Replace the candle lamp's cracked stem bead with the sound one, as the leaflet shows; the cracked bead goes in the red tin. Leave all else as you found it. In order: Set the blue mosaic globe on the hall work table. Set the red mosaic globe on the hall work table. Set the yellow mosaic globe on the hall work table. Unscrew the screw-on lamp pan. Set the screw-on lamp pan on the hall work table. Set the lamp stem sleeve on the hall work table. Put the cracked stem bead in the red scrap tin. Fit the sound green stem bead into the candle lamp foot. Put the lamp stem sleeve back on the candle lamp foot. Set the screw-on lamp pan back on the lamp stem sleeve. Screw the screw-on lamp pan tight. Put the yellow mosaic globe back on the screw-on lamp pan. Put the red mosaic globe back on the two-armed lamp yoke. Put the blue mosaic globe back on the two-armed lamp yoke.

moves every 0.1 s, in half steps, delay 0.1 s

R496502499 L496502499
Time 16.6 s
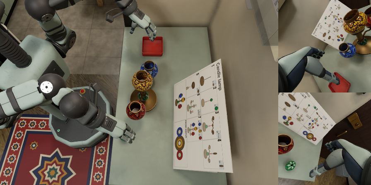C567 R473652282501600500591499460081t513490603i518589604m503590605r489590602e381611278 L493654384500600501408500540081t513510603i518411604m503411605r489410602e407606371

R496498499 L497496497
R496488499e517486527 L497486497e521484522
R495476496e517472524 L497472497e520468519
R495462496e517460524 L496460499e519456521
R494454498e517456530 L497450497e519452524
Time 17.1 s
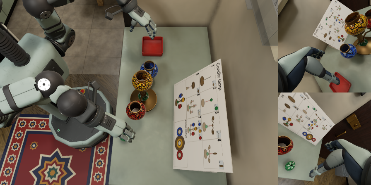C567 R473646281501600500591499460081t513490603i518589604m503590605r489590602e381606278 L493648384500600501408500540081t513510603i518411604m503411605r489410602e407601371

R496446499e518454535 L497444497e520450526
R497452497e519456531 L497450497e521452525
R497458497e517458527 L496458499e521454522
R494462498e518458525 L497460497e522456521
R494458498e518458528 L497456497e521454522
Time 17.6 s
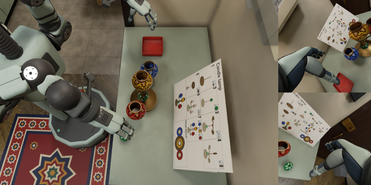C567 R473633282501600500592499460081t513490603i518589604m503590605r489590602e381594278 L493635384500600501408500540081t513510603i518411604m503411605r489410602e406589372

R495460496e518458528 L497456497e521454522
R497462497e518458528 L497460497e521454522
R496462499e518458528 L497460497e521454522
R496460499e518458528 L497458497e521454522
R495456496e518458528 L497456497e522454523
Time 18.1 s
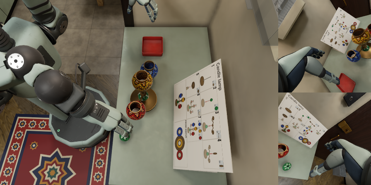C567 R473622282501600500591499460081t513490603i518589604m503590605r489590602e381582278 L493624384500600501408500540081t513510603i518411604m503411605r489410602e406578372

R495460496e518458528 L496460499e522454521
R494472498e518460522 L496470499e524456517
R494488498e518476522 L497484497e524472517
hold
hold
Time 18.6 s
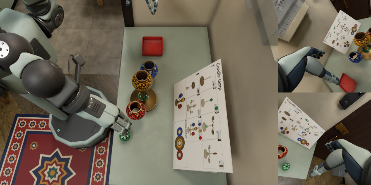C567 R473616281501600500591499460081t513490603i518589604m503590605r489590602e381575277 L493617384500600501408500540081t513510603i518411604m503411605r489410602e407570371

hold
hold
hold
L497502497
L506510499498500499500
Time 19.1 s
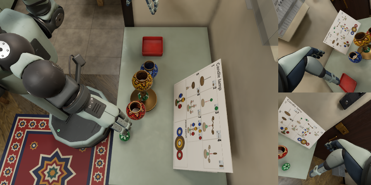C567 R473615282501600500591499460081t513490603i518589604m503590605r489590602e381575277 L493617384500600501408500540081t513510603i518411604m503411605r489410602e407570371

L522528502496500499500e539494544
L536548506494500501500e549492561
L545568508492500501500e560496572
L551584508492498501500e568502581
L550598505493498499500e573508591
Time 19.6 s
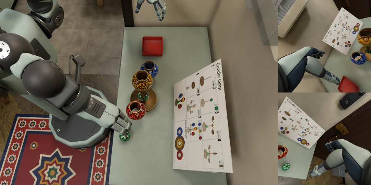C567 R473615282501600500592499460081t513490603i518589604m503590605r489590602e381575277 L504632386499600495408501540081t513510603i518411604m503411605r489410602e415569381

L544606503496498499500e576514596
L534610499e577524602
L525608495e573534604
L514602493503500500500e569542603
L505588491504500501500e561546596
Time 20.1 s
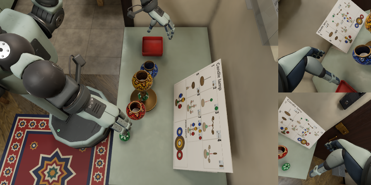C567 R473615282501600500591499460081t513490603i518589604m503590605r489590602e381575277 L513660386499600493408502539081t513510603i518411604m503411605r489410602e430574402

L498572490506502499500e551546589
L492556491507502498500e541546580
L489540494507502498500e531544567
L490528497506502499500e524538553
L493516496e518530541
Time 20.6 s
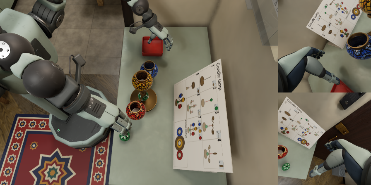C567 R473615282501600500591499460081t513490603i518589604m503590605r489590602e381575277 L512674385499600498409500540081t513510603i518411604m503411605r489410602e437582417

L495506496503500500500e514522527
L497502497
hold
hold
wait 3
L494498495
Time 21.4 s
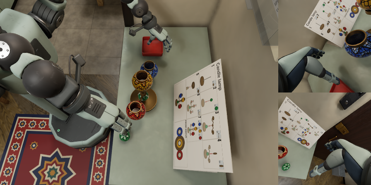C567 R473615282501600500591499460081t513490603i518589604m503590605r489590602e381575277 L512675385499600499408500540081t513510603i518411604m503411605r489410602e438583419

hold
hold
hold
B502501505
B506503519
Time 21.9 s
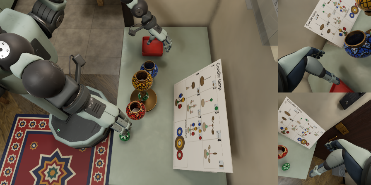C567 R474615282501600500592499460081t513490603i518589604m503590605r489590602e382575277 L512675385499600499408500540081t513510603i518411604m503411605r489410602e438583419

R498502499 B510506537
B513508548
B514508546
B510506533
B505503515
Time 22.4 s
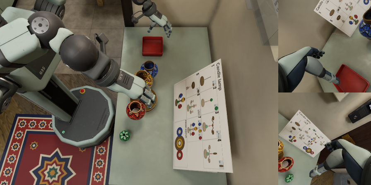C567 R491616302500600500596500474081t513490603i518589604m503590605r489590602e400575283 L514676409499600498404499526081t513510603i518411604m503411605r489410602e435583431

hold
hold
hold
hold
hold
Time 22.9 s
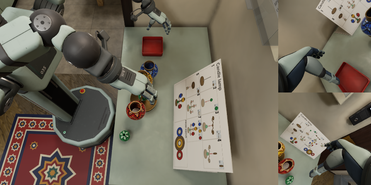C567 R490615301501600500597499474081t513490603i518589604m503590605r489590602e400575283 L513674409499600499403500526081t513510603i518411604m503411605r489410602e435583431

hold
hold
hold
hold
R496504499 L497502500
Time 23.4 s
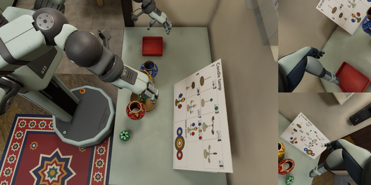C567 R490615301501600500597499474081t513490603i518589604m503590605r489590602e400575283 L513675409499600499403500526081t513510603i518411604m503411605r489410602e435583431

L497502500
Li501500500r500509501
Lm501500500r500536496
Li502500500m502500500r502554473
Lr502546457
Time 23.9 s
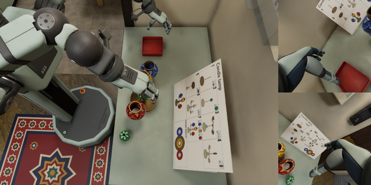C567 R490616302501600500597499474081t513490603i518589604m503590605r489590602e400575283 L513675409499600499403500526081t513510603i519411604m504411605r489444598e435583432

Lr502523461
hold
Lr500501493
Lr500500495
hold
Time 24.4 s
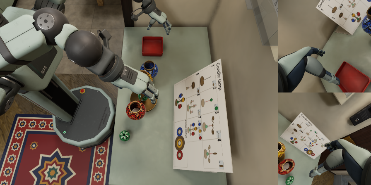C567 R491615302501600500597499474081t513490603i518589604m503590605r489590602e400575283 L513675409499600499403500526081t513511603i520411604m505411605r491467558e435583432

Ri501500500r500491501
Rm501500500r500464495
Ri502500500m502500500r502446473
Rr502455456
Rr502478462
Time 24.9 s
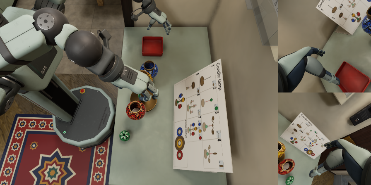C567 R491615302501600500597499474081t513490603i519589604m505590605r491538580e400575283 L513675409499600499403500526081t513511603i520411604m505411605r491467556e435583432

Rr501495479
hold
Ri500499501r500500495 Li500502501
R494514501500498500500t500503501i500494501m500496500 L494498485t500496501i500506501m500504500
R491534505500494500500t500505501i500493501m500495500 L488494470t500495501i500507501m500505500
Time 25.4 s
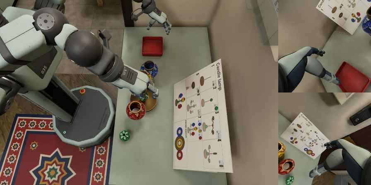C567 R490616302501600500597499474081t513490603i520587605m505589605r491534556e400575283 L513675409499600499403500526081t513510603i520413605m505411605r491467556e435583431

R488562508500492500500i500496500m500495500 L482488446t500496501m500505500
R485584509500488500500t500504501m500495500 L478482423t500495501m500505500
R484598513500486500500t500503500 L475480407501500498500t500494501i500501500m500502500
R483606514502484501500 L473480400t500487502i500505501m500505501r500499498
R483608517503484500500 L473480398t499500500i500501500m500501500r500499500
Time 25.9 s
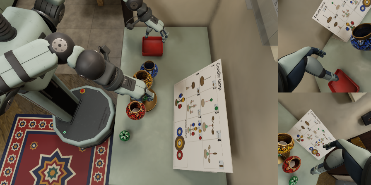C567 R488638306500600500599500485072t513496605i519579607m505582605r491534556e402580273 L507670389500600499403500526070t513501605i520419606m505418605r491467555e434577419

R483608517501484498500 L473478398t500496500i500503500m500504500r500500499
R483606517500486500500t500503500i500506498m500498500e547534502 L472484402t500505498i500497499m500499499r500500501
R484602513500486500500t500508501i500504499m500496500r500500499 L472492405503500500500t500503499m500499500
R488590508500488500500t499500500i501504498m501500500r501500500 L478506420
R492570504t500498500i501502499m500501500r501500500 L485520446
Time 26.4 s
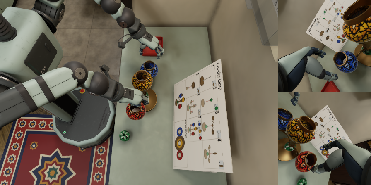C567 R485665310500600500600500498066t513501605i519581607m505579605r492534555e409589267 L501668364500600501403500526071t512502605i520419605m505419605r491466555e432575401

R496542502500498500500i501501499r500500501 L492522472t500501500
R496518502i500502499
Ri500503498
Ri500503498
Rt500504500i500506498m500498500r500500499
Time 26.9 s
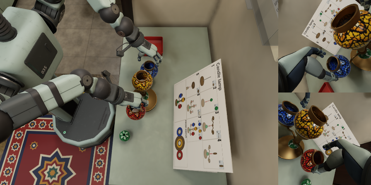C567 R484671311500600500600500499070t513498605i520579607m505581605r492534556e411591267 L500670361500600500403500526072t512503604i520418605m505418605r491466555e434576398

Rt500509501i500504499m500496500r500500498
Rt500514501i500501500m500493500r500500497
Rt500496500i500501499m500502500r500500501
Ri500501498r500500501 L497500497
hold
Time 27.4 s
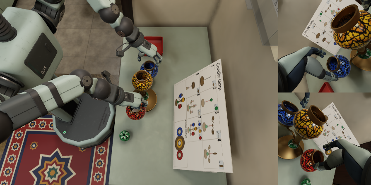C567 R484671311500600500600500499066t513501605i519580607m505579605r492534555e411591267 L500670361500600500403500526072t512503604i520418605m505418605r491466555e434576398

hold
R497500495
R495502493
R497502495
hold
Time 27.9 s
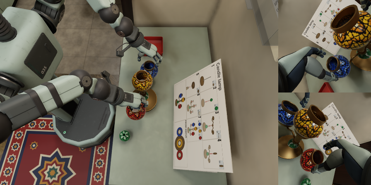C567 R484670310500600500600500499072t513497605i520581605m505581605r492534555e411591267 L500670361500600500403500526072t512503604i520418605m505418605r491466555e434576398

hold
R497516495i500496500m500498500 L498514496t500498500i500503500m500502500
R496532492t500504499i500493500m500494500 L498528493t500494500i500507500m500505500
R498540493t500507499i500490500m500491500 L499536492t500491500i500510500m500508500
R498536496t500510499i500489500m500489500 L498532493t500489500i500511500m500510500
R497522497t500511500i500489500m500489500 L498520496t500489500i500511500m500511500
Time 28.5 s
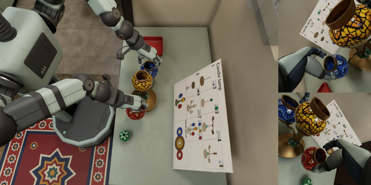C567 R484677310500600500600500499059t513502604i519573605m505575605r492534555e414594266 L500676360500600501403500526059t513497605i520426605m505424605r491466555e437579395

Rt500511500i500488500m500489500 Lt500489500i500511500m500512500
Rt500512500i500501500m500493500 Lt500490500i500499500m500511500
Rt500504500i500499500m500499499 Lt501494500i500502500m500502499
Rt501512499i500495499m500495498r500500498 Lt501486498i499506499m500504498r500500497
Rt501517498i499488499m500490497 Lt501480497i499511499m500508497
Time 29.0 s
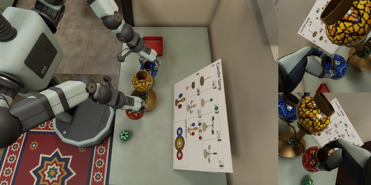C567 R484678310500600500600500499046t513510605i520569605m505569606r492534555e414594266 L500677360500600500403500526047t513490605i520431605m505431606r491466555e438579395

Rt501519497i499488499m500489498r500500497 L497500497m500510498
Rt501520497i499488499m500488498 Lt501480496i499513498m500512497r500500498
Rr500500498 Lr500500498
Rr500500498 Lr500500498
R497498497r500500498 L497496497i499512499m500511498r500500498
R495484496 L497480497
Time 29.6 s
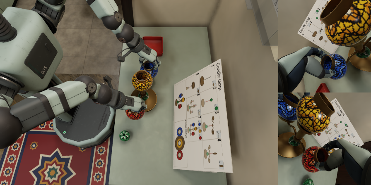C567 R484678310500600500600500499044t513510605i520567605m505568605r492534551e414594266 L500678360500600500403500526045t513489604i520432605m505431605r491466551e437579395

R495466496r500500498 L497462497r500499498
R498454490 L498446499
R504450483 L505442504
R519462461t502521496r500501498 L529458518500496500500r500499498
R533484437 L556484536500494500500
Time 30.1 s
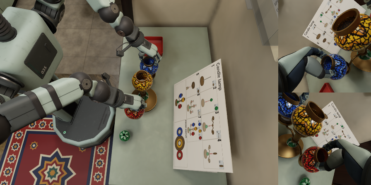C567 R485668307500600500600500499044t513510605i520566605m505567606r492534549e409591265 L501666361500600500403500526045t513490604i521433605m505432605r491465549e432575399

R542510420 L574514545500492500500
R544530415e523534488 L574538548500490500500
R539546418i498489498r500501499 L553566536500490500500
R534556424 L529590521501490498500
R530566432 L511602509500492497500t502479496i498511498
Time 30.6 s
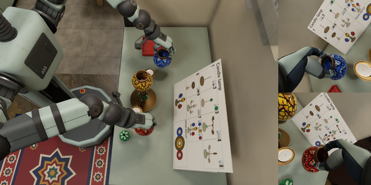C567 R496674287499600500600501499044t513510604i520567605m505567606r492535547e411600257 L518676372499600500402499518045t512490604i521433605m505432605r491464547e445585401

R528572438 L503600503498494499500
R523578449501498498500 L500588500
R517580460 L497570500
R507572475 L496546499
R500558490 L494528498
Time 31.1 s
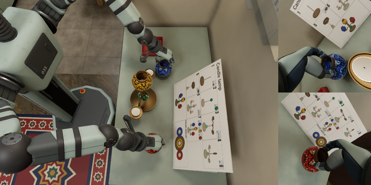C567 R503694274500600500600500500044t513510604i520567605m505567606r492536546e417613255 L520699373500600500401500514045t513489604i520433605m505432605r491464547e455597398

R497540497 L497512497
R496526499
R498514499 L497502497
R497506497
hold
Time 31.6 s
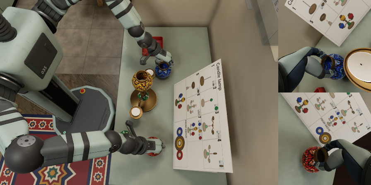C567 R503702274501600500600499500044t513510604i520566605m505567605r492536546e419617255 L520701374500600500401500514045t513489604i520433605m505432605r491464547e456599398

hold
Rt501516498i499492499m500492498 Lt501484498i499509499m500508499
R494504498t500505500i500497500m500497500 L497504497t500495500i500503500m500503500
Rt500499500i500501500m500501500 Lt500501500i500499500m500499500
R495500496 L497500497
R495490496t500499500i500501500m500501500 L496480499t500501500i500499500m500499500
R497474497t500499500i500501500m500501500 L497456497i500499500m500499500
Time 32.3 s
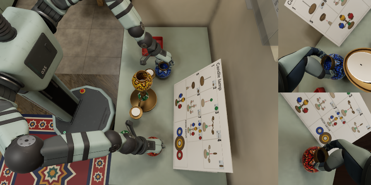C567 R503702273500600500600500500048t514508604i520568605m505568606r492536546e419616255 L520701373500600500401500514048t513491604i520431605m505430605r491464547e455598398

R496456499t500497500i500503500m500503500 L499434486500506500500t500503500i500497500m500497500e482470532
R496448499t500494500i500507500m500507500r500499503 L498424470500514500500t500506500i500494500m500494500r500501502
R497454497t500492500i500509500m500509500r500498505 L503422446500522500500t500509500i500491500m500491500r500501504
R500466497t499492500i500510500m500510500r500498507 L505424424500528500500t500510500i500490500m500490500r500500505
R500484497i500506500 L503430414500534500500t500507500m500494500r500501505
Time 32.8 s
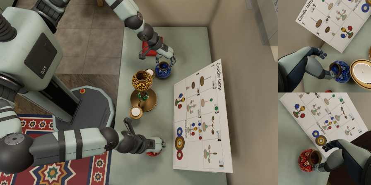C567 R503690274500600500600500500062t513501605i520576605m505576606r492534550e416610255 L520683366500600500403500526062t513498605i520423605m505423606r491465549e448589397

Rr500500504 L497432415500536500500r500501504
L485434423500538500500r500501503
L473430432498538499500r500500502
Rr500500501 L460432441498538499500
R497500497 L451434449500538500500
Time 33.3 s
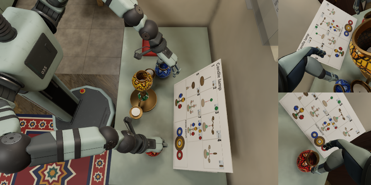C567 R503689274500600500600500500071t512497604i520580605m505581606r492534555e416609255 L517664346500600500418500557072t513503605i520418605m505419606r491466555e443583394

L439436458500538500500
L428436465500536500500
L422442472500534500500
L424456476499532502500
L441484483499524502500
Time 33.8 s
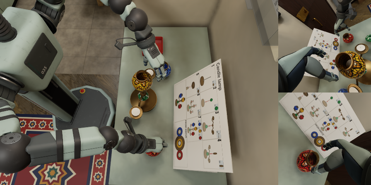C567 R503689273500600500600500500071t512497604i520580605m505581606r492534555e416609255 L499648336501600500441501581072t513503605i520418605m505419606r491466555e432575398

L462506487502518501500
L481512492502510501500
hold
hold
hold
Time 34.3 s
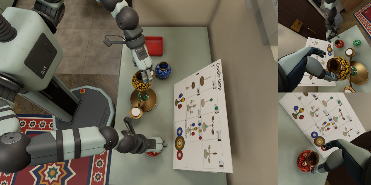C567 R503689273500600500600500500071t512497604i520580605m505581606r492534555e416609255 L493648334500600500450500587072t513503605i520418605m505419606r491466555e432575399

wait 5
L498502499
hold
hold
hold
L497516500t500497500i500504500m500503500
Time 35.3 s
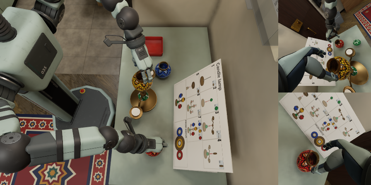C567 R503689273500600500600500500071t512497604i520580605m505581606r492534555e416609255 L493648335500600500450500587072t513503605i520418605m505419606r491466555e432575399

L497532503t500493500i500507500m500506500
L497540503t500490500i500510500m500509500
L497536500t500489500i500511500m500511500
L497522497t500489500i500511500m500512500
L497508497t500489500i500512500m500512500
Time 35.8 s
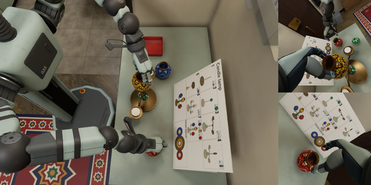C567 R503689273500600500600500500071t512497604i520580605m505581606r492534555e416609255 L493656335500600500450500587051t513493605i520429605m505429606r491466555e435577398

Lt500498500i499500500m500501500
Lt500494500i499502500m500503499
Lt501485498i499506499m500506498r500500498
Lt501480497i499511499m500510497
Lm500511497r500500498
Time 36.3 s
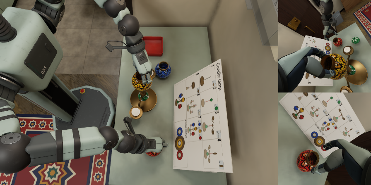C567 R503689273500600500600500500071t512497604i520580605m505581606r492534555e416609255 L493656335500600500450500587045t513489605i520432605m505431605r491466553e435576398

Lt501480496i499512498m500513497r500500498
Lr500500498
Lr500500498
R496500502500498500500i500501500e513502513 L497498500r500500498
R497494516500494500500 L498480499
R496488536500490500500 L497462500r500499498
R496476561500482500500 L495448509
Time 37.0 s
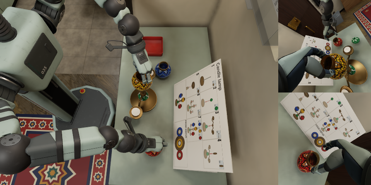C567 R503688276500600500600500503071t512497604i520581605m505581606r492534555e416609256 L493654335500600500450500587045t513489604i520432605m506432605r491466550e433575399

R497466580500476500500 L491446524
R498462591500472500500 L487462554500496500500i499511499r500499498
R500462595500472500500 L481486580500494500500
R501462599501472498500 L478518593500494500500
R500462598501472498500 L478544590500494500500
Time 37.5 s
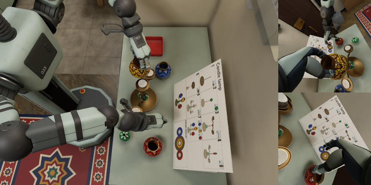C567 R503679299500600500597500525071t512497604i520582605m505581606r492534555e419602265 L490645349500600500448500585045t513490604i520433605m506432605r491464548e425571412

R500462598500472500500 L479566579500494500500e503518575
R498462597500474500500 L481580567500494500500e517524568
R498464597502476501500 L483590559502494501500e528530557
R500464598502476501500 L484594551503494500500
R499470600500472500500 L485598547
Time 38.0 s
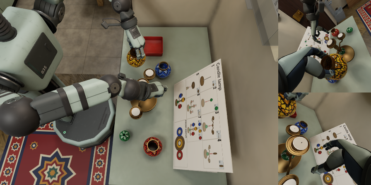C567 R504669326500600500588500548071t512497604i520582605m505581606r492534555e423598278 L486666369500600500443500582045t513490604i520433605m506432605r491464547e429575423

R497476598501468498500 L487598544500496500500
R498492591501468498500 L489600542500494500500
R498508578500470500500 L489598535500494500500
R498526550500482500500 L492586519
R497536523 L495570506
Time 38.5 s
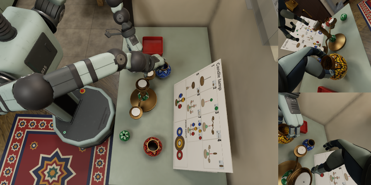C567 R505666351500600500572500570071t512497604i520582605m505581606r492534555e428600292 L483692381500600500440500580045t513490604i520433605m506432605r491464547e442588428

R495528503e519530531 L497548500
Re516522528 L498530496
L498514496
hold
hold
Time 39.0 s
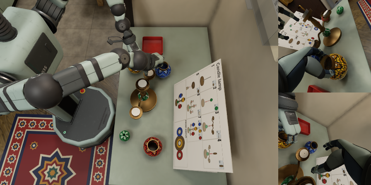C567 R504670352500600500571500570071t512497604i520582605m505581606r492534555e430603291 L483702381500600500440500580045t513490604i520433605m506432605r491464547e447593428

hold
R498502496500498500500
hold
hold
R494524495 L497502497t502484498i499508499m499508498
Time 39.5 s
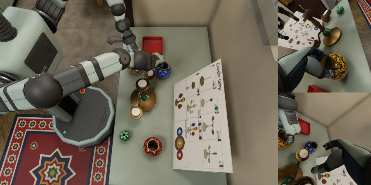C567 R505670352500600500571500571071t512497604i520582605m505581606r492534555e430603292 L483702381500600500440500580045t513490604i520433605m506432605r491464547e447593428

R488542493 Lt501495500i500503500m500503500
R460534480 Lt500501500i500499500m500499500
R433512466 L498498496
R436502445 L497482497t499500500i500499500m500499500
R460502429t497493499 L500464497t499500500i500499500m500499500
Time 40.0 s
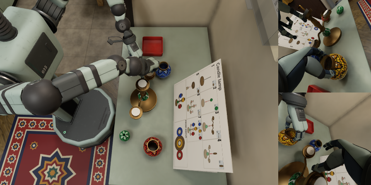C567 R496676349500600500570500571066t516503605i520582605m505581606r492534555e426601282 L483702382500600500440500580048t513492604i520431605m505431605r491464547e446592429

R500502425t494493499 L508446499t500503500i500497500m500497500
R537502432t491495499 L520438504t500506500i500494500m500494500r500501502
R562500465 L543436517t500509500i500491500m500491500r500501504
R569500505t493503500 L561442529t500509500i499491500m500491500r500501504
R552500540t497504501 L569450536t500506500r500501505
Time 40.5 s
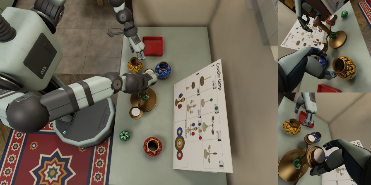C567 R502676335499600500571500571077t510492603i520582605m505581606r492534555e428604280 L490686384500600500440500580062t513498605i521424606m506424606r491465550e438585430

R525500561t500506501 L564458532r500501504
R485500565t504506502 L552466522r500501504
R451500553t507505502 L537476515
R427502523t511500501 L516486505
R423500486t511493500e486482483
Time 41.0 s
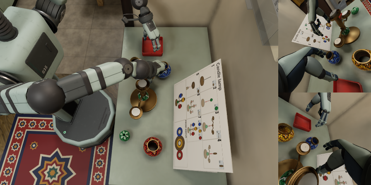C567 R503676350500600500570500571062t506506605i520582605m505581606r492534555e429603287 L505677392499600500440500580071t513503605i520420606m506420606r491466555e438585431

R442502448t508488499
R473502426t502487498
R512504425t498490498
R544504443t495494498
R565502478t494498499
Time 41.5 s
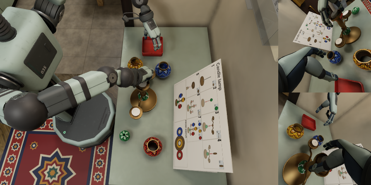C567 R495676337500600500571500571077t520492603i520582605m505581606r492534555e425602276 L504676391500600500440500580071t513503605i520420606m506420606r491466556e438585431

R565500515t493502500
R543498548t496505501
R514500568t500506501
R474500567t505506502
R441500550t509504502
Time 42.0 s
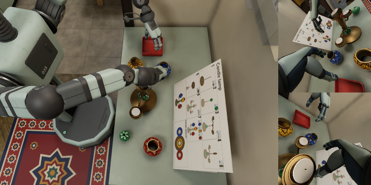C567 R508676345500600500570500571072t503497603i520582605m505581606r492534555e431606288 L505677392499600500440500580071t513503605i520420606m506420606r491466556e438585431

R423502512t512498502
R425504472t511492500
R453504438t506489499e488492467
R485504423t501490498
R523504431t497492498
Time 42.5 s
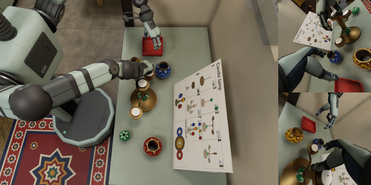C567 R493675343500600500571500571070t521498605i520582605m505581606r492534555e425601277 L504676392500600500440500580071t513503605i520420606m506420606r491466556e438585431

R551502454
R564500491t495500500
R562500525t494504501
R537500556t497506501
R503500572t501507502
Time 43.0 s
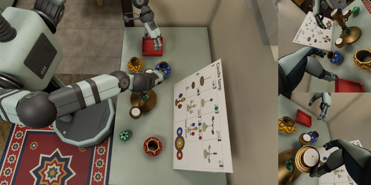C567 R507676338500600500571500571078t509491603i520582605m505581606r492534555e430606285 L505677391500600500440500580071t513503605i520420606m506420606r491466556e438585431

R464498563t506506502
R434500539t510502502
R422502498t512496501
R431504461t508492499
R462504433t503490498
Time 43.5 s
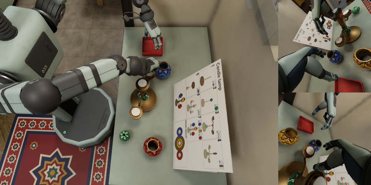C567 R496675349500600500570500571065t517504606i520582605m505581606r492534555e426601282 L504677392500600500440500580071t513503605i520420606m506420606r491466556e438585431

R495504424t498491498e495506478
R532502436e512520502
R557500462
R564500501t494502500
R556500536t494505501
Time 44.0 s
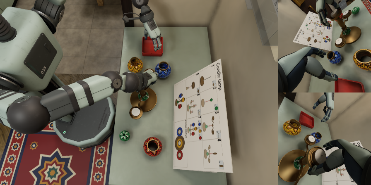C567 R501675334500600500571500570079t516490603i520582605m505581606r492534555e427604279 L504677391500600500440500580071t513503605i520420606m506420606r491466556e438585431

R526500563t498506501
R493500572t502506502
R456500557t508505502
R428500531t511501502
R422502488t511495500
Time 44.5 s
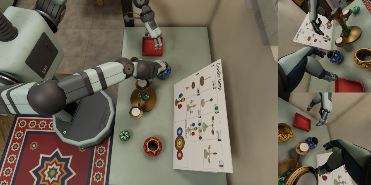C567 R503675349500600500570500572064t507504605i520582605m505581606r492534555e429603287 L505677392499600500440500580071t513503605i520420606m506420606r491466556e438585431

R437502451t507491499
R473502429t501492498
R501504426t498493499
R502500444t495497499
R490494468t495499500e501502498
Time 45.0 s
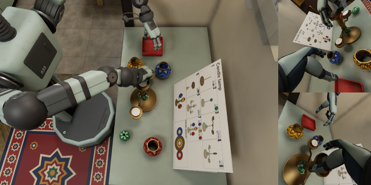C567 R494675337500600500571500571074t518494604i520582605m505581606r492534555e423600275 L504677391500600500440500580071t513503605i520420606m506420606r491466556e438585431

R484494485t496502500e504502508
Re509502520
Rt498503501
hold
hold
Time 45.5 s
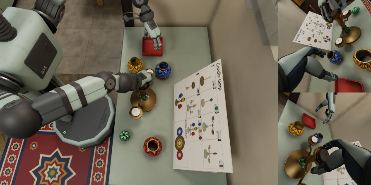C567 R492674334500600500571500571072t513496604i520582605m505581606r492534555e422600272 L504677392500600500440500580071t513503605i520420606m506420606r491466556e438585431

hold
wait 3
Rt500502500i500497500m500497500
R496500499t500505500i500494500m500494500
Rt500508500i500491500m500491500
Rt500510500i500489500m500489500
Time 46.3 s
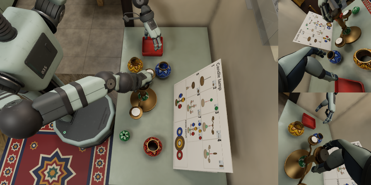C567 R492674335500600500571500571062t513502605i520576605m505576606r492534555e422600273 L504677392500600500440500580071t513503605i520420606m506420606r491466556e438585431

R495502496t500509500i500489500m500501500
Rt500499500i499500500m500500499
Rt501505500i499498500m500496499r500500499
R497502495500498500500t501513500i499494500m500490499r500500497
R497502495500486500500t501519499i499489500m500488499
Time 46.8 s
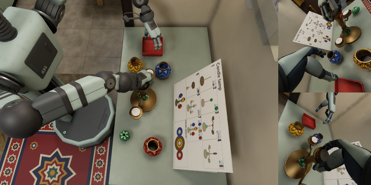C567 R492674335500600500570500571056t513506605i520574605m505575605r492534554e422600272 L504677392500600500440500580071t513503605i520420606m506420606r491466556e438585431

R495502496500472500500
R497500495500464500500t501518498i499488499m500488498r500500498
R497500495500464500500r500500498
R495498496500464500500r500500498
R495498496500464500500t500518498r500500498
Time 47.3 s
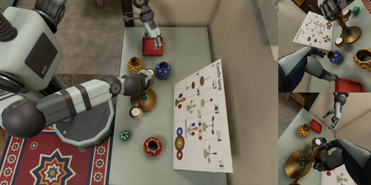C567 R492674335499600500547501588054t513507605i520573605m505574605r492534551e424602273 L504677392500600500440500580071t513503605i520420606m506420606r491466556e438585431

R495496496501464498500
R495496496501466498500r500501498
R495498496500480500500
R498498499500492500500
Ri499491500r500501498
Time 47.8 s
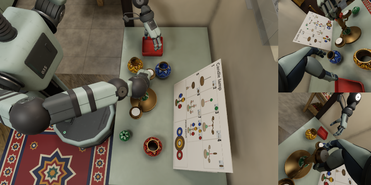C567 R492673334500600500526500597055t512506605i520572605m505573605r492535549e425604276 L504677391500600500440500580071t513503605i520420606m506420606r491466556e438585431

R497500497
hold
hold
R498482496 L494498479500496500500t500497500i500503500m500503500
R504464495500502500500 L490496461500492500500t500495500i500504500m500505500
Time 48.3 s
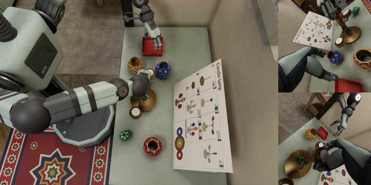C567 R492672334500600500525500597055t512506605i520572605m505573605r492535547e425603276 L504677390500600500439500579070t513502605i520420606m506420606r491466556e438585430

R527460489500508500500 L485490439500488500500i500504500
R554472482500514500500 L481488420501486498500t500496500i500504500m500505500
R572498471500522500500 L479486408501482498500t500496500i500504500m500504500
R579524461500528500500 L479486403500480500500t500497500i500501500m500501500e506490458
R559554450500532500500 L479486400500480500500t500490500i500504500m500504499r500500498
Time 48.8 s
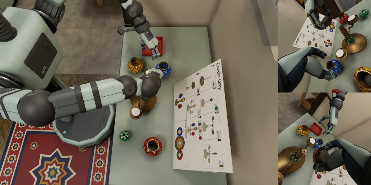C567 R507668329499600500540500592055t512506605i520572605m505573605r492535547e430608282 L500673370500600500428500570057t513496605i520426606m505427606r491466556e438580417

R531574443500532497500 L479486403500482500500t500499500i500501500m500501500r501500500
R502586437500528497500 L477484401501482498500t500496500i500503500m500503500
R483588439500524497500 L477484401501482498500t500503500i501500500m500499500r500500501
R472590443500522500500 L476494406500482500500
R469592449500520500500e502542473 L480504417500482500500i500499500
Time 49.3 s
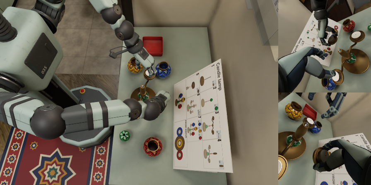C567 R509690314500600500561500579055t512506605i520572605m505573605r492535547e430617272 L495670344500600500417500556052t513493605i520428606m505428605r492466555e435577395

R473592454498520499500 L487518440500486500500
R475592461498520499500 L494526464498492499500
R483580476 L495520483
R490566490500504500500
R495546496t502519498m500490499r500501500
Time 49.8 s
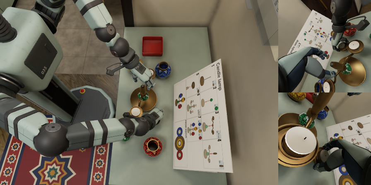C567 R505713306500600500571500570055t512506605i520572605m505573605r492535547e429628266 L493674335500600500414500550054t513494605i520427606m505427605r491466556e436580386

R497528497
R497514497
hold
hold
R497502497t501514499i499493500m500492499 L498516496t500499500i500501500m500502500
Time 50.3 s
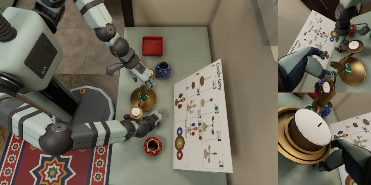C567 R505716306500600500571500570055t513506605i520572605m505574605r492536547e430631266 L493674335500600500414500550054t513494605i520427606m505427605r491466556e436580386

R497504497t500505500i500498500m500497500 L497530495t500496500i500505500m500505500
Rt500499500i500501500m500501500 L497540495t500492500i500508500m500508500
R497500497 L497542495t500489500i500510500m500511500
R497488497i500501500m500501500 L497540495t500489500i500511500m500511500
R497470497t500499500i500501500m500501500 L498534496t500490500i500511500m500512500
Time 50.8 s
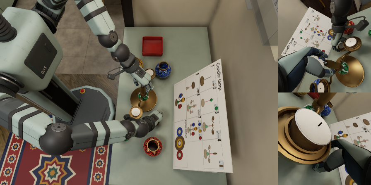C567 R505716306500600500571500570058t513504605i520574605m505575605r492536547e430630266 L493684335500600500414500550033t513484605i520438606m505439605r491466556e440585382

R497452497t500497500i500503500m500503500 L497520497t500490500i500512500m500512500
R496446499t500494500i500507500m500506500r500499502 Lt500489500i500506500m500505500
R496450499t500491500i499508500m500509500r500499504 L496502499t500501500i500504500m500499500
R496462499t500491500i499507500m500508500r500499504 Lt500493497i499504498m500505497r500500499
R498480499i500505500r500499505 Lt501486495i499508497m499510496r500500497
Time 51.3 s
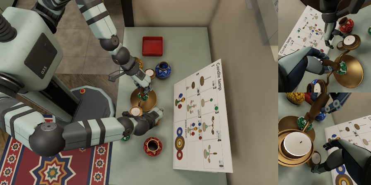C567 R504703306500600500571500570076t513495605i520582605m505584605r492535550e428622265 L493686334500600500414500550022t513479605i520445606m506443606r491466555e441586382

Ri500504500r500499504 Lt502480493i498511496m499513495
R497500497i500502500m500501500r500499504
Lt501487496i499507498m500508497r500500498
Lt501486496m500509497r500500498
Lt501484495i499509497m500510496r500500498
Lt501482495i499510497m500511496r500500498
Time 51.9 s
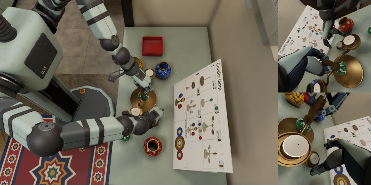C567 R504703305500600500571500570081t513493604i520586605m505586605r492534555e427621265 L493686334500600500414500551020t513477604i520446605m505444605r491466551e441586382

Lt502481494r500500498
Lr500499498
R497500500 Lr500499498
hold
hold
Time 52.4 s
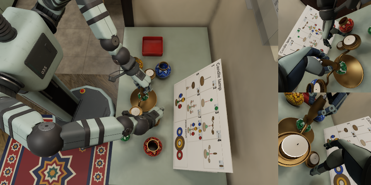C567 R504703306500600500571500570081t513493604i520586605m505586605r492534555e427621265 L493686334500600500414500550019t513477604i521446605m506444605r491465548e441586382

Li498510497r500499499
hold
R499494507503504500500t500505500i500498500m500497500
R505484522507514504500t500508500i500495500m500494500
R508472538512524505500t500511500i500492500m500490500 L497490497
R510462544515528504500t499510500i500490500m500489500 L498472499
R506458546516532505500t499506500i500491500m500495500e511494524 L498446499
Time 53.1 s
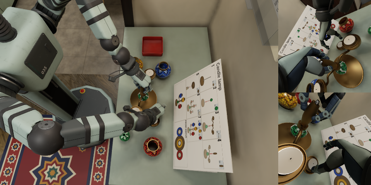C567 R506698312498600507579498561065t513502604i520579606m505578605r492534555e428619267 L493685334500600500414500550019t513477604i521446605m506444605r491464547e440585382

R500458541516534505500t500504500i500496500m500495500 L497426497
R495460532516534505500t500502500i500501500m500500499 L497414497
R490462525517532504500t500507500i500501500m500497500 L498410496
R483464517517534504500t500501500m500499500 L507412498t501483495i498509497r500499499
R478466508516534505500t500502500i500501500 L520416501500504500500t501481494i498510497
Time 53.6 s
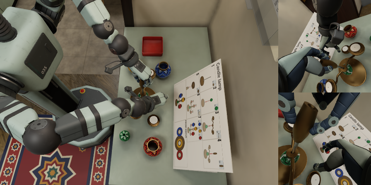C567 R506687322498597523594494534052t513509604i520574606m505573605r492534555e426616264 L493665335500600499414500550019t513477604i521447605m506445605r491464547e431576388

R473468501516532505500t500497500i500497500 L541448507500512500500
R468470495516532505500 L563494515500522500500
R461472491518532507500 L569542517500524500500
R455472486518532507500 L561574514500522500500
R450484488515530504500 L545592508501520498500
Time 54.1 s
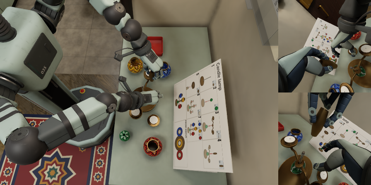C567 R498678323502592538600497503052t512507604i520572606m505572605r492534555e418612257 L507662338500600500422500563019t513478604i520447605m506445605r491463546e441582393

R454498496513526503500 L533598507501518498500
R468528510509518505500 L528598507498516499500
R488560527 L526600509498516499500
R498574534e553538546 L525602507500516500500
R502562530e547536544 L522602505500516500500
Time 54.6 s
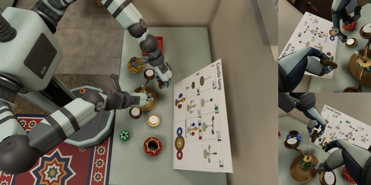C567 R491685326506589545599500486052t512507604i520571606m505572605r492534555e420616257 L516688341500600500434500575019t513478604i520447605m506445605r491463546e456600392

R500540516501500498500 L513590500500512500500
R496516505 L503572497
L497552497498502499500
L496536499
R497502497 L498520499
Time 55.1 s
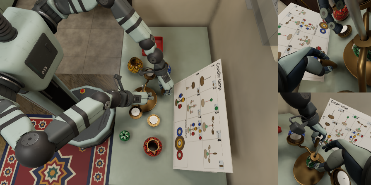C567 R492691329507589545599500486052t512507604i520571606m505572605r492534555e422619258 L519708341500600500439500580019t513478604i520447605m506445605r491463546e462614390

hold
hold
hold
hold
hold
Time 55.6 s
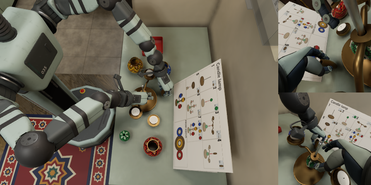C567 R492692329506589545599500486052t512507604i520571606m505572605r492534555e422619258 L519710341500600500439500579019t513478604i520447605m506445605r491463546e462615390

R500502497
hold
L498502499
R498502496
hold
R498504499t500502500m500498500 L498504499t502486496i499507498m499509497
R499516507t500505500i500496500m500495500 Lt500495499i500502499m500503499
R501530514t500509500i500492500m500492500 L498506499t500501500i500499500m500499500
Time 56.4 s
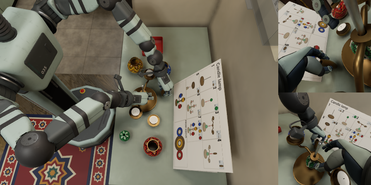C567 R492692329506589545599500486051t512508604i520571606m505571605r492534555e423620259 L519710341500600500439500579020t513478604i520447605m506445605r491463546e462615390

R503538518t500511500i500490500m500489500
R502536517t500511500i500489500m500488500 L498500499i500499500m500499500
R498522509t500510500i500489500m500488500 L498478499t500501500i500499500m500499500
R497508500t500510500i500488500m500489500 L497454497t500502500i500497500m500497500
Rt500502499i500498499m500500499 L497434500t500506500i499491500m500493500r500501502
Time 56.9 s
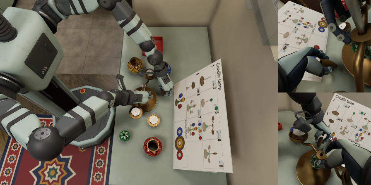C567 R493699334506589545599500486026t512519605i520558606m505557606r492534555e426624262 L520707342500600500439500579024t513480605i521445605m506443606r491463546e461611391

Rt501511497i499496498m500498498r500500498 L500428510t500509500i499489500m500491500r500501504
Rt502518494i499493497m500494496 L509442536t500509500i500490500m499491500r500501504
Rt502519494i499491497r500500497 L516462562t500505500i500494500r500501504
Rt502520494i499488497m500489496 L515482564r500501504e505498566
Ri498488497r500500498 L512494549r500501504
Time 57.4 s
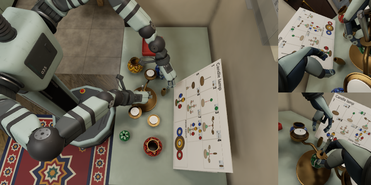C567 R493700333506589545599500486024t512521604i520558605m505557605r492534553e426624262 L522693351500600500439500579045t513489605i520432606m505432606r492465551e458603399

Rt502513497i498491498m500493498r500500498 L505498525r500501504
Rr500500498
Ri499492498r500500498
Rr500500498
R497498497 L497502500
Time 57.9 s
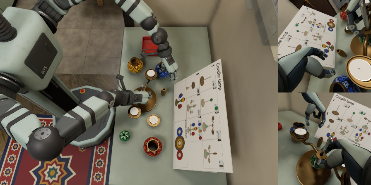C567 R493700333506589545599500486024t513520604i520557606m506556605r492534550e426624262 L523693356500600500439500580045t513490605i520432606m505432606r492466556e458603402

R497480497r500501498 L501502514
R497458497 L507500529
R498432499t502516496i499491498m499493498 L510498544
R497414497t502518495i499490497m499492497r500501499e499454523 L511500553
R498404496t503520494i498489497m499491497 L511500550
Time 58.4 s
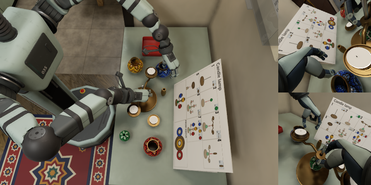C567 R493689333506589545599500486024t512520604i520557606m505556605r492535548e424616261 L525693363500600500439500580045t513490605i520432606m505432606r492466556e458603407

R499406494 L508502538
R507412488 L503500518
R519424477
R541450459
R558476444
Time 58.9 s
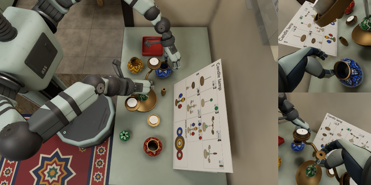C567 R496667331506589545599500486023t513520604i519557606m504555605r492536547e419606261 L527693371500600500439500580045t513490605i520432606m505432606r492466556e459604410

R566496438
R568504439
R568506439
R561506441t501520494
R549504452
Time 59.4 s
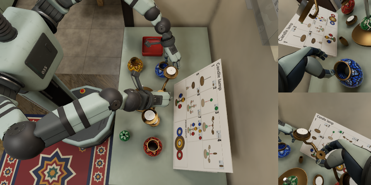C567 R514667315506589545599500487023t513521604i519557606m504555605r492536547e423611264 L528693370500600500439500580045t513490605i520432606m505432606r492466556e459604410

R537504461
R518500478
R502500491
hold
hold
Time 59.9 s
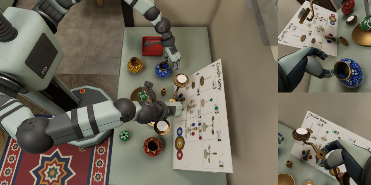C567 R522667309506589545599500487023t512521604i519557606m504555605r492536547e425613266 L527693370500600500439500580045t513490605i520432606m505432606r492466556e458604410

hold
hold
L494500498
hold
hold
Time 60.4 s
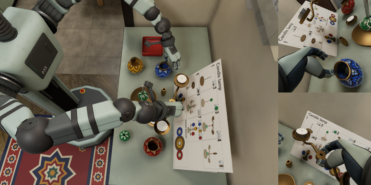C567 R522667309506589545599500486023t512521604i519557606m504555605r492536547e425613266 L527693370500600500439500580045t513490605i520432606m505432606r492466556e458604410

hold
L483494489495492503500t500503500i500497500m500497500
L468490479488482508500t500507500i500493500m500493500
R494498498 L460484473484476510500t500510500i500490500m500490500
L454482470483476512500t500512500i500489500m500489500
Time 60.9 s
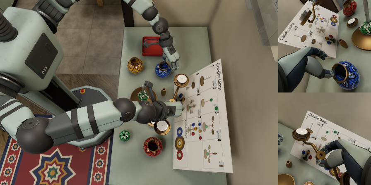C567 R522667309506589545599500486023t512521604i519557606m504555605r492536547e425613266 L523692368496600494433502574053t513493605i520428606m505427606r492466556e457601412

L454482470483474512500t500512500i500492500m500489500
L454482470483474512500t500509499i500493500m500491499
L454482470483474512500i500495499
L451482468483474512500
L450484467483474512500i500498500m500499500
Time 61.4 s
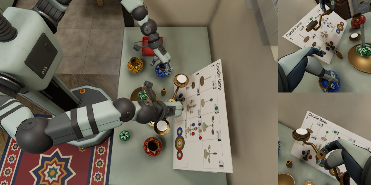C567 R521667309506589545599500486023t512521604i519557606m504555605r492536547e425613266 L512687360489596476417505555080t513507604i520415605m505414605r492466556e452595416

L447486464481474513500
L451490465481474513500
L457496467483474512500
L461504468486476511500
Rt501520494m501492497 L467514468487480510500
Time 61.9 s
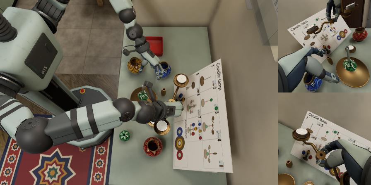C567 R521667309506589545599500486023t512521604i519557606m504555605r492536547e425613266 L500684351487590457406502533081t513508604i520413605m505413605r492466556e450593417

L472534464492488506500
L479552462
L487552466
L490542474
L493524486
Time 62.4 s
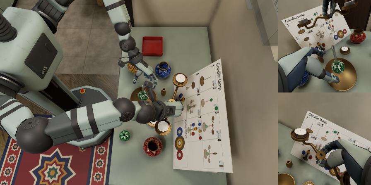C567 R522667309506589545599500486023t511521604i520557606m506556605r492536547e425613266 L495694342487587452403499526081t513508604i520413605m505413605r492466556e456600409

L495508493
hold
hold
hold
L495512491t500496501i500502500m500502500
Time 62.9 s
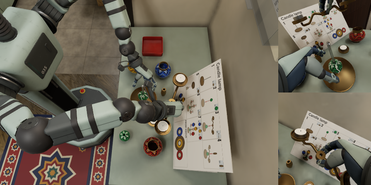C567 R521667309506589545599500486023t511521604i520557606m506556605r492536547e425613266 L494696341487587452404500526081t513508604i520413605m505413605r492466556e457600408

L493526484t500492501i500505500m500506500
L492534478t500489501i500508500m500509500
L493536476t500488500i500510500m500511500
L494534479t500490500i500510500m500511500
L493530484t500490500i500511500m500511500
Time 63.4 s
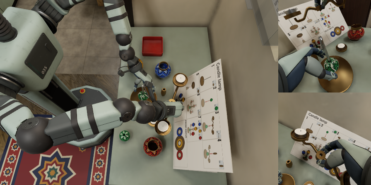C567 R521667309506589545599500486023t511521604i520557606m506556605r492536547e425613266 L493704337487587452404500526059t513495605i520423605m505423605r492466556e460607402

Rt503520494i499489497 L493516489t500490500i500511500m500511500
L495506493t500490500i500511500m500499500
Lt500494499i499502500m500502500r500500499
Lt501486498i499504500m500506499r500500497
Lt502480496i498508499m500511498
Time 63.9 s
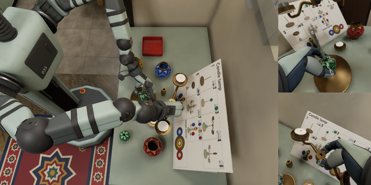C567 R521667309506589545599500486023t512521604i520557606m506556605r492536547e425613266 L493706335487587452403500526048t513489605i520430606m505428605r492466555e461608401

Lt501482497
Lt501481497i499512499m500513498r500500498
Lr500500498
Rt504520494m499491496 Lr500500498
Lt501480496r500500498
L494498498
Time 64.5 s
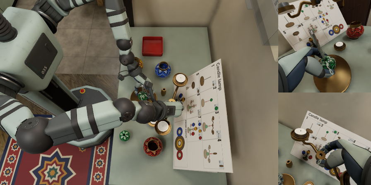C567 R521667309506589545599500486023t512521604i520557606m505555605r492536547e425613266 L493706335487587452403500526046t513488605i520431606m505429605r492466551e461608401

L497482497r500500498e497494532
L497460497
L497434497
L497418497t502480496r500499498
L497412497
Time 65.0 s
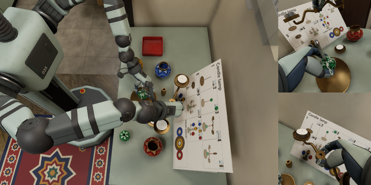C567 R522667309506589545599500486023t513520604i520557606m505555605r492536547e425613266 L493697335487587452404500526046t512488605i520431606m505429605r492466549e456600404

L497410497
L498410499
L498412499t503480496r500499500
L500410497
Rt501520494m500493498 L500418503501500498500
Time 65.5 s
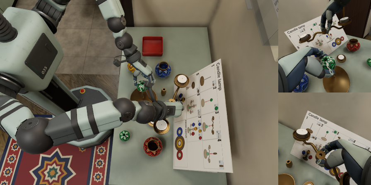C567 R521667309506589545599500486023t513520604i520557606m505555605r492536547e425613266 L493673335487587452403500526046t513488604i520431606m505429605r492465547e445585409

L503448531505492497500
L508482563509486495500
L511514584509484495500
L512534590509484495500
L511544591511482493500
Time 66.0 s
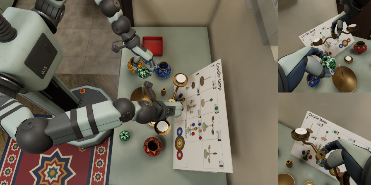C567 R521667309506589545599500486023t512521604i520557606m505556605r492536547e425613266 L496666350494590456401502517045t514488604i520431606m505430606r492464547e438581418

L512546590511482493500e508526566
L510546589511482493500
L512546590512482495500t500480496
L510546589511482496500
L510544589509482495500
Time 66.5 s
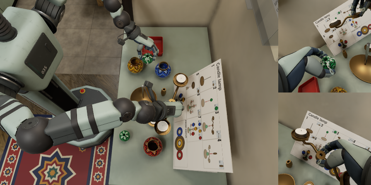C567 R521667309506589545599500486023t512521604i520557606m505556605r492536547e425613266 L500678375506594465400506501046t514488604i520431606m505430606r492464547e440585428

Rt503520494m500491496 L510546589511482493500
L512544587511482493500
L513546588511482493500
L513546588511482493500
L511544584511482493500
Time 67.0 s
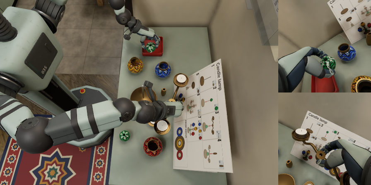C567 R521667309506589545599500486023t513521604i520557606m505555605r492536547e425613266 L504691400515596475402512486046t513489604i520431606m505430606r492464547e442593438

L510538576509484495500
L509532562508486496500
L504522542505490497500e498536537
L502510520
L499502504501498498500
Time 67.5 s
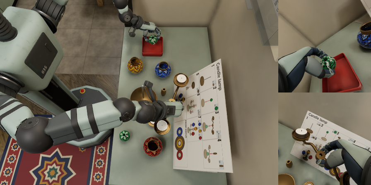C567 R521667309506589545599500486023t513521604i520557606m505555605r492536547e425613266 L507700418521596484405517475046t513489604i520431606m505430606r492464547e442599444

hold
hold
hold
hold
hold
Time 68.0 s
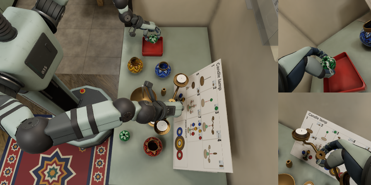C567 R521667309506589545599500486023t513521604i520557606m505555605r492536547e425613266 L507700418522596484405518475046t513489604i520431606m505430606r492464547e442599444

hold
L497498495
L498498493
hold
hold
hold
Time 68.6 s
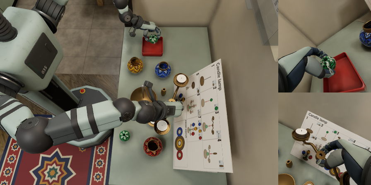C567 R521667309506589545599500486023t513521604i520557606m505555605r492536547e425613266 L507700418522596484405518475046t513489604i520431606m505430606r492464547e443599443

L494520492
L490540490
L492548491
L495546493
L497536495
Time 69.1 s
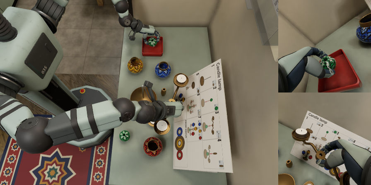C567 R522667309506589545599500486023t513521604i520557606m505555605r492536547e425613266 L506708417522596485405517475046t513489604i520431606m505430606r492464547e448606443

L497524495
L498512496
L497504497
Rt503520494m500492498
hold
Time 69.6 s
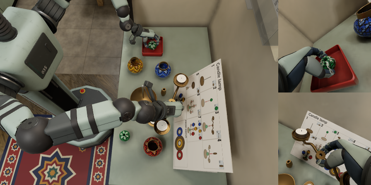C567 R521667309506589545599500486023t513521604i520557606m505555605r492536547e425613266 L506713417522596484405518475046t513489604i520431606m505430606r492464547e449609443

L498502496t499485498i499507499m500509498
Lt500495500i500503500m500503500
L498504496t500501500i500499500m500499500
hold
L495500496i500499500m500499500
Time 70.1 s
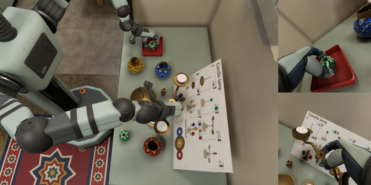C567 R521667309506589545599500486023t513521604i520557606m505555606r492536547e425613266 L506713417522596484405518475048t514490605i521430606m505428606r492464547e449609442

L490480500t500501500i500499500m500499500
L487456503t500503500i500497500m500497500
L485434503t500508500i500494500m500494500r500501502
L482424503t499510500i499491500m500491500r500501504
L482416493499506502500t499512500i499490500m500490500r500502505
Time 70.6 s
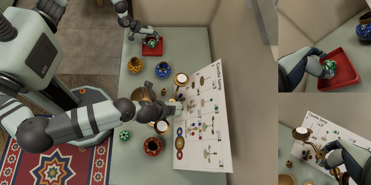C567 R521667309506589545599500486023t513521604i520557606m505555606r492536547e425613266 L504703418522596484405518475058t513495605i521425606m505424606r492465548e442599444

L485412480497514503500t499511500i499490500m500489500r500501505e434454524
L489408463498520506500i500495500r500501504e435456519
L489408447496526507500i500497499m500497499r500500503e441460509
L487416430495528506500i500499500
L485430418495530506500t500501500
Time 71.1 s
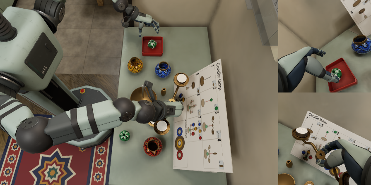C567 R521667309506589545599500486023t513521604i520557606m505555606r492536547e425613266 L501679410515597478401513491081t512507604i520415605m505412605r492466555e426584443

L484450406495528506500
L483464398495528506500
L479480393495526506500
L478490391495524506500
L479498393495522506500
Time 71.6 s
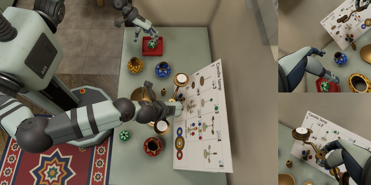C567 R521667309506589545599500486023t513521604i520557606m505555606r492536547e425613266 L496669384503596472402508516081t512508604i520413605m505413605r492466555e428578431

L481498391495524506500
L479500390495526506500
Rt502520494m500492496 L478500391495526506500
L479500393495524506500
R496498499500498500500 L478500391493524505500
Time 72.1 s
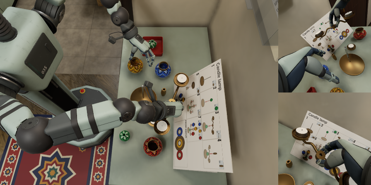C567 R521667309506589545599500486023t513520604i520557606m506555605r492536547e425613266 L491669355490595469407503538081t512508604i520414605m505413605r492466555e436579416

L479500390493524505500
L479500390495524506500
L479502393496524505500
L478506391496524505500
R495498496 L479516393495526506500
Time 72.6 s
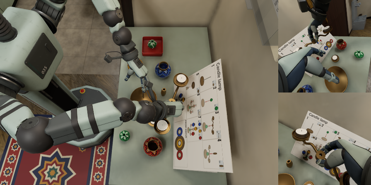C567 R521667309506589545599500487023t513520604i520557606m506555605r492536547e425613266 L485669326479592468418501557081t512508604i520414605m505413605r492466555e443584399

L480528395493526505500
L482544402493528505500
L483560411494530508500
L486578426494528508500
L487590440493526505500
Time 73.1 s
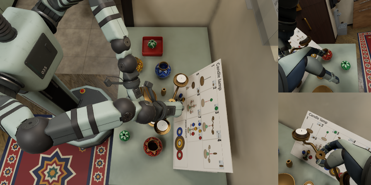C567 R521667309506589545599500487023t513520604i520557606m506555605r492536547e425613266 L480679301465589472436499577081t512508604i520414605m505413605r492466555e453601382

L485594452495524503500
L483590460496520505500
L482574472497512503500
L482554480
L489528488498502499500
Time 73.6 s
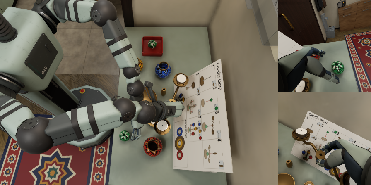C567 R522667309506589545599500487023t513520604i520557606m506555605r492536547e425613266 L477702291457587476450499587081t512508604i520414605m505413605r492466555e458621372

hold
hold
hold
hold
hold
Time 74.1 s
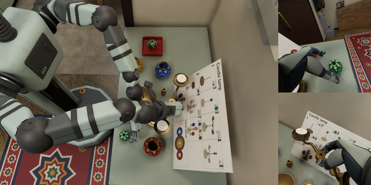C567 R521667309506589545599500487023t513520604i520557606m506555605r492536547e425613266 L476704290457587475451500587081t512508604i520414605m505413605r492466555e458622372

hold
L499502502
hold
hold
hold
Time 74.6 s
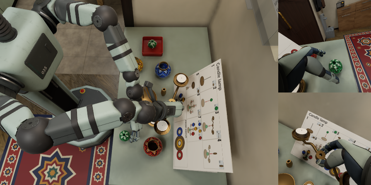C567 R521667309506589545599500487023t513520604i520557606m506555605r492536547e425613266 L476704290457587475451500587081t512508604i520414605m505413605r492466555e458622372

L493514496t500497500i500502500m500504500
L487526494t500493500i500506500m500508500
L482534493t500490500i500509500m500511500
L482536493t500489500i500510499m500512500
L481536492t500489500i500510500m500511500
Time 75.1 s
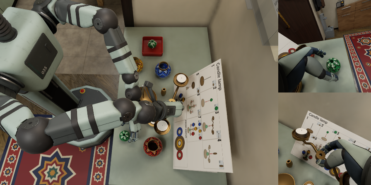C567 R521667309506589545599500487023t513520604i520557606m506555605r492536547e425613266 L474709289457587475451500587066t512500604i520421605m505422605r492466555e458626370

L484530492t500489500i500510500m500511500
L489518494t500488500i500511500
Lt500497500i500505500m500500501
Lt501493500i500502500m500501500
Lt501485499i499505500m500505499r500500498
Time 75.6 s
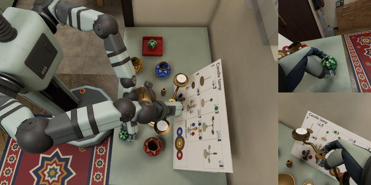C567 R521667309506589545599500487023t513520604i520557606m506555605r492536547e425613266 L472714288457587475451500587048t512491605i520431605m505430606r492466555e458629369

Lt501480497i499508499m500509498
Li499509499r500500497
Lt501480496i499512499m500511498
Lr500500498
Lr500500498
Lr500500498
hold
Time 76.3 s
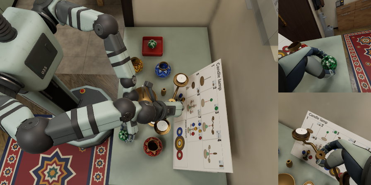C567 R521667309506589545599500487023t513520604i520557606m506555605r492536547e425613266 L471714288457587475451500587045t513489604i520431605m505432605r492466550e458629369

Lr500500498
L498500499
L498482499
L502458504500498500500r500499498
L508432519500486500500
L516416537500474500500e508416566
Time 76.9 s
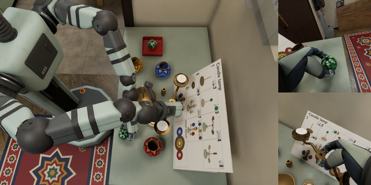C567 R522667309506589545599500487023t513520604i520557606m506555605r492536547e425613266 L472706290458587474447500585045t512489604i520431606m505432605r492465548e457621372

L521410551500470500500e504412581
L526412560500472500500r500499500
L529416565500470500500
L530420568502468501500
L530424571503466500500
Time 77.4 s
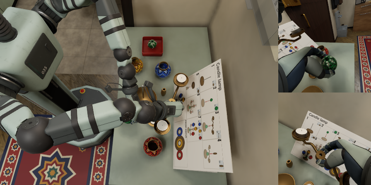C567 R522667309506589545599500487023t513520604i520557606m506555605r492536547e425613266 L480683306467586462425500566045t512489604i520431606m505432605r492464547e454599389

L533430573503464500500
L533438576500462500500
L533448576500464500500
L535460578501466498500
L533474573503468500500
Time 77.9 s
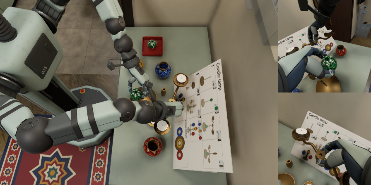C567 R521667309506589545599500487023t513520604i520557606m506555605r492536547e425613266 L490667327481586454408500538045t512489604i520431606m505432605r492464547e445585405

L523498555502476501500
L513518534500486500500
L504518514500494500500
L502508501
hold
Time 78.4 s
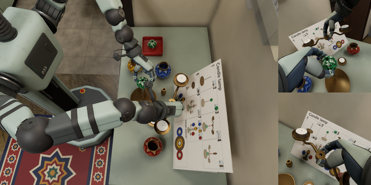C567 R522667309506589545599500487023t513520604i520557606m506555605r492536547e425613266 L494669336486586451404499526045t512489604i520431606m505432605r492464547e444585409

L497500497501500498500
hold
hold
L497498497t502479497
hold
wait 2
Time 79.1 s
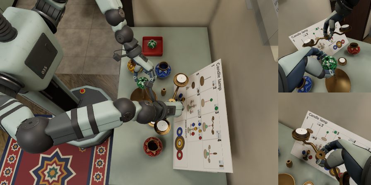C567 R521667309506589545599500487023t513520604i520557606m506555605r492536547e425613266 L494669336487587452404500526045t512489605i520431606m505432605r492464547e444585409

hold
L495498496
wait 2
L497500497
hold
L497502500497500500500
L496504502493500499500
L496506502492500501500
L496510499
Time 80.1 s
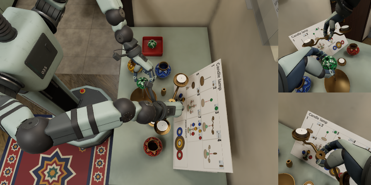C567 R521667309506589545599500487023t513520604i520557606m506555605r492536547e425613266 L494670336486585449404501526045t512489605i520431606m505432605r492464547e445586411

L497510497
L497508497
L497506497
L496506499
L496506499
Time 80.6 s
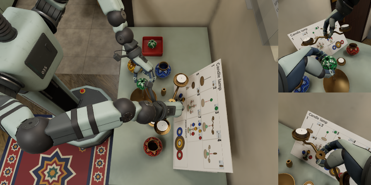C567 R521667309506589545599500487023t513520604i520557606m506555605r492536547e425613266 L494672336486584448404501527045t512489605i520431606m505432605r492464547e447587411

L497504497
L497504497
hold
hold
hold
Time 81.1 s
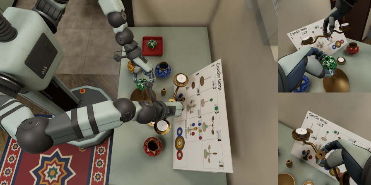C567 R522667309506589545599500487023t513520604i520557606m506555605r492536547e425613266 L494673336486584448404500527045t512489605i520431606m505432605r492464547e447588411

L497516497
L497536497
L497554497
L497562497
L495566496
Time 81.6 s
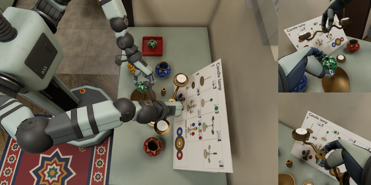C567 R522667309506589545599500487023t513520604i520557606m506555605r492536547e425613266 L494683336486584448404500527045t512489605i520431606m505432605r492464547e452593409

L495566496t503479496i498511498
L494566498
L494566498
L495560496
L495552496
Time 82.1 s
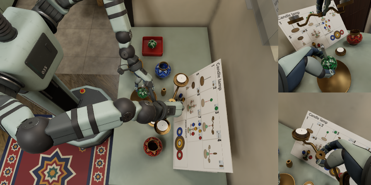C567 R522667309506589545599500487023t513520604i520557606m506555605r492536547e425613266 L494701336486585448404501527045t513489605i520431605m505432605r492464547e460605405

L494538498
L494526498
L497514497
hold
hold
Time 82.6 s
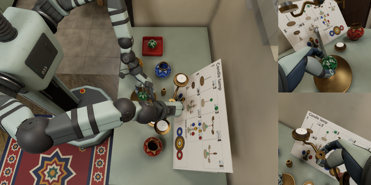C567 R521667309506589545599500487023t513520604i520557606m506555605r492536547e425613266 L494707336487584448404501527045t513489605i520431605m505432605r492464547e462610405

hold
L495502496t501485497i499509499m500508498
L495504496t500495500i500503500m500503500
Lt500501500i500499500m500499500
L496500499
L499484507i500499500m500499500
L503466518t500501500i500499500m500499500
L507446529t500503500i500497500m500497500
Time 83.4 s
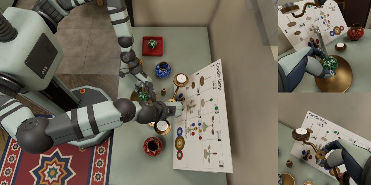C567 R522667309506589545599500487023t513520604i520557606m506555605r492536547e425613266 L494703338486584448404501527048t513490605i520429605m505430605r492464547e460608407

L506436536t500507500i500494500m500494500r500501503
L510430539t500510500i500491500m500491500r500502505
R493500499 L510432542t500510500i500491500m500491500r500502506
R480500509e509502515 L513440547r500501505e465476580
R463500524500496500500 L514452558i500498500
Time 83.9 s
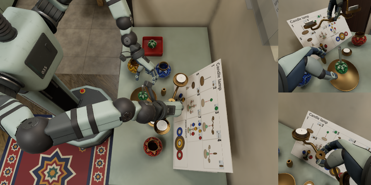C567 R520667310506589545599500487023t513521604i520557606m506555605r492536547e425613265 L497686350486584448404501527071t513502605i520418605m505419605r492466553e452596420

R446500541500494500500 L518468576r500500502
R434498552500492500500 L523482591
R428500557500492500500 L525494596
R426502556500492500500 L523498589
R427508554500492500500 L518502569
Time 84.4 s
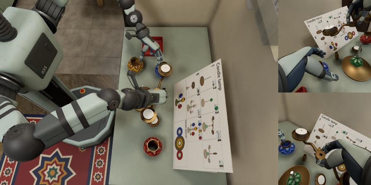C567 R504668324503589545600500494023t513521604i520557606m506555605r492536547e420610260 L503682374486584448404501527072t513503605i520418605m505418605r492466555e444596438

R433516551500492500500 L512502549
R450526536502494501500 L505500525
R467532522502496501500
R484524507
R494508501500498500500
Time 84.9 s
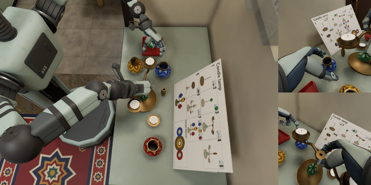C567 R493674333501589545600500498023t513520604i520557606m506555605r492536547e420610260 L505682381486584448404501527072t513503605i520418605m505418605r492466555e442597442

R497498497
Rm499493498
hold
hold
hold
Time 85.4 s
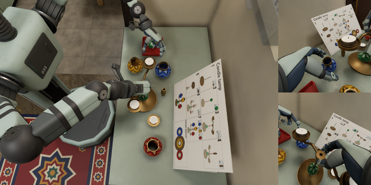C567 R493674333500589545600500499023t513521604i520557606m505555605r492536547e420610260 L505682381486584448404501527072t513503605i520418605m505418605r492466555e442597442

hold
R497500497
R497504497
R496508499
R497510497
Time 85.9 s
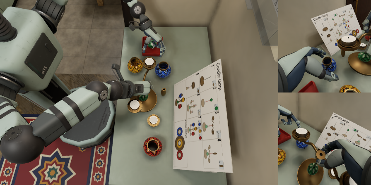C567 R493675333500589545600500499023t513521604i520557606m505556605r492536547e420611260 L505682381486584448404500527072t513503605i520418605m505418605r492466555e442597442

R497510497e522510523
R497508497e523508526
R495506496
R495506496
R497504497
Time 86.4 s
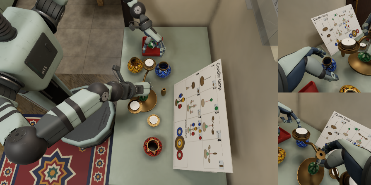C567 R493677333500589545600500499023t513521604i520557606m505556605r492536547e421613259 L506682381486584448404500527072t513503605i520418605m505418605r492466555e442597442

R498504496
R498504496
hold
R497500497
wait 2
R495518496 L502492481507510495500t500497500i500504500m500503500
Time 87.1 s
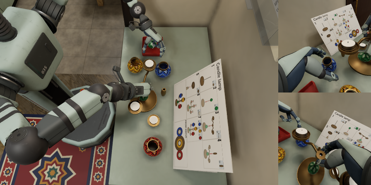C567 R493678333500589545600500499023t513521604i520557606m505556605r492536547e421613259 L505682381486584448404500527072t513503605i520418605m505418605r492466555e442597442

R495540496 L508482465516520490500t500495500i500506500m500505500
R495560496 L511482452520524488500
R497568497 L513488446521526486500t499496500i500506500m500505500
R497566497 L517498441520528485500t499496500m500505500
R497560497 L519508436520528485500t499500500i500501500m501500500
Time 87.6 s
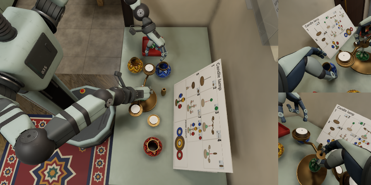C567 R493691333500589545600500499023t513521604i520557606m505556606r492536547e424621260 L509679371486592465411504545060t513498605i520425605m505424605r492466555e447592427

R497544497 L520518428520528485500t500494500i500503500m500503500
R497528497 L519526423521528486500t500500499i500501500m500501500
R497512497 L520534418523528485500t500499500m500501500
L522542420521528484500t500492500i500504500m500505499r500500499
L519546430520528485500t500499500i500499500m500501500r500500501
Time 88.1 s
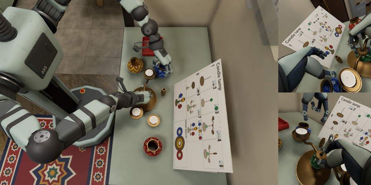C567 R493699333501589545600500499023t513521604i520557606m505556605r492536547e426625261 L515685352492599486426504567055t512495604i520428605m505427605r492466555e455597404

L516546443519526487500i500499500
L509544461513520490500r500500501
L505542475508512494500m500499500
L502526488
L498510496
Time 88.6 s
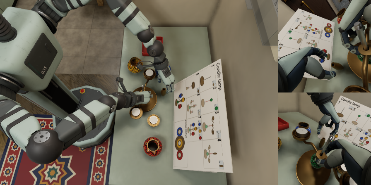C567 R493700333501589545600500499023t513521604i520557606m505555605r492536547e426625261 L519697341500600500440500580053t512494604i520427605m505428605r492466556e459606392

hold
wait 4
L498500499
L500500500
hold
hold
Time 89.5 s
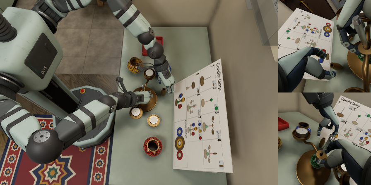C567 R493700333501589545600500499023t513521604i520557606m505555605r492536547e426625261 L519697342500600500439500580054t512494604i520427605m505428605r492466556e459606392

hold
Rt500510498i499494499m500496499 L498516499t500496500i500504500m500503500
R496502499t500499500i500499500m500499500 L498530499t500492500i500507500m500507500
Ri500501500m500501500 L498540499t500489500i500510500m500510500
R495498496 L497542500t500488500i500511500m500511500
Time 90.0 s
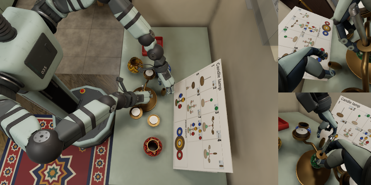C567 R493700333501589545600500498026t513519605i520558606m505556606r492536547e426625261 L519702342500600500439500580042t512488604i520434605m505433605r492466556e460609391

R496482489t500500499i500501500m500501500 L496542499t500489500i500512500m500512500
R496462479t500499500i500501500m500501500e499482504 L496536499t500490500i500512500m500512500
R497442469t500495500i500504500m500505500 L497522497t500490500i500511500m500511500
R496432461t500492500i500507499m500509499r500499504 Lt500499500i500501500m500501500
R497426459t500490500i500510499m500511499r500498505 Lt501492498i499502499m500503498r500500499
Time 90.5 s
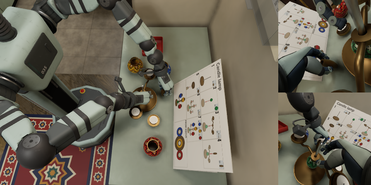C567 R492688328501589545600500499034t513516604i520563606m505561606r492536548e421619256 L519709342500600500439500580022t512480605i521446606m505445607r492466556e462614390

R499428458t500489500i500510500m500512500r500498506 Lt502484494i498505497m500506496r500500497
R494446454496494499500t500489500i500511500m500511500r500499505 Lt502480493i498509497m500509496
R486468450493486496500t500489500i500511500m500511500
R480498445488478495500t500488500i499511500m500511500r500500502 Lt501481494i499511497m499511496r500500498
R476522441485472493500t500488499i499509500m500512500 Lr500500498
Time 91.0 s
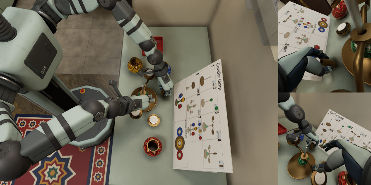C567 R490677316499591541600498508067t513499604i520579606m505579605r492534555e411612249 L519710342500600500439500580020t513477604i520445605m505444605r492466553e462614391

R477536445481468492500i500508499m500510500 Lr500500498
R484540453481468492500i500505499e507512501
R496542463482468493500 Lr500500498
R506542471482468493500
R515542481482466493500
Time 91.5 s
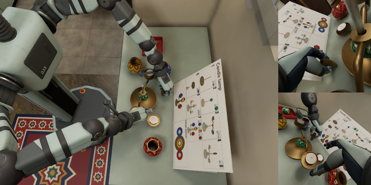C567 R488687304496597523593495537081t513491603i520588605m505588605r492534555e410616246 L519710342500600500439500580020t513477604i520446605m505445605r492466550e462614391

R526542490482468490500 Lr500499498
R538542500484468492500
R549542506482468493500
R551548511481468492500
R547552512484470492500 Lr500499499
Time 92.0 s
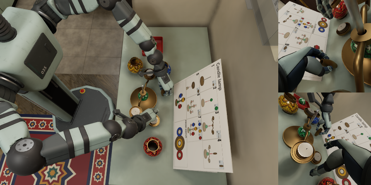C567 R499698304498600506577498564081t513491603i520588605m505588605r492534555e422620257 L519710342500600500439500580020t513477604i520446605m505445605r492465548e462614391

R532552508489480494500
R517546504495492496500
R504528498
hold
R497502497
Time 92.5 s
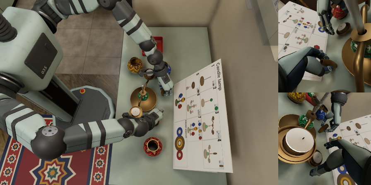C567 R504707305500600500571500570081t513491603i520588605m505588605r492534555e428626263 L519710342500600500439500580020t513477604i520446605m505445605r492464547e462614391

R497502500500500500500
hold
hold
hold
L497482497
L494462498500498500500
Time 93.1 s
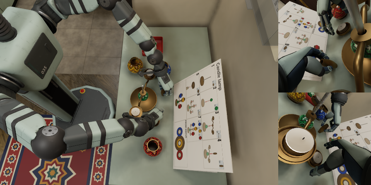C567 R504708305500600500571500570081t513491603i520588605m505588605r492534555e428626263 L519709342500600500439500580020t513477604i520446605m505445605r492464547e462613391

R497500497 L489434494498494499500
L481418492500488500500
L470406489501484498500
L462404487501484498500
L459406487502482501500e458434525
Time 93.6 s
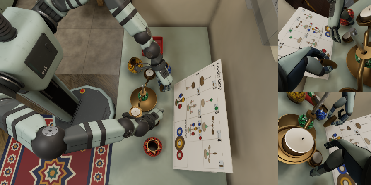C567 R504707305500600500571500570081t513491603i520588605m505588605r492534555e428626263 L515690341501600500432501574020t513477604i520446605m505445605r492464547e453596391

L457410486502480501500
L451412484500480500500
L444414483500478500500
L438426481502476501500
L438444481503476500500
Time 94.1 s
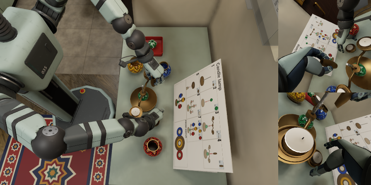C567 R504707305500600500571500570081t513491603i520588605m505588605r492534555e428626263 L502667337500600499419501559020t513477604i520446605m505445605r492464547e437579391

L452480486503484500500
L471512492500492500500
L488518495
L497508497500498500500
L497500497
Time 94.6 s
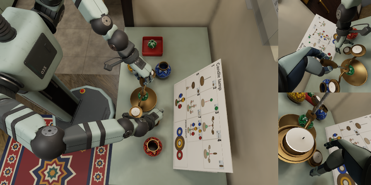C567 R505708305500600500571500570081t513491603i520588605m505588605r492534555e428626264 L494664335500600500414500550020t513477604i520446605m505445605r492464547e432577388

hold
hold
hold
hold
hold
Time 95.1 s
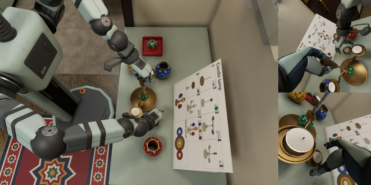C567 R504707305500600500571500570081t513491603i520588605m505588605r492534555e428626263 L493664335500600500413500550020t513477604i520446605m505445605r492464547e432577388

hold
L497500497
L497504497
L497508497
L498510499
L498510499
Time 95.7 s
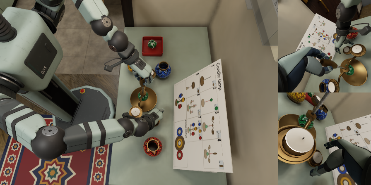C567 R504707305500600500571500570081t513491603i520588605m505588605r492534555e428626263 L493666335500600500413500550020t513477604i520446605m505445605r492464547e432577388

L497508497
L497506497
L497504497
L497504497
L498506496
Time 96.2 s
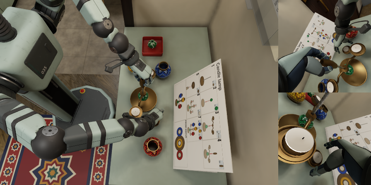C567 R504707305500600500571500570081t513491603i520588605m505588605r492534555e428626263 L493668335500600500413500550020t513477604i520446605m505445605r492464547e433578387

hold
hold
L498498499
hold
hold
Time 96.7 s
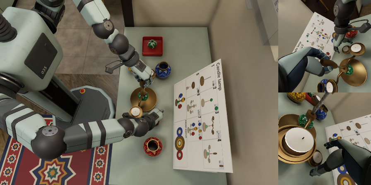C567 R504707305500600500571500570081t513491603i520588605m505588605r492534555e428626263 L493668335500600500413500550020t513477604i520446605m505445605r492464547e433578387

R497518497t500507501i500494501m500497500 L497516497
R497536497t500511501i500491501m500493500 L497534497
R497546497t500513501i500488501m500490500 L497550497
R497542497t500512500i500489500m500489500 L498556499
R497526497t500512500i500489500m500489500 L498554499
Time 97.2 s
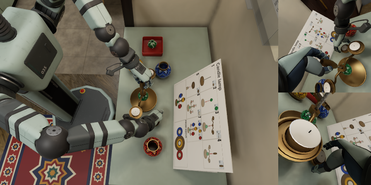C567 R504714305500600500571500570064t513502605i520577606m505581605r492534555e429632265 L493676335500600500413500550020t513477604i520446605m505445605r492464547e438582384

Rt500506500i500502500m500488500 L497548497
Rt500503500i500501500m501500500 L497536497
Rt500511500i499497500m500498500r500500499 L497524497
Rt500520498i499491500m500494499r500500498 L497512497
Rt500524497i499489500m500490499
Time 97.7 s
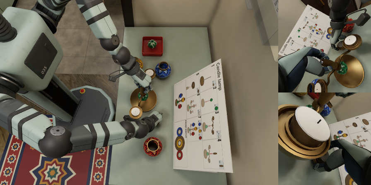C567 R504716305500600500571500570056t513507605i520575606m505576605r492534555e429632265 L493686335500600500413500550020t512478604i520446605m505445605r492464547e441586382

Rt501522497r500500498
Rm500489499r500500498
Rr500500498
Rr500500498
hold
Rr500500498
hold
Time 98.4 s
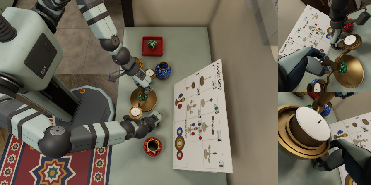C567 R504716305500600500571500570054t513508605i520575606m505576605r492534549e429632265 L493686335500600500413500550020t512478604i520446605m505445605r492464547e441586382

hold
Rr500501498
R498500499
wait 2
Rr500501499 L498502499t500490497i499505498m501505498
R498498499 Lt500499500i500501500m500501500
R497482500 Lt500501500i500499500m500499500
R499462502 L497498497i500499500
R504440511 L497482497t500500499i500499500m500499500
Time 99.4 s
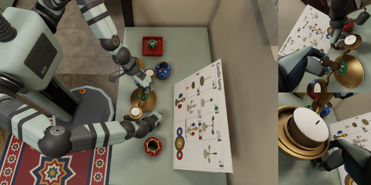C567 R504714305500600500571500570054t513508605i520575606m505576605r492536547e429629264 L494686335500600500413500550023t512480605i521445605m505444605r492464547e441586382

R511426522e510464529 L498464499i500499500m500499500
R516414534 L497444500t500504500i500495500m500495500
R521410543 L496436505t500508501i500491500m500492500r500501504
R522408549 L490450528500508500500t500510501i500488500m500489500
R521410551 L484476557500516500500t500511500i499488500m500489500r500500506
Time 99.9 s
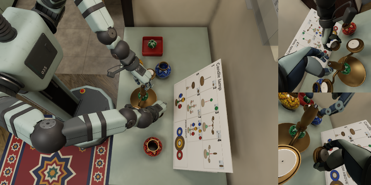C567 R509693313500600500571500570054t513508605i520575606m505576605r492536547e430618271 L493674336500600500414500551034t512484604i521438605m505438606r492465549e435579388

R513410554 L481504577500520500500t500511500i499488500m500488500r500501505
R497412557 L479524586500520500500t500512500i499488500m500489500r500501504
R470420553 L477534588500522500500t500511500i500489500m500489500
R441436547 L476534586500522500500r500500501
R420460538e479460501 L474534585500520500500
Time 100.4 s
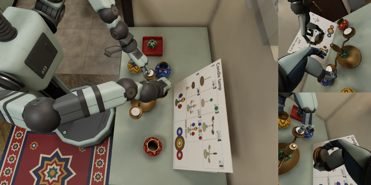C567 R508670329500600500571500570054t513508605i520575606m505576605r492536547e426604276 L489678358500600500425500566068t512501605i520420606m505421606r492466555e437578410

R413488527e482474493 L476536583500520500500
R432516514e496492499 L481544577500520500500
R460530508e508504512 L484548567502520501500
R483526502 L489548545502514501500
R494510498 L493540525
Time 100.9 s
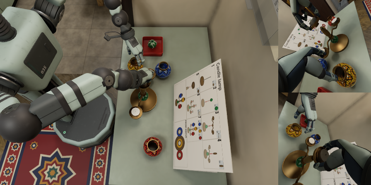C567 R492671335500600500571500570054t513508605i520575606m505576605r492536547e422602270 L484689379500600500438500578072t512503605i520418605m505418606r492466555e440586428

L495522509500502500500
hold
hold
L498500496
hold
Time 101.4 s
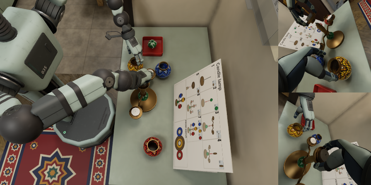C567 R492671335500600501571500570054t513508605i520575606m505576605r492536547e422602270 L483693382500600500439500580072t512503605i520418605m505418606r492466555e441588430

R497502497
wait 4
L498500496
hold
hold
R495500496 L498500496
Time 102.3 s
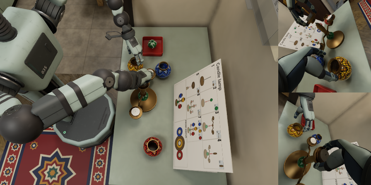C567 R492671335500600501571500570054t513508605i520575606m505576605r492536547e422602270 L483693381500600500439500580072t512503605i520418605m505418606r492466555e441588430

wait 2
R497504497
R497508497
R497516497
R497518497
R497514497
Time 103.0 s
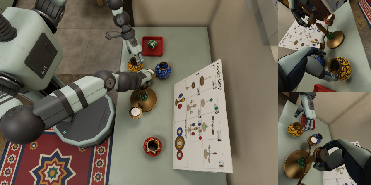C567 R492674335500600500571500570054t513508605i520575606m505576605r492536547e423603270 L483693381500600500439500580072t512503605i520418605m505418606r492466555e441588430

R497506497500504500500
R497504497500524500500
R497504497500544500500
R497504497500554500500
R497504497498558499500
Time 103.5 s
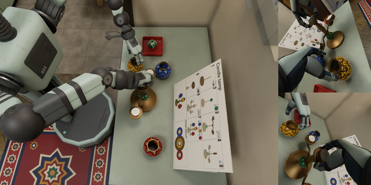C567 R492674335500600501587499549054t513508605i520575606m505576605r492536547e423601272 L483693381500600500439500580072t512503605i520418605m505418606r492466555e441588430

R498504496498558499500
R498504496499556502500e524494571
R498504496499556502500
R498504496500558500500
R498502496498558499500
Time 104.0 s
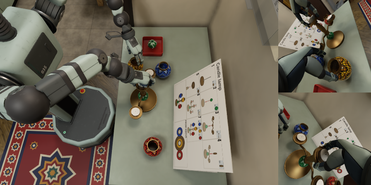C567 R492674335500600501600500499054t513508605i520575606m505575605r492536547e425598284 L483693381500600500439500580072t512503605i520418605m505418606r492466555e441588429

R497502495497554500500
R497498495499534502500
R497492495
R498492493
R497492495
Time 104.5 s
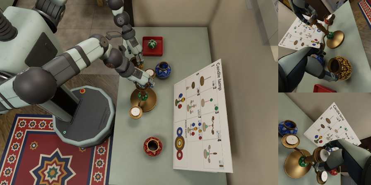C567 R492674335500600500597500474054t514508605i520575606m505575605r492536547e427598292 L483693381500600500439500580072t512503605i520418605m505418606r492466555e441588429

R497492495
hold
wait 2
R497498495t499511499i500495500m500495499
R497500497t499500500i500499500m500499500
Rt500499500i500501500m500501500
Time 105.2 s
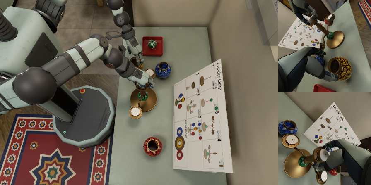C567 R492674335500600500597500474055t514508605i521575606m505576605r492536547e427598292 L483693381500600500439500580072t512503605i520418605m505418606r492466555e441587429

hold
Rt500499500i500501500m500501500
Ri500501500m500501500
Rt500495500i500505500m500505500
Rt499491500i499506500m500507500r500499504
Ri499506500m500505500
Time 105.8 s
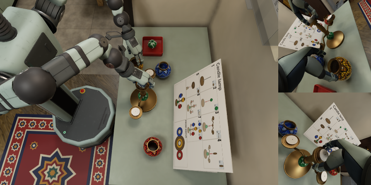C567 R492674335500600500597500474066t514502605i521581606m506581606r492535547e427598292 L483693381500600500439500580072t512503605i520418605m505418606r492466555e441588429

Ri499502500m500502500r500500506
R503504500500498500500m500499500r500499505
R532508518500492500500i500498500r500499504
R563510536500484500500
R575510525500480500500r500500501
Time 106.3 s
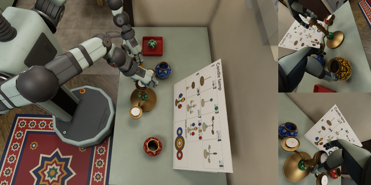C567 R499675340499600500598501480077t514493604i520582606m506582606r492534555e429601297 L483693381500600500439500580072t512503605i520418605m505418606r492466555e441588429

R570504493500480500500t499505501
R548502457501480498500
R520502434501480498500t495505500
R482504431498480499500
R447506448500478500500t491497499e488490449
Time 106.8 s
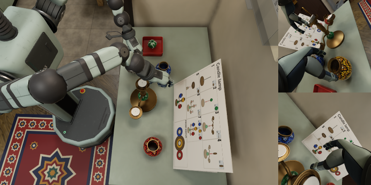C567 R510675332500600500600500497063t515507606i520581606m506582606r492534555e430603291 L483693381500600500439500580072t512503605i520418605m505418606r492466555e441587429

R425504485500478500500t494491498e485488462
R421504523500478500500t499487498e491488492
R445502558500478500500t504489499e505492532
R475500578500480500500t507493500
R514502574501480498500t510499501
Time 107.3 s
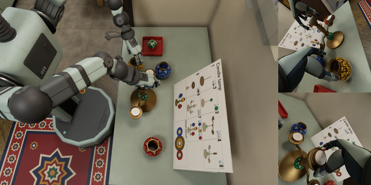C567 R496675338500600499599500517079t506490602i520581606m506582606r492534555e427600284 L483693381500600500439500579072t512503605i520418605m505418606r492466555e441588430

R545502555503480500500t509504502
R561502517502480501500t504506502
R559502481500480500500t501507501
R535502451501480498500t497507501
R506504433501480498500t494504501
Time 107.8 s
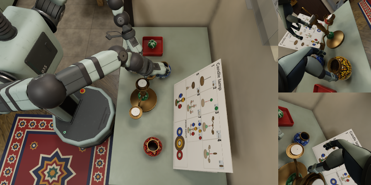C567 R510675343500600500594500535069t522500605i520581606m506582606r492534555e431605290 L483693382500600499439500579072t512503605i520418605m505418606r492466555e441587429

R469506433500480500500t492498500
R437506454499478502500t492492499
R417508491500478500500t496485498
R419504532500478500500t502484498
R444502565500478500500t508490499e512500539
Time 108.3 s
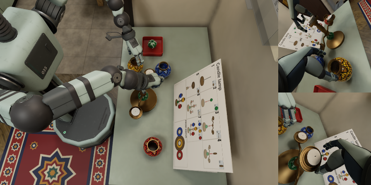C567 R497675335500600500586500552075t504494603i520581606m506582606r492534555e425601276 L483693380500600500439500580072t512503605i520418605m505418606r492466555e441587430

R481500580500480500500t510497500
R520502571502480501500t508503501
R549502545502480501500t504505501
R557504506500480500500t500506502
R551502472501480498500t497506501
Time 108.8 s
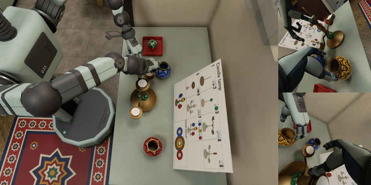C567 R503675350500600500574501567076t521494604i520581606m506582606r492534555e430606288 L483693382500600499439500579072t512503605i520418605m505418606r492466555e441588430

R524504442501480498500t494504501
R494504428500480500500t492499500
R458506435500480500500t491492499
R426508458502478501500t495485498
R413506499502478501500t503485498
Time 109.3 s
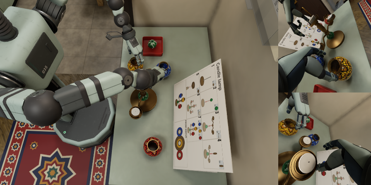C567 R501675336501600500561499579069t503501604i520581606m506582606r492534555e427605277 L484693381500600500439500580072t512503605i520418605m505418606r492466555e441587429

R420502538499480502500t508491499
R453500567499480502500t510497501e518500548
R489502579500480500500t509502501
R526504563500480500500t504505502
R550504533502480501500t499508502
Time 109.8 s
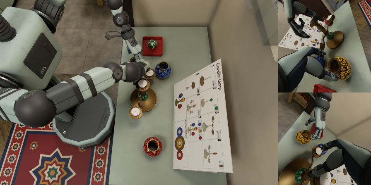C567 R493676351500600499545501589080t519489603i520581606m506582606r492534555e429605284 L483693382500600499439501579072t512503605i520418605m505418606r492466555e441588430

R555502493502480501500t496508502
R544502459501480498500t494505501
R516504433501480498500t492500500
R482504424500480500500t492494499
R444504426t496488498
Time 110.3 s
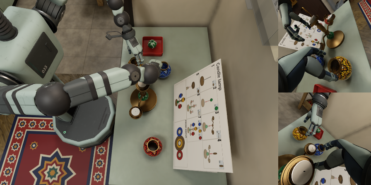C567 R503675343500600500528500596062t507507605i520581606m506582606r492534555e432610286 L484693381500600500439500580072t512503605i520418605m505418606r492466555e441587429

R422500441500496500500t503487498
R434498467t508491499
Rt508495500
Rt504501501
R501506498t502503501
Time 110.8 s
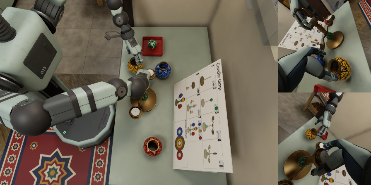C567 R492675336501600500526500597076t512493604i520581606m506582606r492534555e426605275 L483693381500600500439500579072t512503605i520418605m505418606r492466555e441588430

R498504496t500505501i500499500m500499500 L501504496t500499500i500501500m500501500
Rt500507501i500496500m500496500 L494514498t500495500i500505500m500504500
R495500496t500509500i500493500m500492500 L489528501t500492500i500508500m500508500
R498500499t500511500i500490500m500490500 L491538505t500489500i500510500m500510500
Rt500510500i500489500m500489500 L495540503t500489500i500511500m500511500
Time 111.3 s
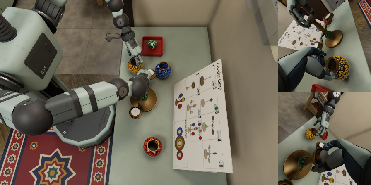C567 R492675335500600500526500596060t513503605i520575606m505575606r492534555e426605276 L482698382500600500439500580058t512496605i520426605m505425606r492466555e444591430

R498502499t499500500i500499500m500496500 L498526499t500489500i500511500m500512500
Rt499506500m500500499 Lt500490500i500498500m500512500
Rt499515500i500498500m500497499r500500498 Lt501498500i500501500m500501499
Rt500523499i499493500m500493499 Lt501490499i499504499m500503498r500500499
Rt500521499r500500497 Lt501482497i499510499m500508497r500500497
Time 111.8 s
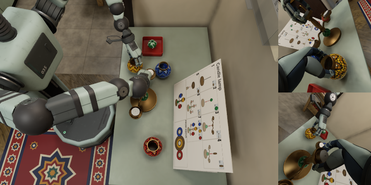C567 R492675335500600500526500596056t514504605i520572606m506573605r492534554e426605276 L482701382500600500439500580046t513490605i520431605m505431606r492466555e446593430

Rt500522498i499491500m500490499 Lt501480497i499510499m500510498
Rr500500498 Lt501480496i499511499m500512498
Rr500500498 Lt501480496r500500498
Ri500492499r500500498 Li499511499r500500498
Lm500512497r500500498
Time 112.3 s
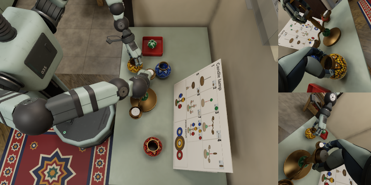C567 R492675335500600500527500596055t514505605i520571606m506572605r492534550e426605276 L482701382500600500439500580044t512489604i520432605m505432606r492466551e446593430

R498502499501504498500r500500498
R498502499500524500500 Lr500500498
R498502496499548502500e501496506
R498502496500560500500t499522498r500501498
R499502494500562500500 Lr500499498
R501502496498560499500
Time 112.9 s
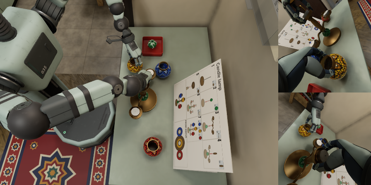C567 R492675335500600500558500582054t513505605i521571605m506573605r492535548e424603272 L482701383500600500439500580044t512489604i520432605m505432605r492466549e446593430

R501502496498562499500
R499502494498562499500t501521498i498492500m499490498r500501499
R501502493500560500500 Lr500499499
R501502493500560500500
R501502493498560499500
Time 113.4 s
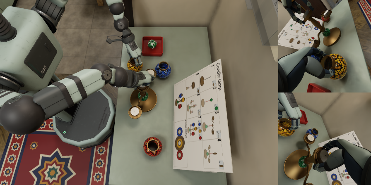C567 R493675335500600500592500539055t513505605i521572606m506573605r492536546e423599277 L482701383500600500439500580044t512489604i520432605m505432605r492465547e446593430

R499502492498546499500
R500502490499530502500e518502554
R497502497500496500500t503521498e511504527
Re508502522 L497502495
hold
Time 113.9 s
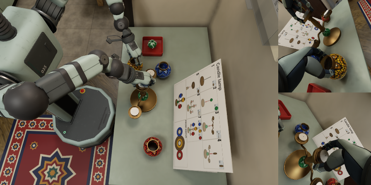C567 R493675335501600500598499518054t512505605i520571606m505573605r492536546e424598281 L482702383500600500439500580044t512489604i520432605m505432605r492464546e446593430

L497500497
hold
Rt501516499i499493500m500492499 L498498499
Rt501505500i500498500m500497500 L498482496
R495504496t500499500i500501500m500501500 L498462490
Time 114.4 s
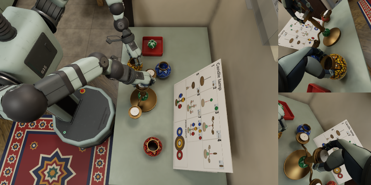C567 R493675335500600500598500519055t513505605i520572606m505573605r492536546e424597281 L482701383500600500439500580044t512489604i520432605m505432605r492464546e445592430

R495504496 L500442484500502500500
R495500496i500501500m500501500 L503428477500504500500
R495484496t500499500i500501500m500501500 L505416465
R497464495t500497500i500503500m500503500 L507408457501504498500
R500448484t500493500i500508500m500508500r500499503 L508404452501504498500
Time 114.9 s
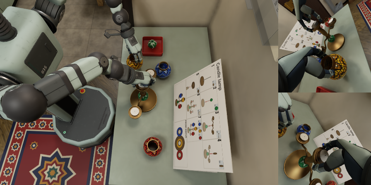C567 R493673335500600500598500519059t513503605i520574606m505575605r492536546e422596281 L483683377500600500441500581044t512489604i520432605m505432605r492464546e434580426

R501448470500502500500t500491500i500510500m500510500r500499504 L509406451500504500500
R507476444500504500500t500492500i500509500m500509500r500500506 L512408448502504501500
R512508419500508500500r500499505 L513408446500506500500
R513530405500508500500m500502500r500499504 L515414437500506500500
R513538405500508500500r500499503 L516422430500506500500
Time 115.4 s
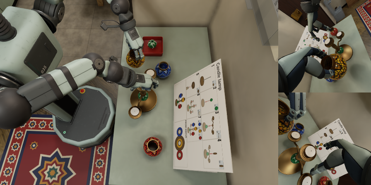C567 R495667322500600500599500515080t513493604i521586605m505586605r492535553e418595272 L486658364500600500445500583044t512489604i520432605m505432605r492464546e425572418

R513540405500508500500i499500500 L516434420500506500500
R513540405500508500500 L517446413500506500500
R514538408500508500500r500500501e509532479 L518472409500506500500
R514538408500508500500 L518496411
R512542406500508500500 L514522436498502499500
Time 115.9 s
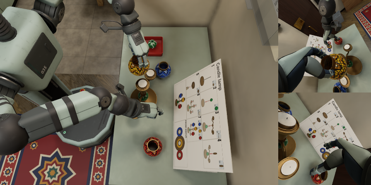C567 R499677297500600500600500507081t513493604i520586605m505586605r492534555e416603260 L491645342499600500450499586044t512489604i520432605m505432605r492464546e429573403

R512544409500508500500 L505532465498502499500
R510546418500508500500 L500522487
R507548431498506499500
R505548450498506499500
R503540471 L497500497
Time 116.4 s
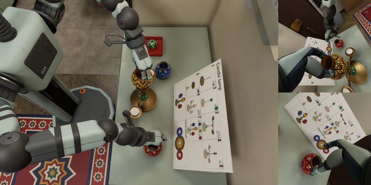C567 R503689276499600500600501501081t513493604i520586605m505586605r492534555e416611255 L493649336500600500450500587044t512489604i520432605m505432605r492464546e432575400

R500524487
hold
R497502497
hold
hold
hold
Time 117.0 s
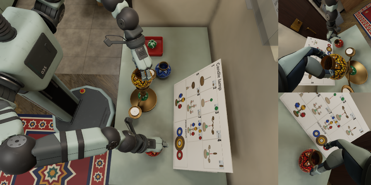C567 R503693274500600500600500500081t513493604i520586605m505586605r492534555e417613254 L492649336500600500450500587044t512489604i520432605m505432605r492464546e432575400

R494516498t500505500i500498500m500497500 L498506496
R491532498t500508500i500495500m500493500 L498514496
R491540498t500511500i500492500m500490500 L498518496
R496536499t499511500i500491500m500489500 L497518497
R498522499t499511500i500490500m500489500 L497516497
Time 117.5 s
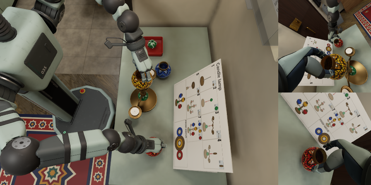C567 R502700274500600500600500500061t513503604i519577606m505577605r492534555e418617254 L493653335500600500450500587044t512489604i520432605m505432605r492464546e433576399

R497508497t500511500i500490500m500489500 L497516497
Rt500512500i500490500m500488500 L496514499
Rt500506500i500490500m500501500 L496512499
Rt500503500i500501500m500498500
Rt501512498i500498499m500495498r500500498
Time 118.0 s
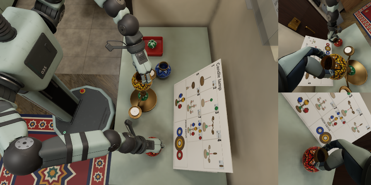C567 R502701274500600500600500500047t512510605i520568606m505570606r492534555e418617254 L493656335500600500450500587044t512489604i520432605m505432605r492464546e434576398

Rt502519497i499494499m500490498
Rt502520496i499491499m500489497r500500497
Rt501521496i499490499m500488497
Ri499489499m500487497r500500498
Rr500500498
Ri499490499r500500498
hold
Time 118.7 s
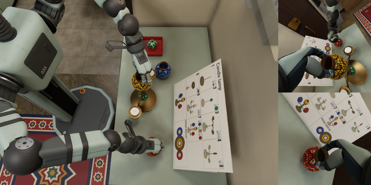C567 R502701274500600500600500500044t513512605i520569605m505569605r492534550e418617254 L493656335500600500450500587044t512489604i520432605m505432605r492464546e434576398

Rr500500498
hold
hold
R498500499r500501498
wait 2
R497500500 Lt503479496
Rm500488498r499501499
R498500499
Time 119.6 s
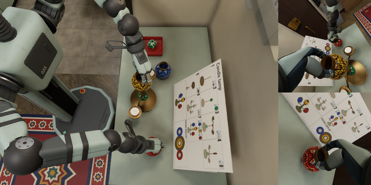C567 R502701274500600500600500500044t513512605i520569605m505569605r492535547e418617254 L493656335500600500450500587044t512489604i520432605m505432605r492464546e434576398

R498490499 L497504497t501489499i500505500m500506499
R496474499 L497506497t499500500i500501500m500501500
R493454505 Lt500501500i500499500m500499500
R487440515e497464516
R480430530 L497492497t500501500i500499500m500499500
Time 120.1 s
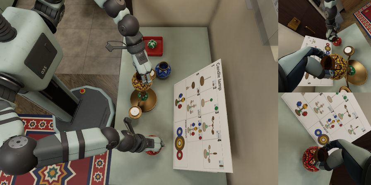C567 R501693276500600500600500500044t513512605i520569605m505569606r491536547e416612254 L493656335500600500450500587048t512491604i520431605m505430605r492464546e435576398

R473422542 L497470497i500499500m500499500
R466420555 L506450499500498500500t500505500i500495500m500495500
R462424562 L517442504500494500500t501509500i500492500m500492500r500501504
R460434568 L542454509501486498500t501510500i500490500m500490500
R458446574 L568480514501476498500t501509500i500492500m500492500r500501504
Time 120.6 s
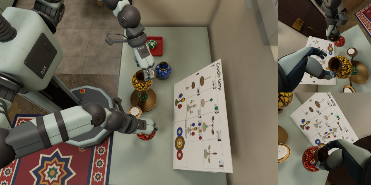C567 R493673291500600500600500500044t513512605i520569605m505569606r491536547e410598258 L497645336500600500446500584063t512498605i520423606m505423606r492465549e432575399

R458462577 L582506520500468500500t500505500r500501505
R457478578 L582522526500466500500r500501505
R462500565 L569534533501464498500
R473524540e531502538 L554544539501464498500
R485528516e531510528 L540552546501464498500
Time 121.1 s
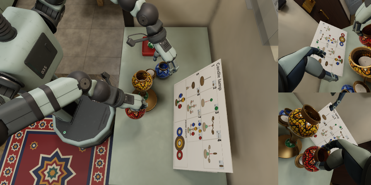C567 R484669309500600499600500500044t513512605i520569605m505569606r491536547e411592264 L516651345499600500423499564073t512503605i520418606m505418606r492466555e440581395

R493518502e524504527 L529564552501464498500
L516574557501466498500
L503578562501466498500
L495580563500468500500e530524540
L492582563500470500500
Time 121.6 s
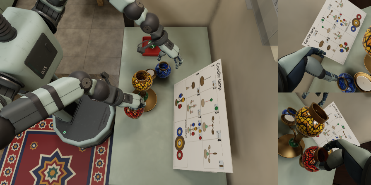C567 R483671310500600500600500500044t513512605i520569605m505569606r491536547e412593265 L521671361499600500407499536073t512503605i520418606m505418606r492466555e445585398

L492584558501472498500
L492584551501470498500
R498500496 L494574536500476500500
L494560521500486500500
L495540509500494500500
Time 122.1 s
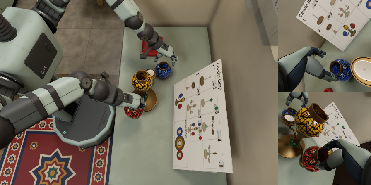C567 R483672310500600500600500500044t513512605i520569605m505569606r491536547e412593265 L520691373499600500401499515073t512503605i520418606m505418606r492466555e452592399

L496518502
hold
hold
hold
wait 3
R497508495 L495516496t500497500i500503500m500503500
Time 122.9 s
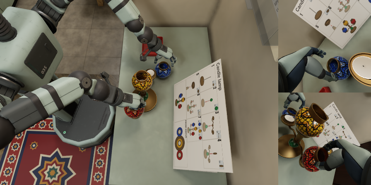C567 R483671310500600500600500500044t513512605i520569605m505569606r491536547e412593265 L520693373499600500401499514073t512503605i520418606m505418606r492466555e452594399

R497514495 L494532498t500493500i500506500m500506500
R499518494 L494538498t500490500i500509500m500510500
R498520496 L497534497t500489500i500510500m500511500
R495518496 L497522497t500489500i500511500m500512500
R495516496 Lt500489500i500511500m500511500
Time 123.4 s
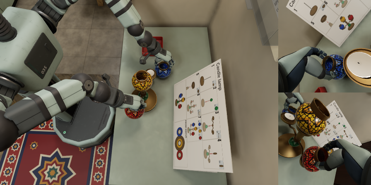C567 R483675310500600500600500500044t513512605i520569605m505569606r491536547e413595264 L520701373499600500401499514051t512493605i520429606m505429606r492466555e456598398

R497514497 Lt500494500i500510500m501500500
R497512497 Li499501500m500503499
Lt501485498i499503499m500506498r500500498
R498504496 Lt502479496i499506498m500510497
R498502496 Li499508499r500500497
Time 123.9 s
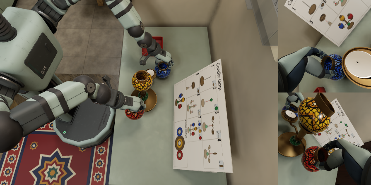C567 R483678310500600500600500500044t513512605i520569605m506569606r491536547e414596264 L519701373499600500401499514045t512490605i520432606m505432605r492466554e456599398

Lt501479496i499511498m500513497
Lr500500498
Lr500500498
Rt500516497i499493499m500491498 L497496497i499510499r500500498
R497504497t500505500i500498500m500497500 L497482497
Rt500499500i500501500m500501500 L497466497r500500498
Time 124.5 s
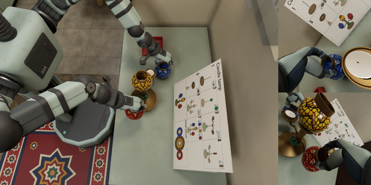C567 R483678310500600500600500500044t513512605i520569605m506569606r491536547e414596264 L519701373499600500401499514044t513489604i520433605m505432605r492466550e455598398

R495504496 L495448496
R497500495i500501500m500501500 L497434495500502500500
R498482496t500499500i500501500m500501500 L495418493500506500500r500499498
R498460496t500497500i500503500m500503500 L491408492500506500500
R493446484t500492500i500507500m500506500r500499502 L485402487500506500500
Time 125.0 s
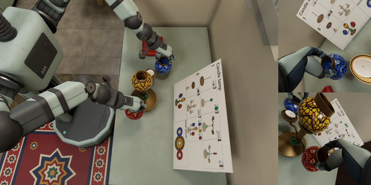C567 R483676310500600500600500500049t513509605i520571605m506571606r491536547e412594264 L519684373499600500401500516044t513489604i520433605m505432605r492466548e447586401

R486442463t500490500i500509500m500509500r500499504 L475406480500508500500
R480458432t500490500i500509500m500509500 L455428463501510498500r500499500
R475478410i500505500m500505500r501499505e464502462 L438454449501510498500
R475492402i500501500r501499504 L435484444500508500500
R474498406r500499504 L444508452500506500500
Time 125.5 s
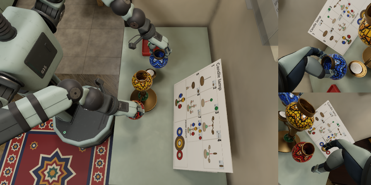C567 R479665295500600500600500500071t513498605i520582606m506581606r491534552e399594252 L508665365500600500403500524044t513489604i520433605m505432605r492464547e434576400

R480500427 L464528471
R485500449r500500502 L485534490
R493500474500500500500 L496526499
hold
R495502496
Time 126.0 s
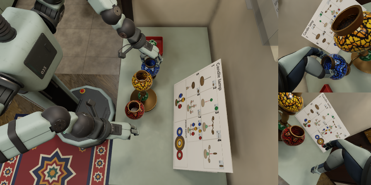C567 R476665281500600500600500500071t513497605i520581606m506581606r492534555e392596246 L502671359500600500403500526044t513489604i520433605m505432605r492464547e435577397

hold
L497498497
hold
hold
hold
hold
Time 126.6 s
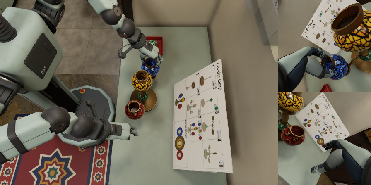C567 R475665281500600500600500500071t513497605i520581606m506581606r492534556e391596246 L502671360500600500403500526044t513489604i520433605m505432605r492464547e435577397

L495506496
L494512498
L494516498
L497518497
L497518497
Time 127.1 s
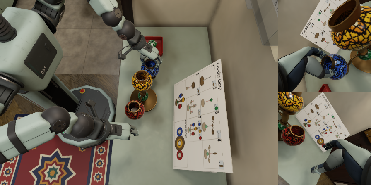C567 R475665281500600500600500500071t513497605i520581606m506581606r492534556e391596246 L502674359500600500403500526044t513489604i520433605m505432605r492464547e437578396

L497516497
L497514497
L497510497
L497506497
hold
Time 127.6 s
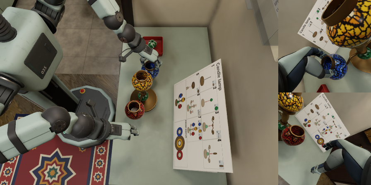C567 R475665281500600500600500500071t513497605i520581606m506581606r492534556e391596246 L502678359500600500403500526044t513489604i520433605m505432605r492464547e438580395

hold
L498502499t500484497i499508499m500509498
L498504499t500495500i500503500m500503500
Lt500501500i500499500m500499500
L497500497
L497482497i500499500m500499500
L497458497t500501500i500499500m500499500
R497500497 L496434502t500503500i500497500m500497500
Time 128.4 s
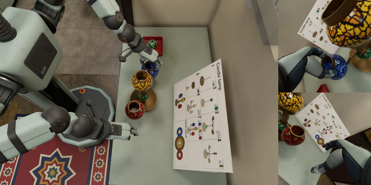C567 R476665281500600500600500500071t513497605i520581606m506581606r492534556e392596246 L502675360500600500403500526048t513491605i521431605m505430605r492464547e436578396

L491422508t500506500i500493500m500494500r500501502
L484412520t500509500i500491500m500491500r500501504
L479408532t500509500i499491500m500491500r500502505e447470571
L477408541r500501505e445474574
L477416538r500501504e447482568
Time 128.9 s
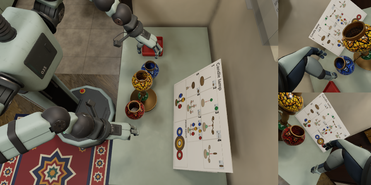C567 R475665281500600500600500500071t513497605i520581606m506581606r492534556e392596246 L498653365500600500403500526067t513501605i520421605m505421605r492466551e422569407

L480432530i500499500r500500503e462492562
L486452520e491508570
L492474509e509512562
Le511510540
hold
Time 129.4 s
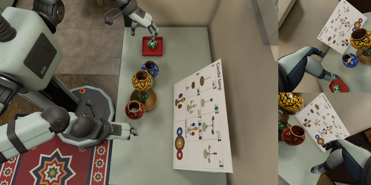C567 R475665281500600500600500500071t513497605i520581606m506581606r492534556e392596246 L495640372500600499403500526071t513503605i520419605m505419605r492466555e417568417

hold
hold
hold
hold
hold
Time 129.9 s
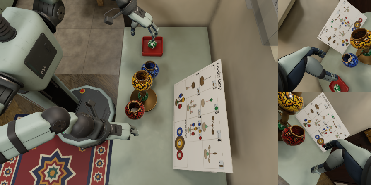C567 R475665281500600500600500500071t513497605i520581606m506581606r492534556e392596246 L495640372500600500403500526071t513503605i520419605m505419605r492466555e417568416

hold
hold
hold
hold
hold
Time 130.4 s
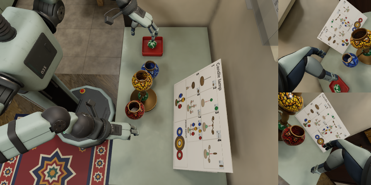C567 R475665281500600500600500500071t513497605i520581606m506581606r492534556e392596246 L495640372500600500403500526071t513503605i520419605m505419605r492466555e417568416

hold
hold
hold
hold
hold
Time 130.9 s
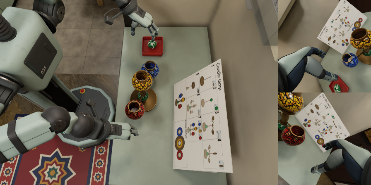C567 R475665281500600500600500500071t513497605i520581606m506581606r492534556e392596246 L495640372500600500403500526071t513503605i520419605m505419605r492466555e417568416

done
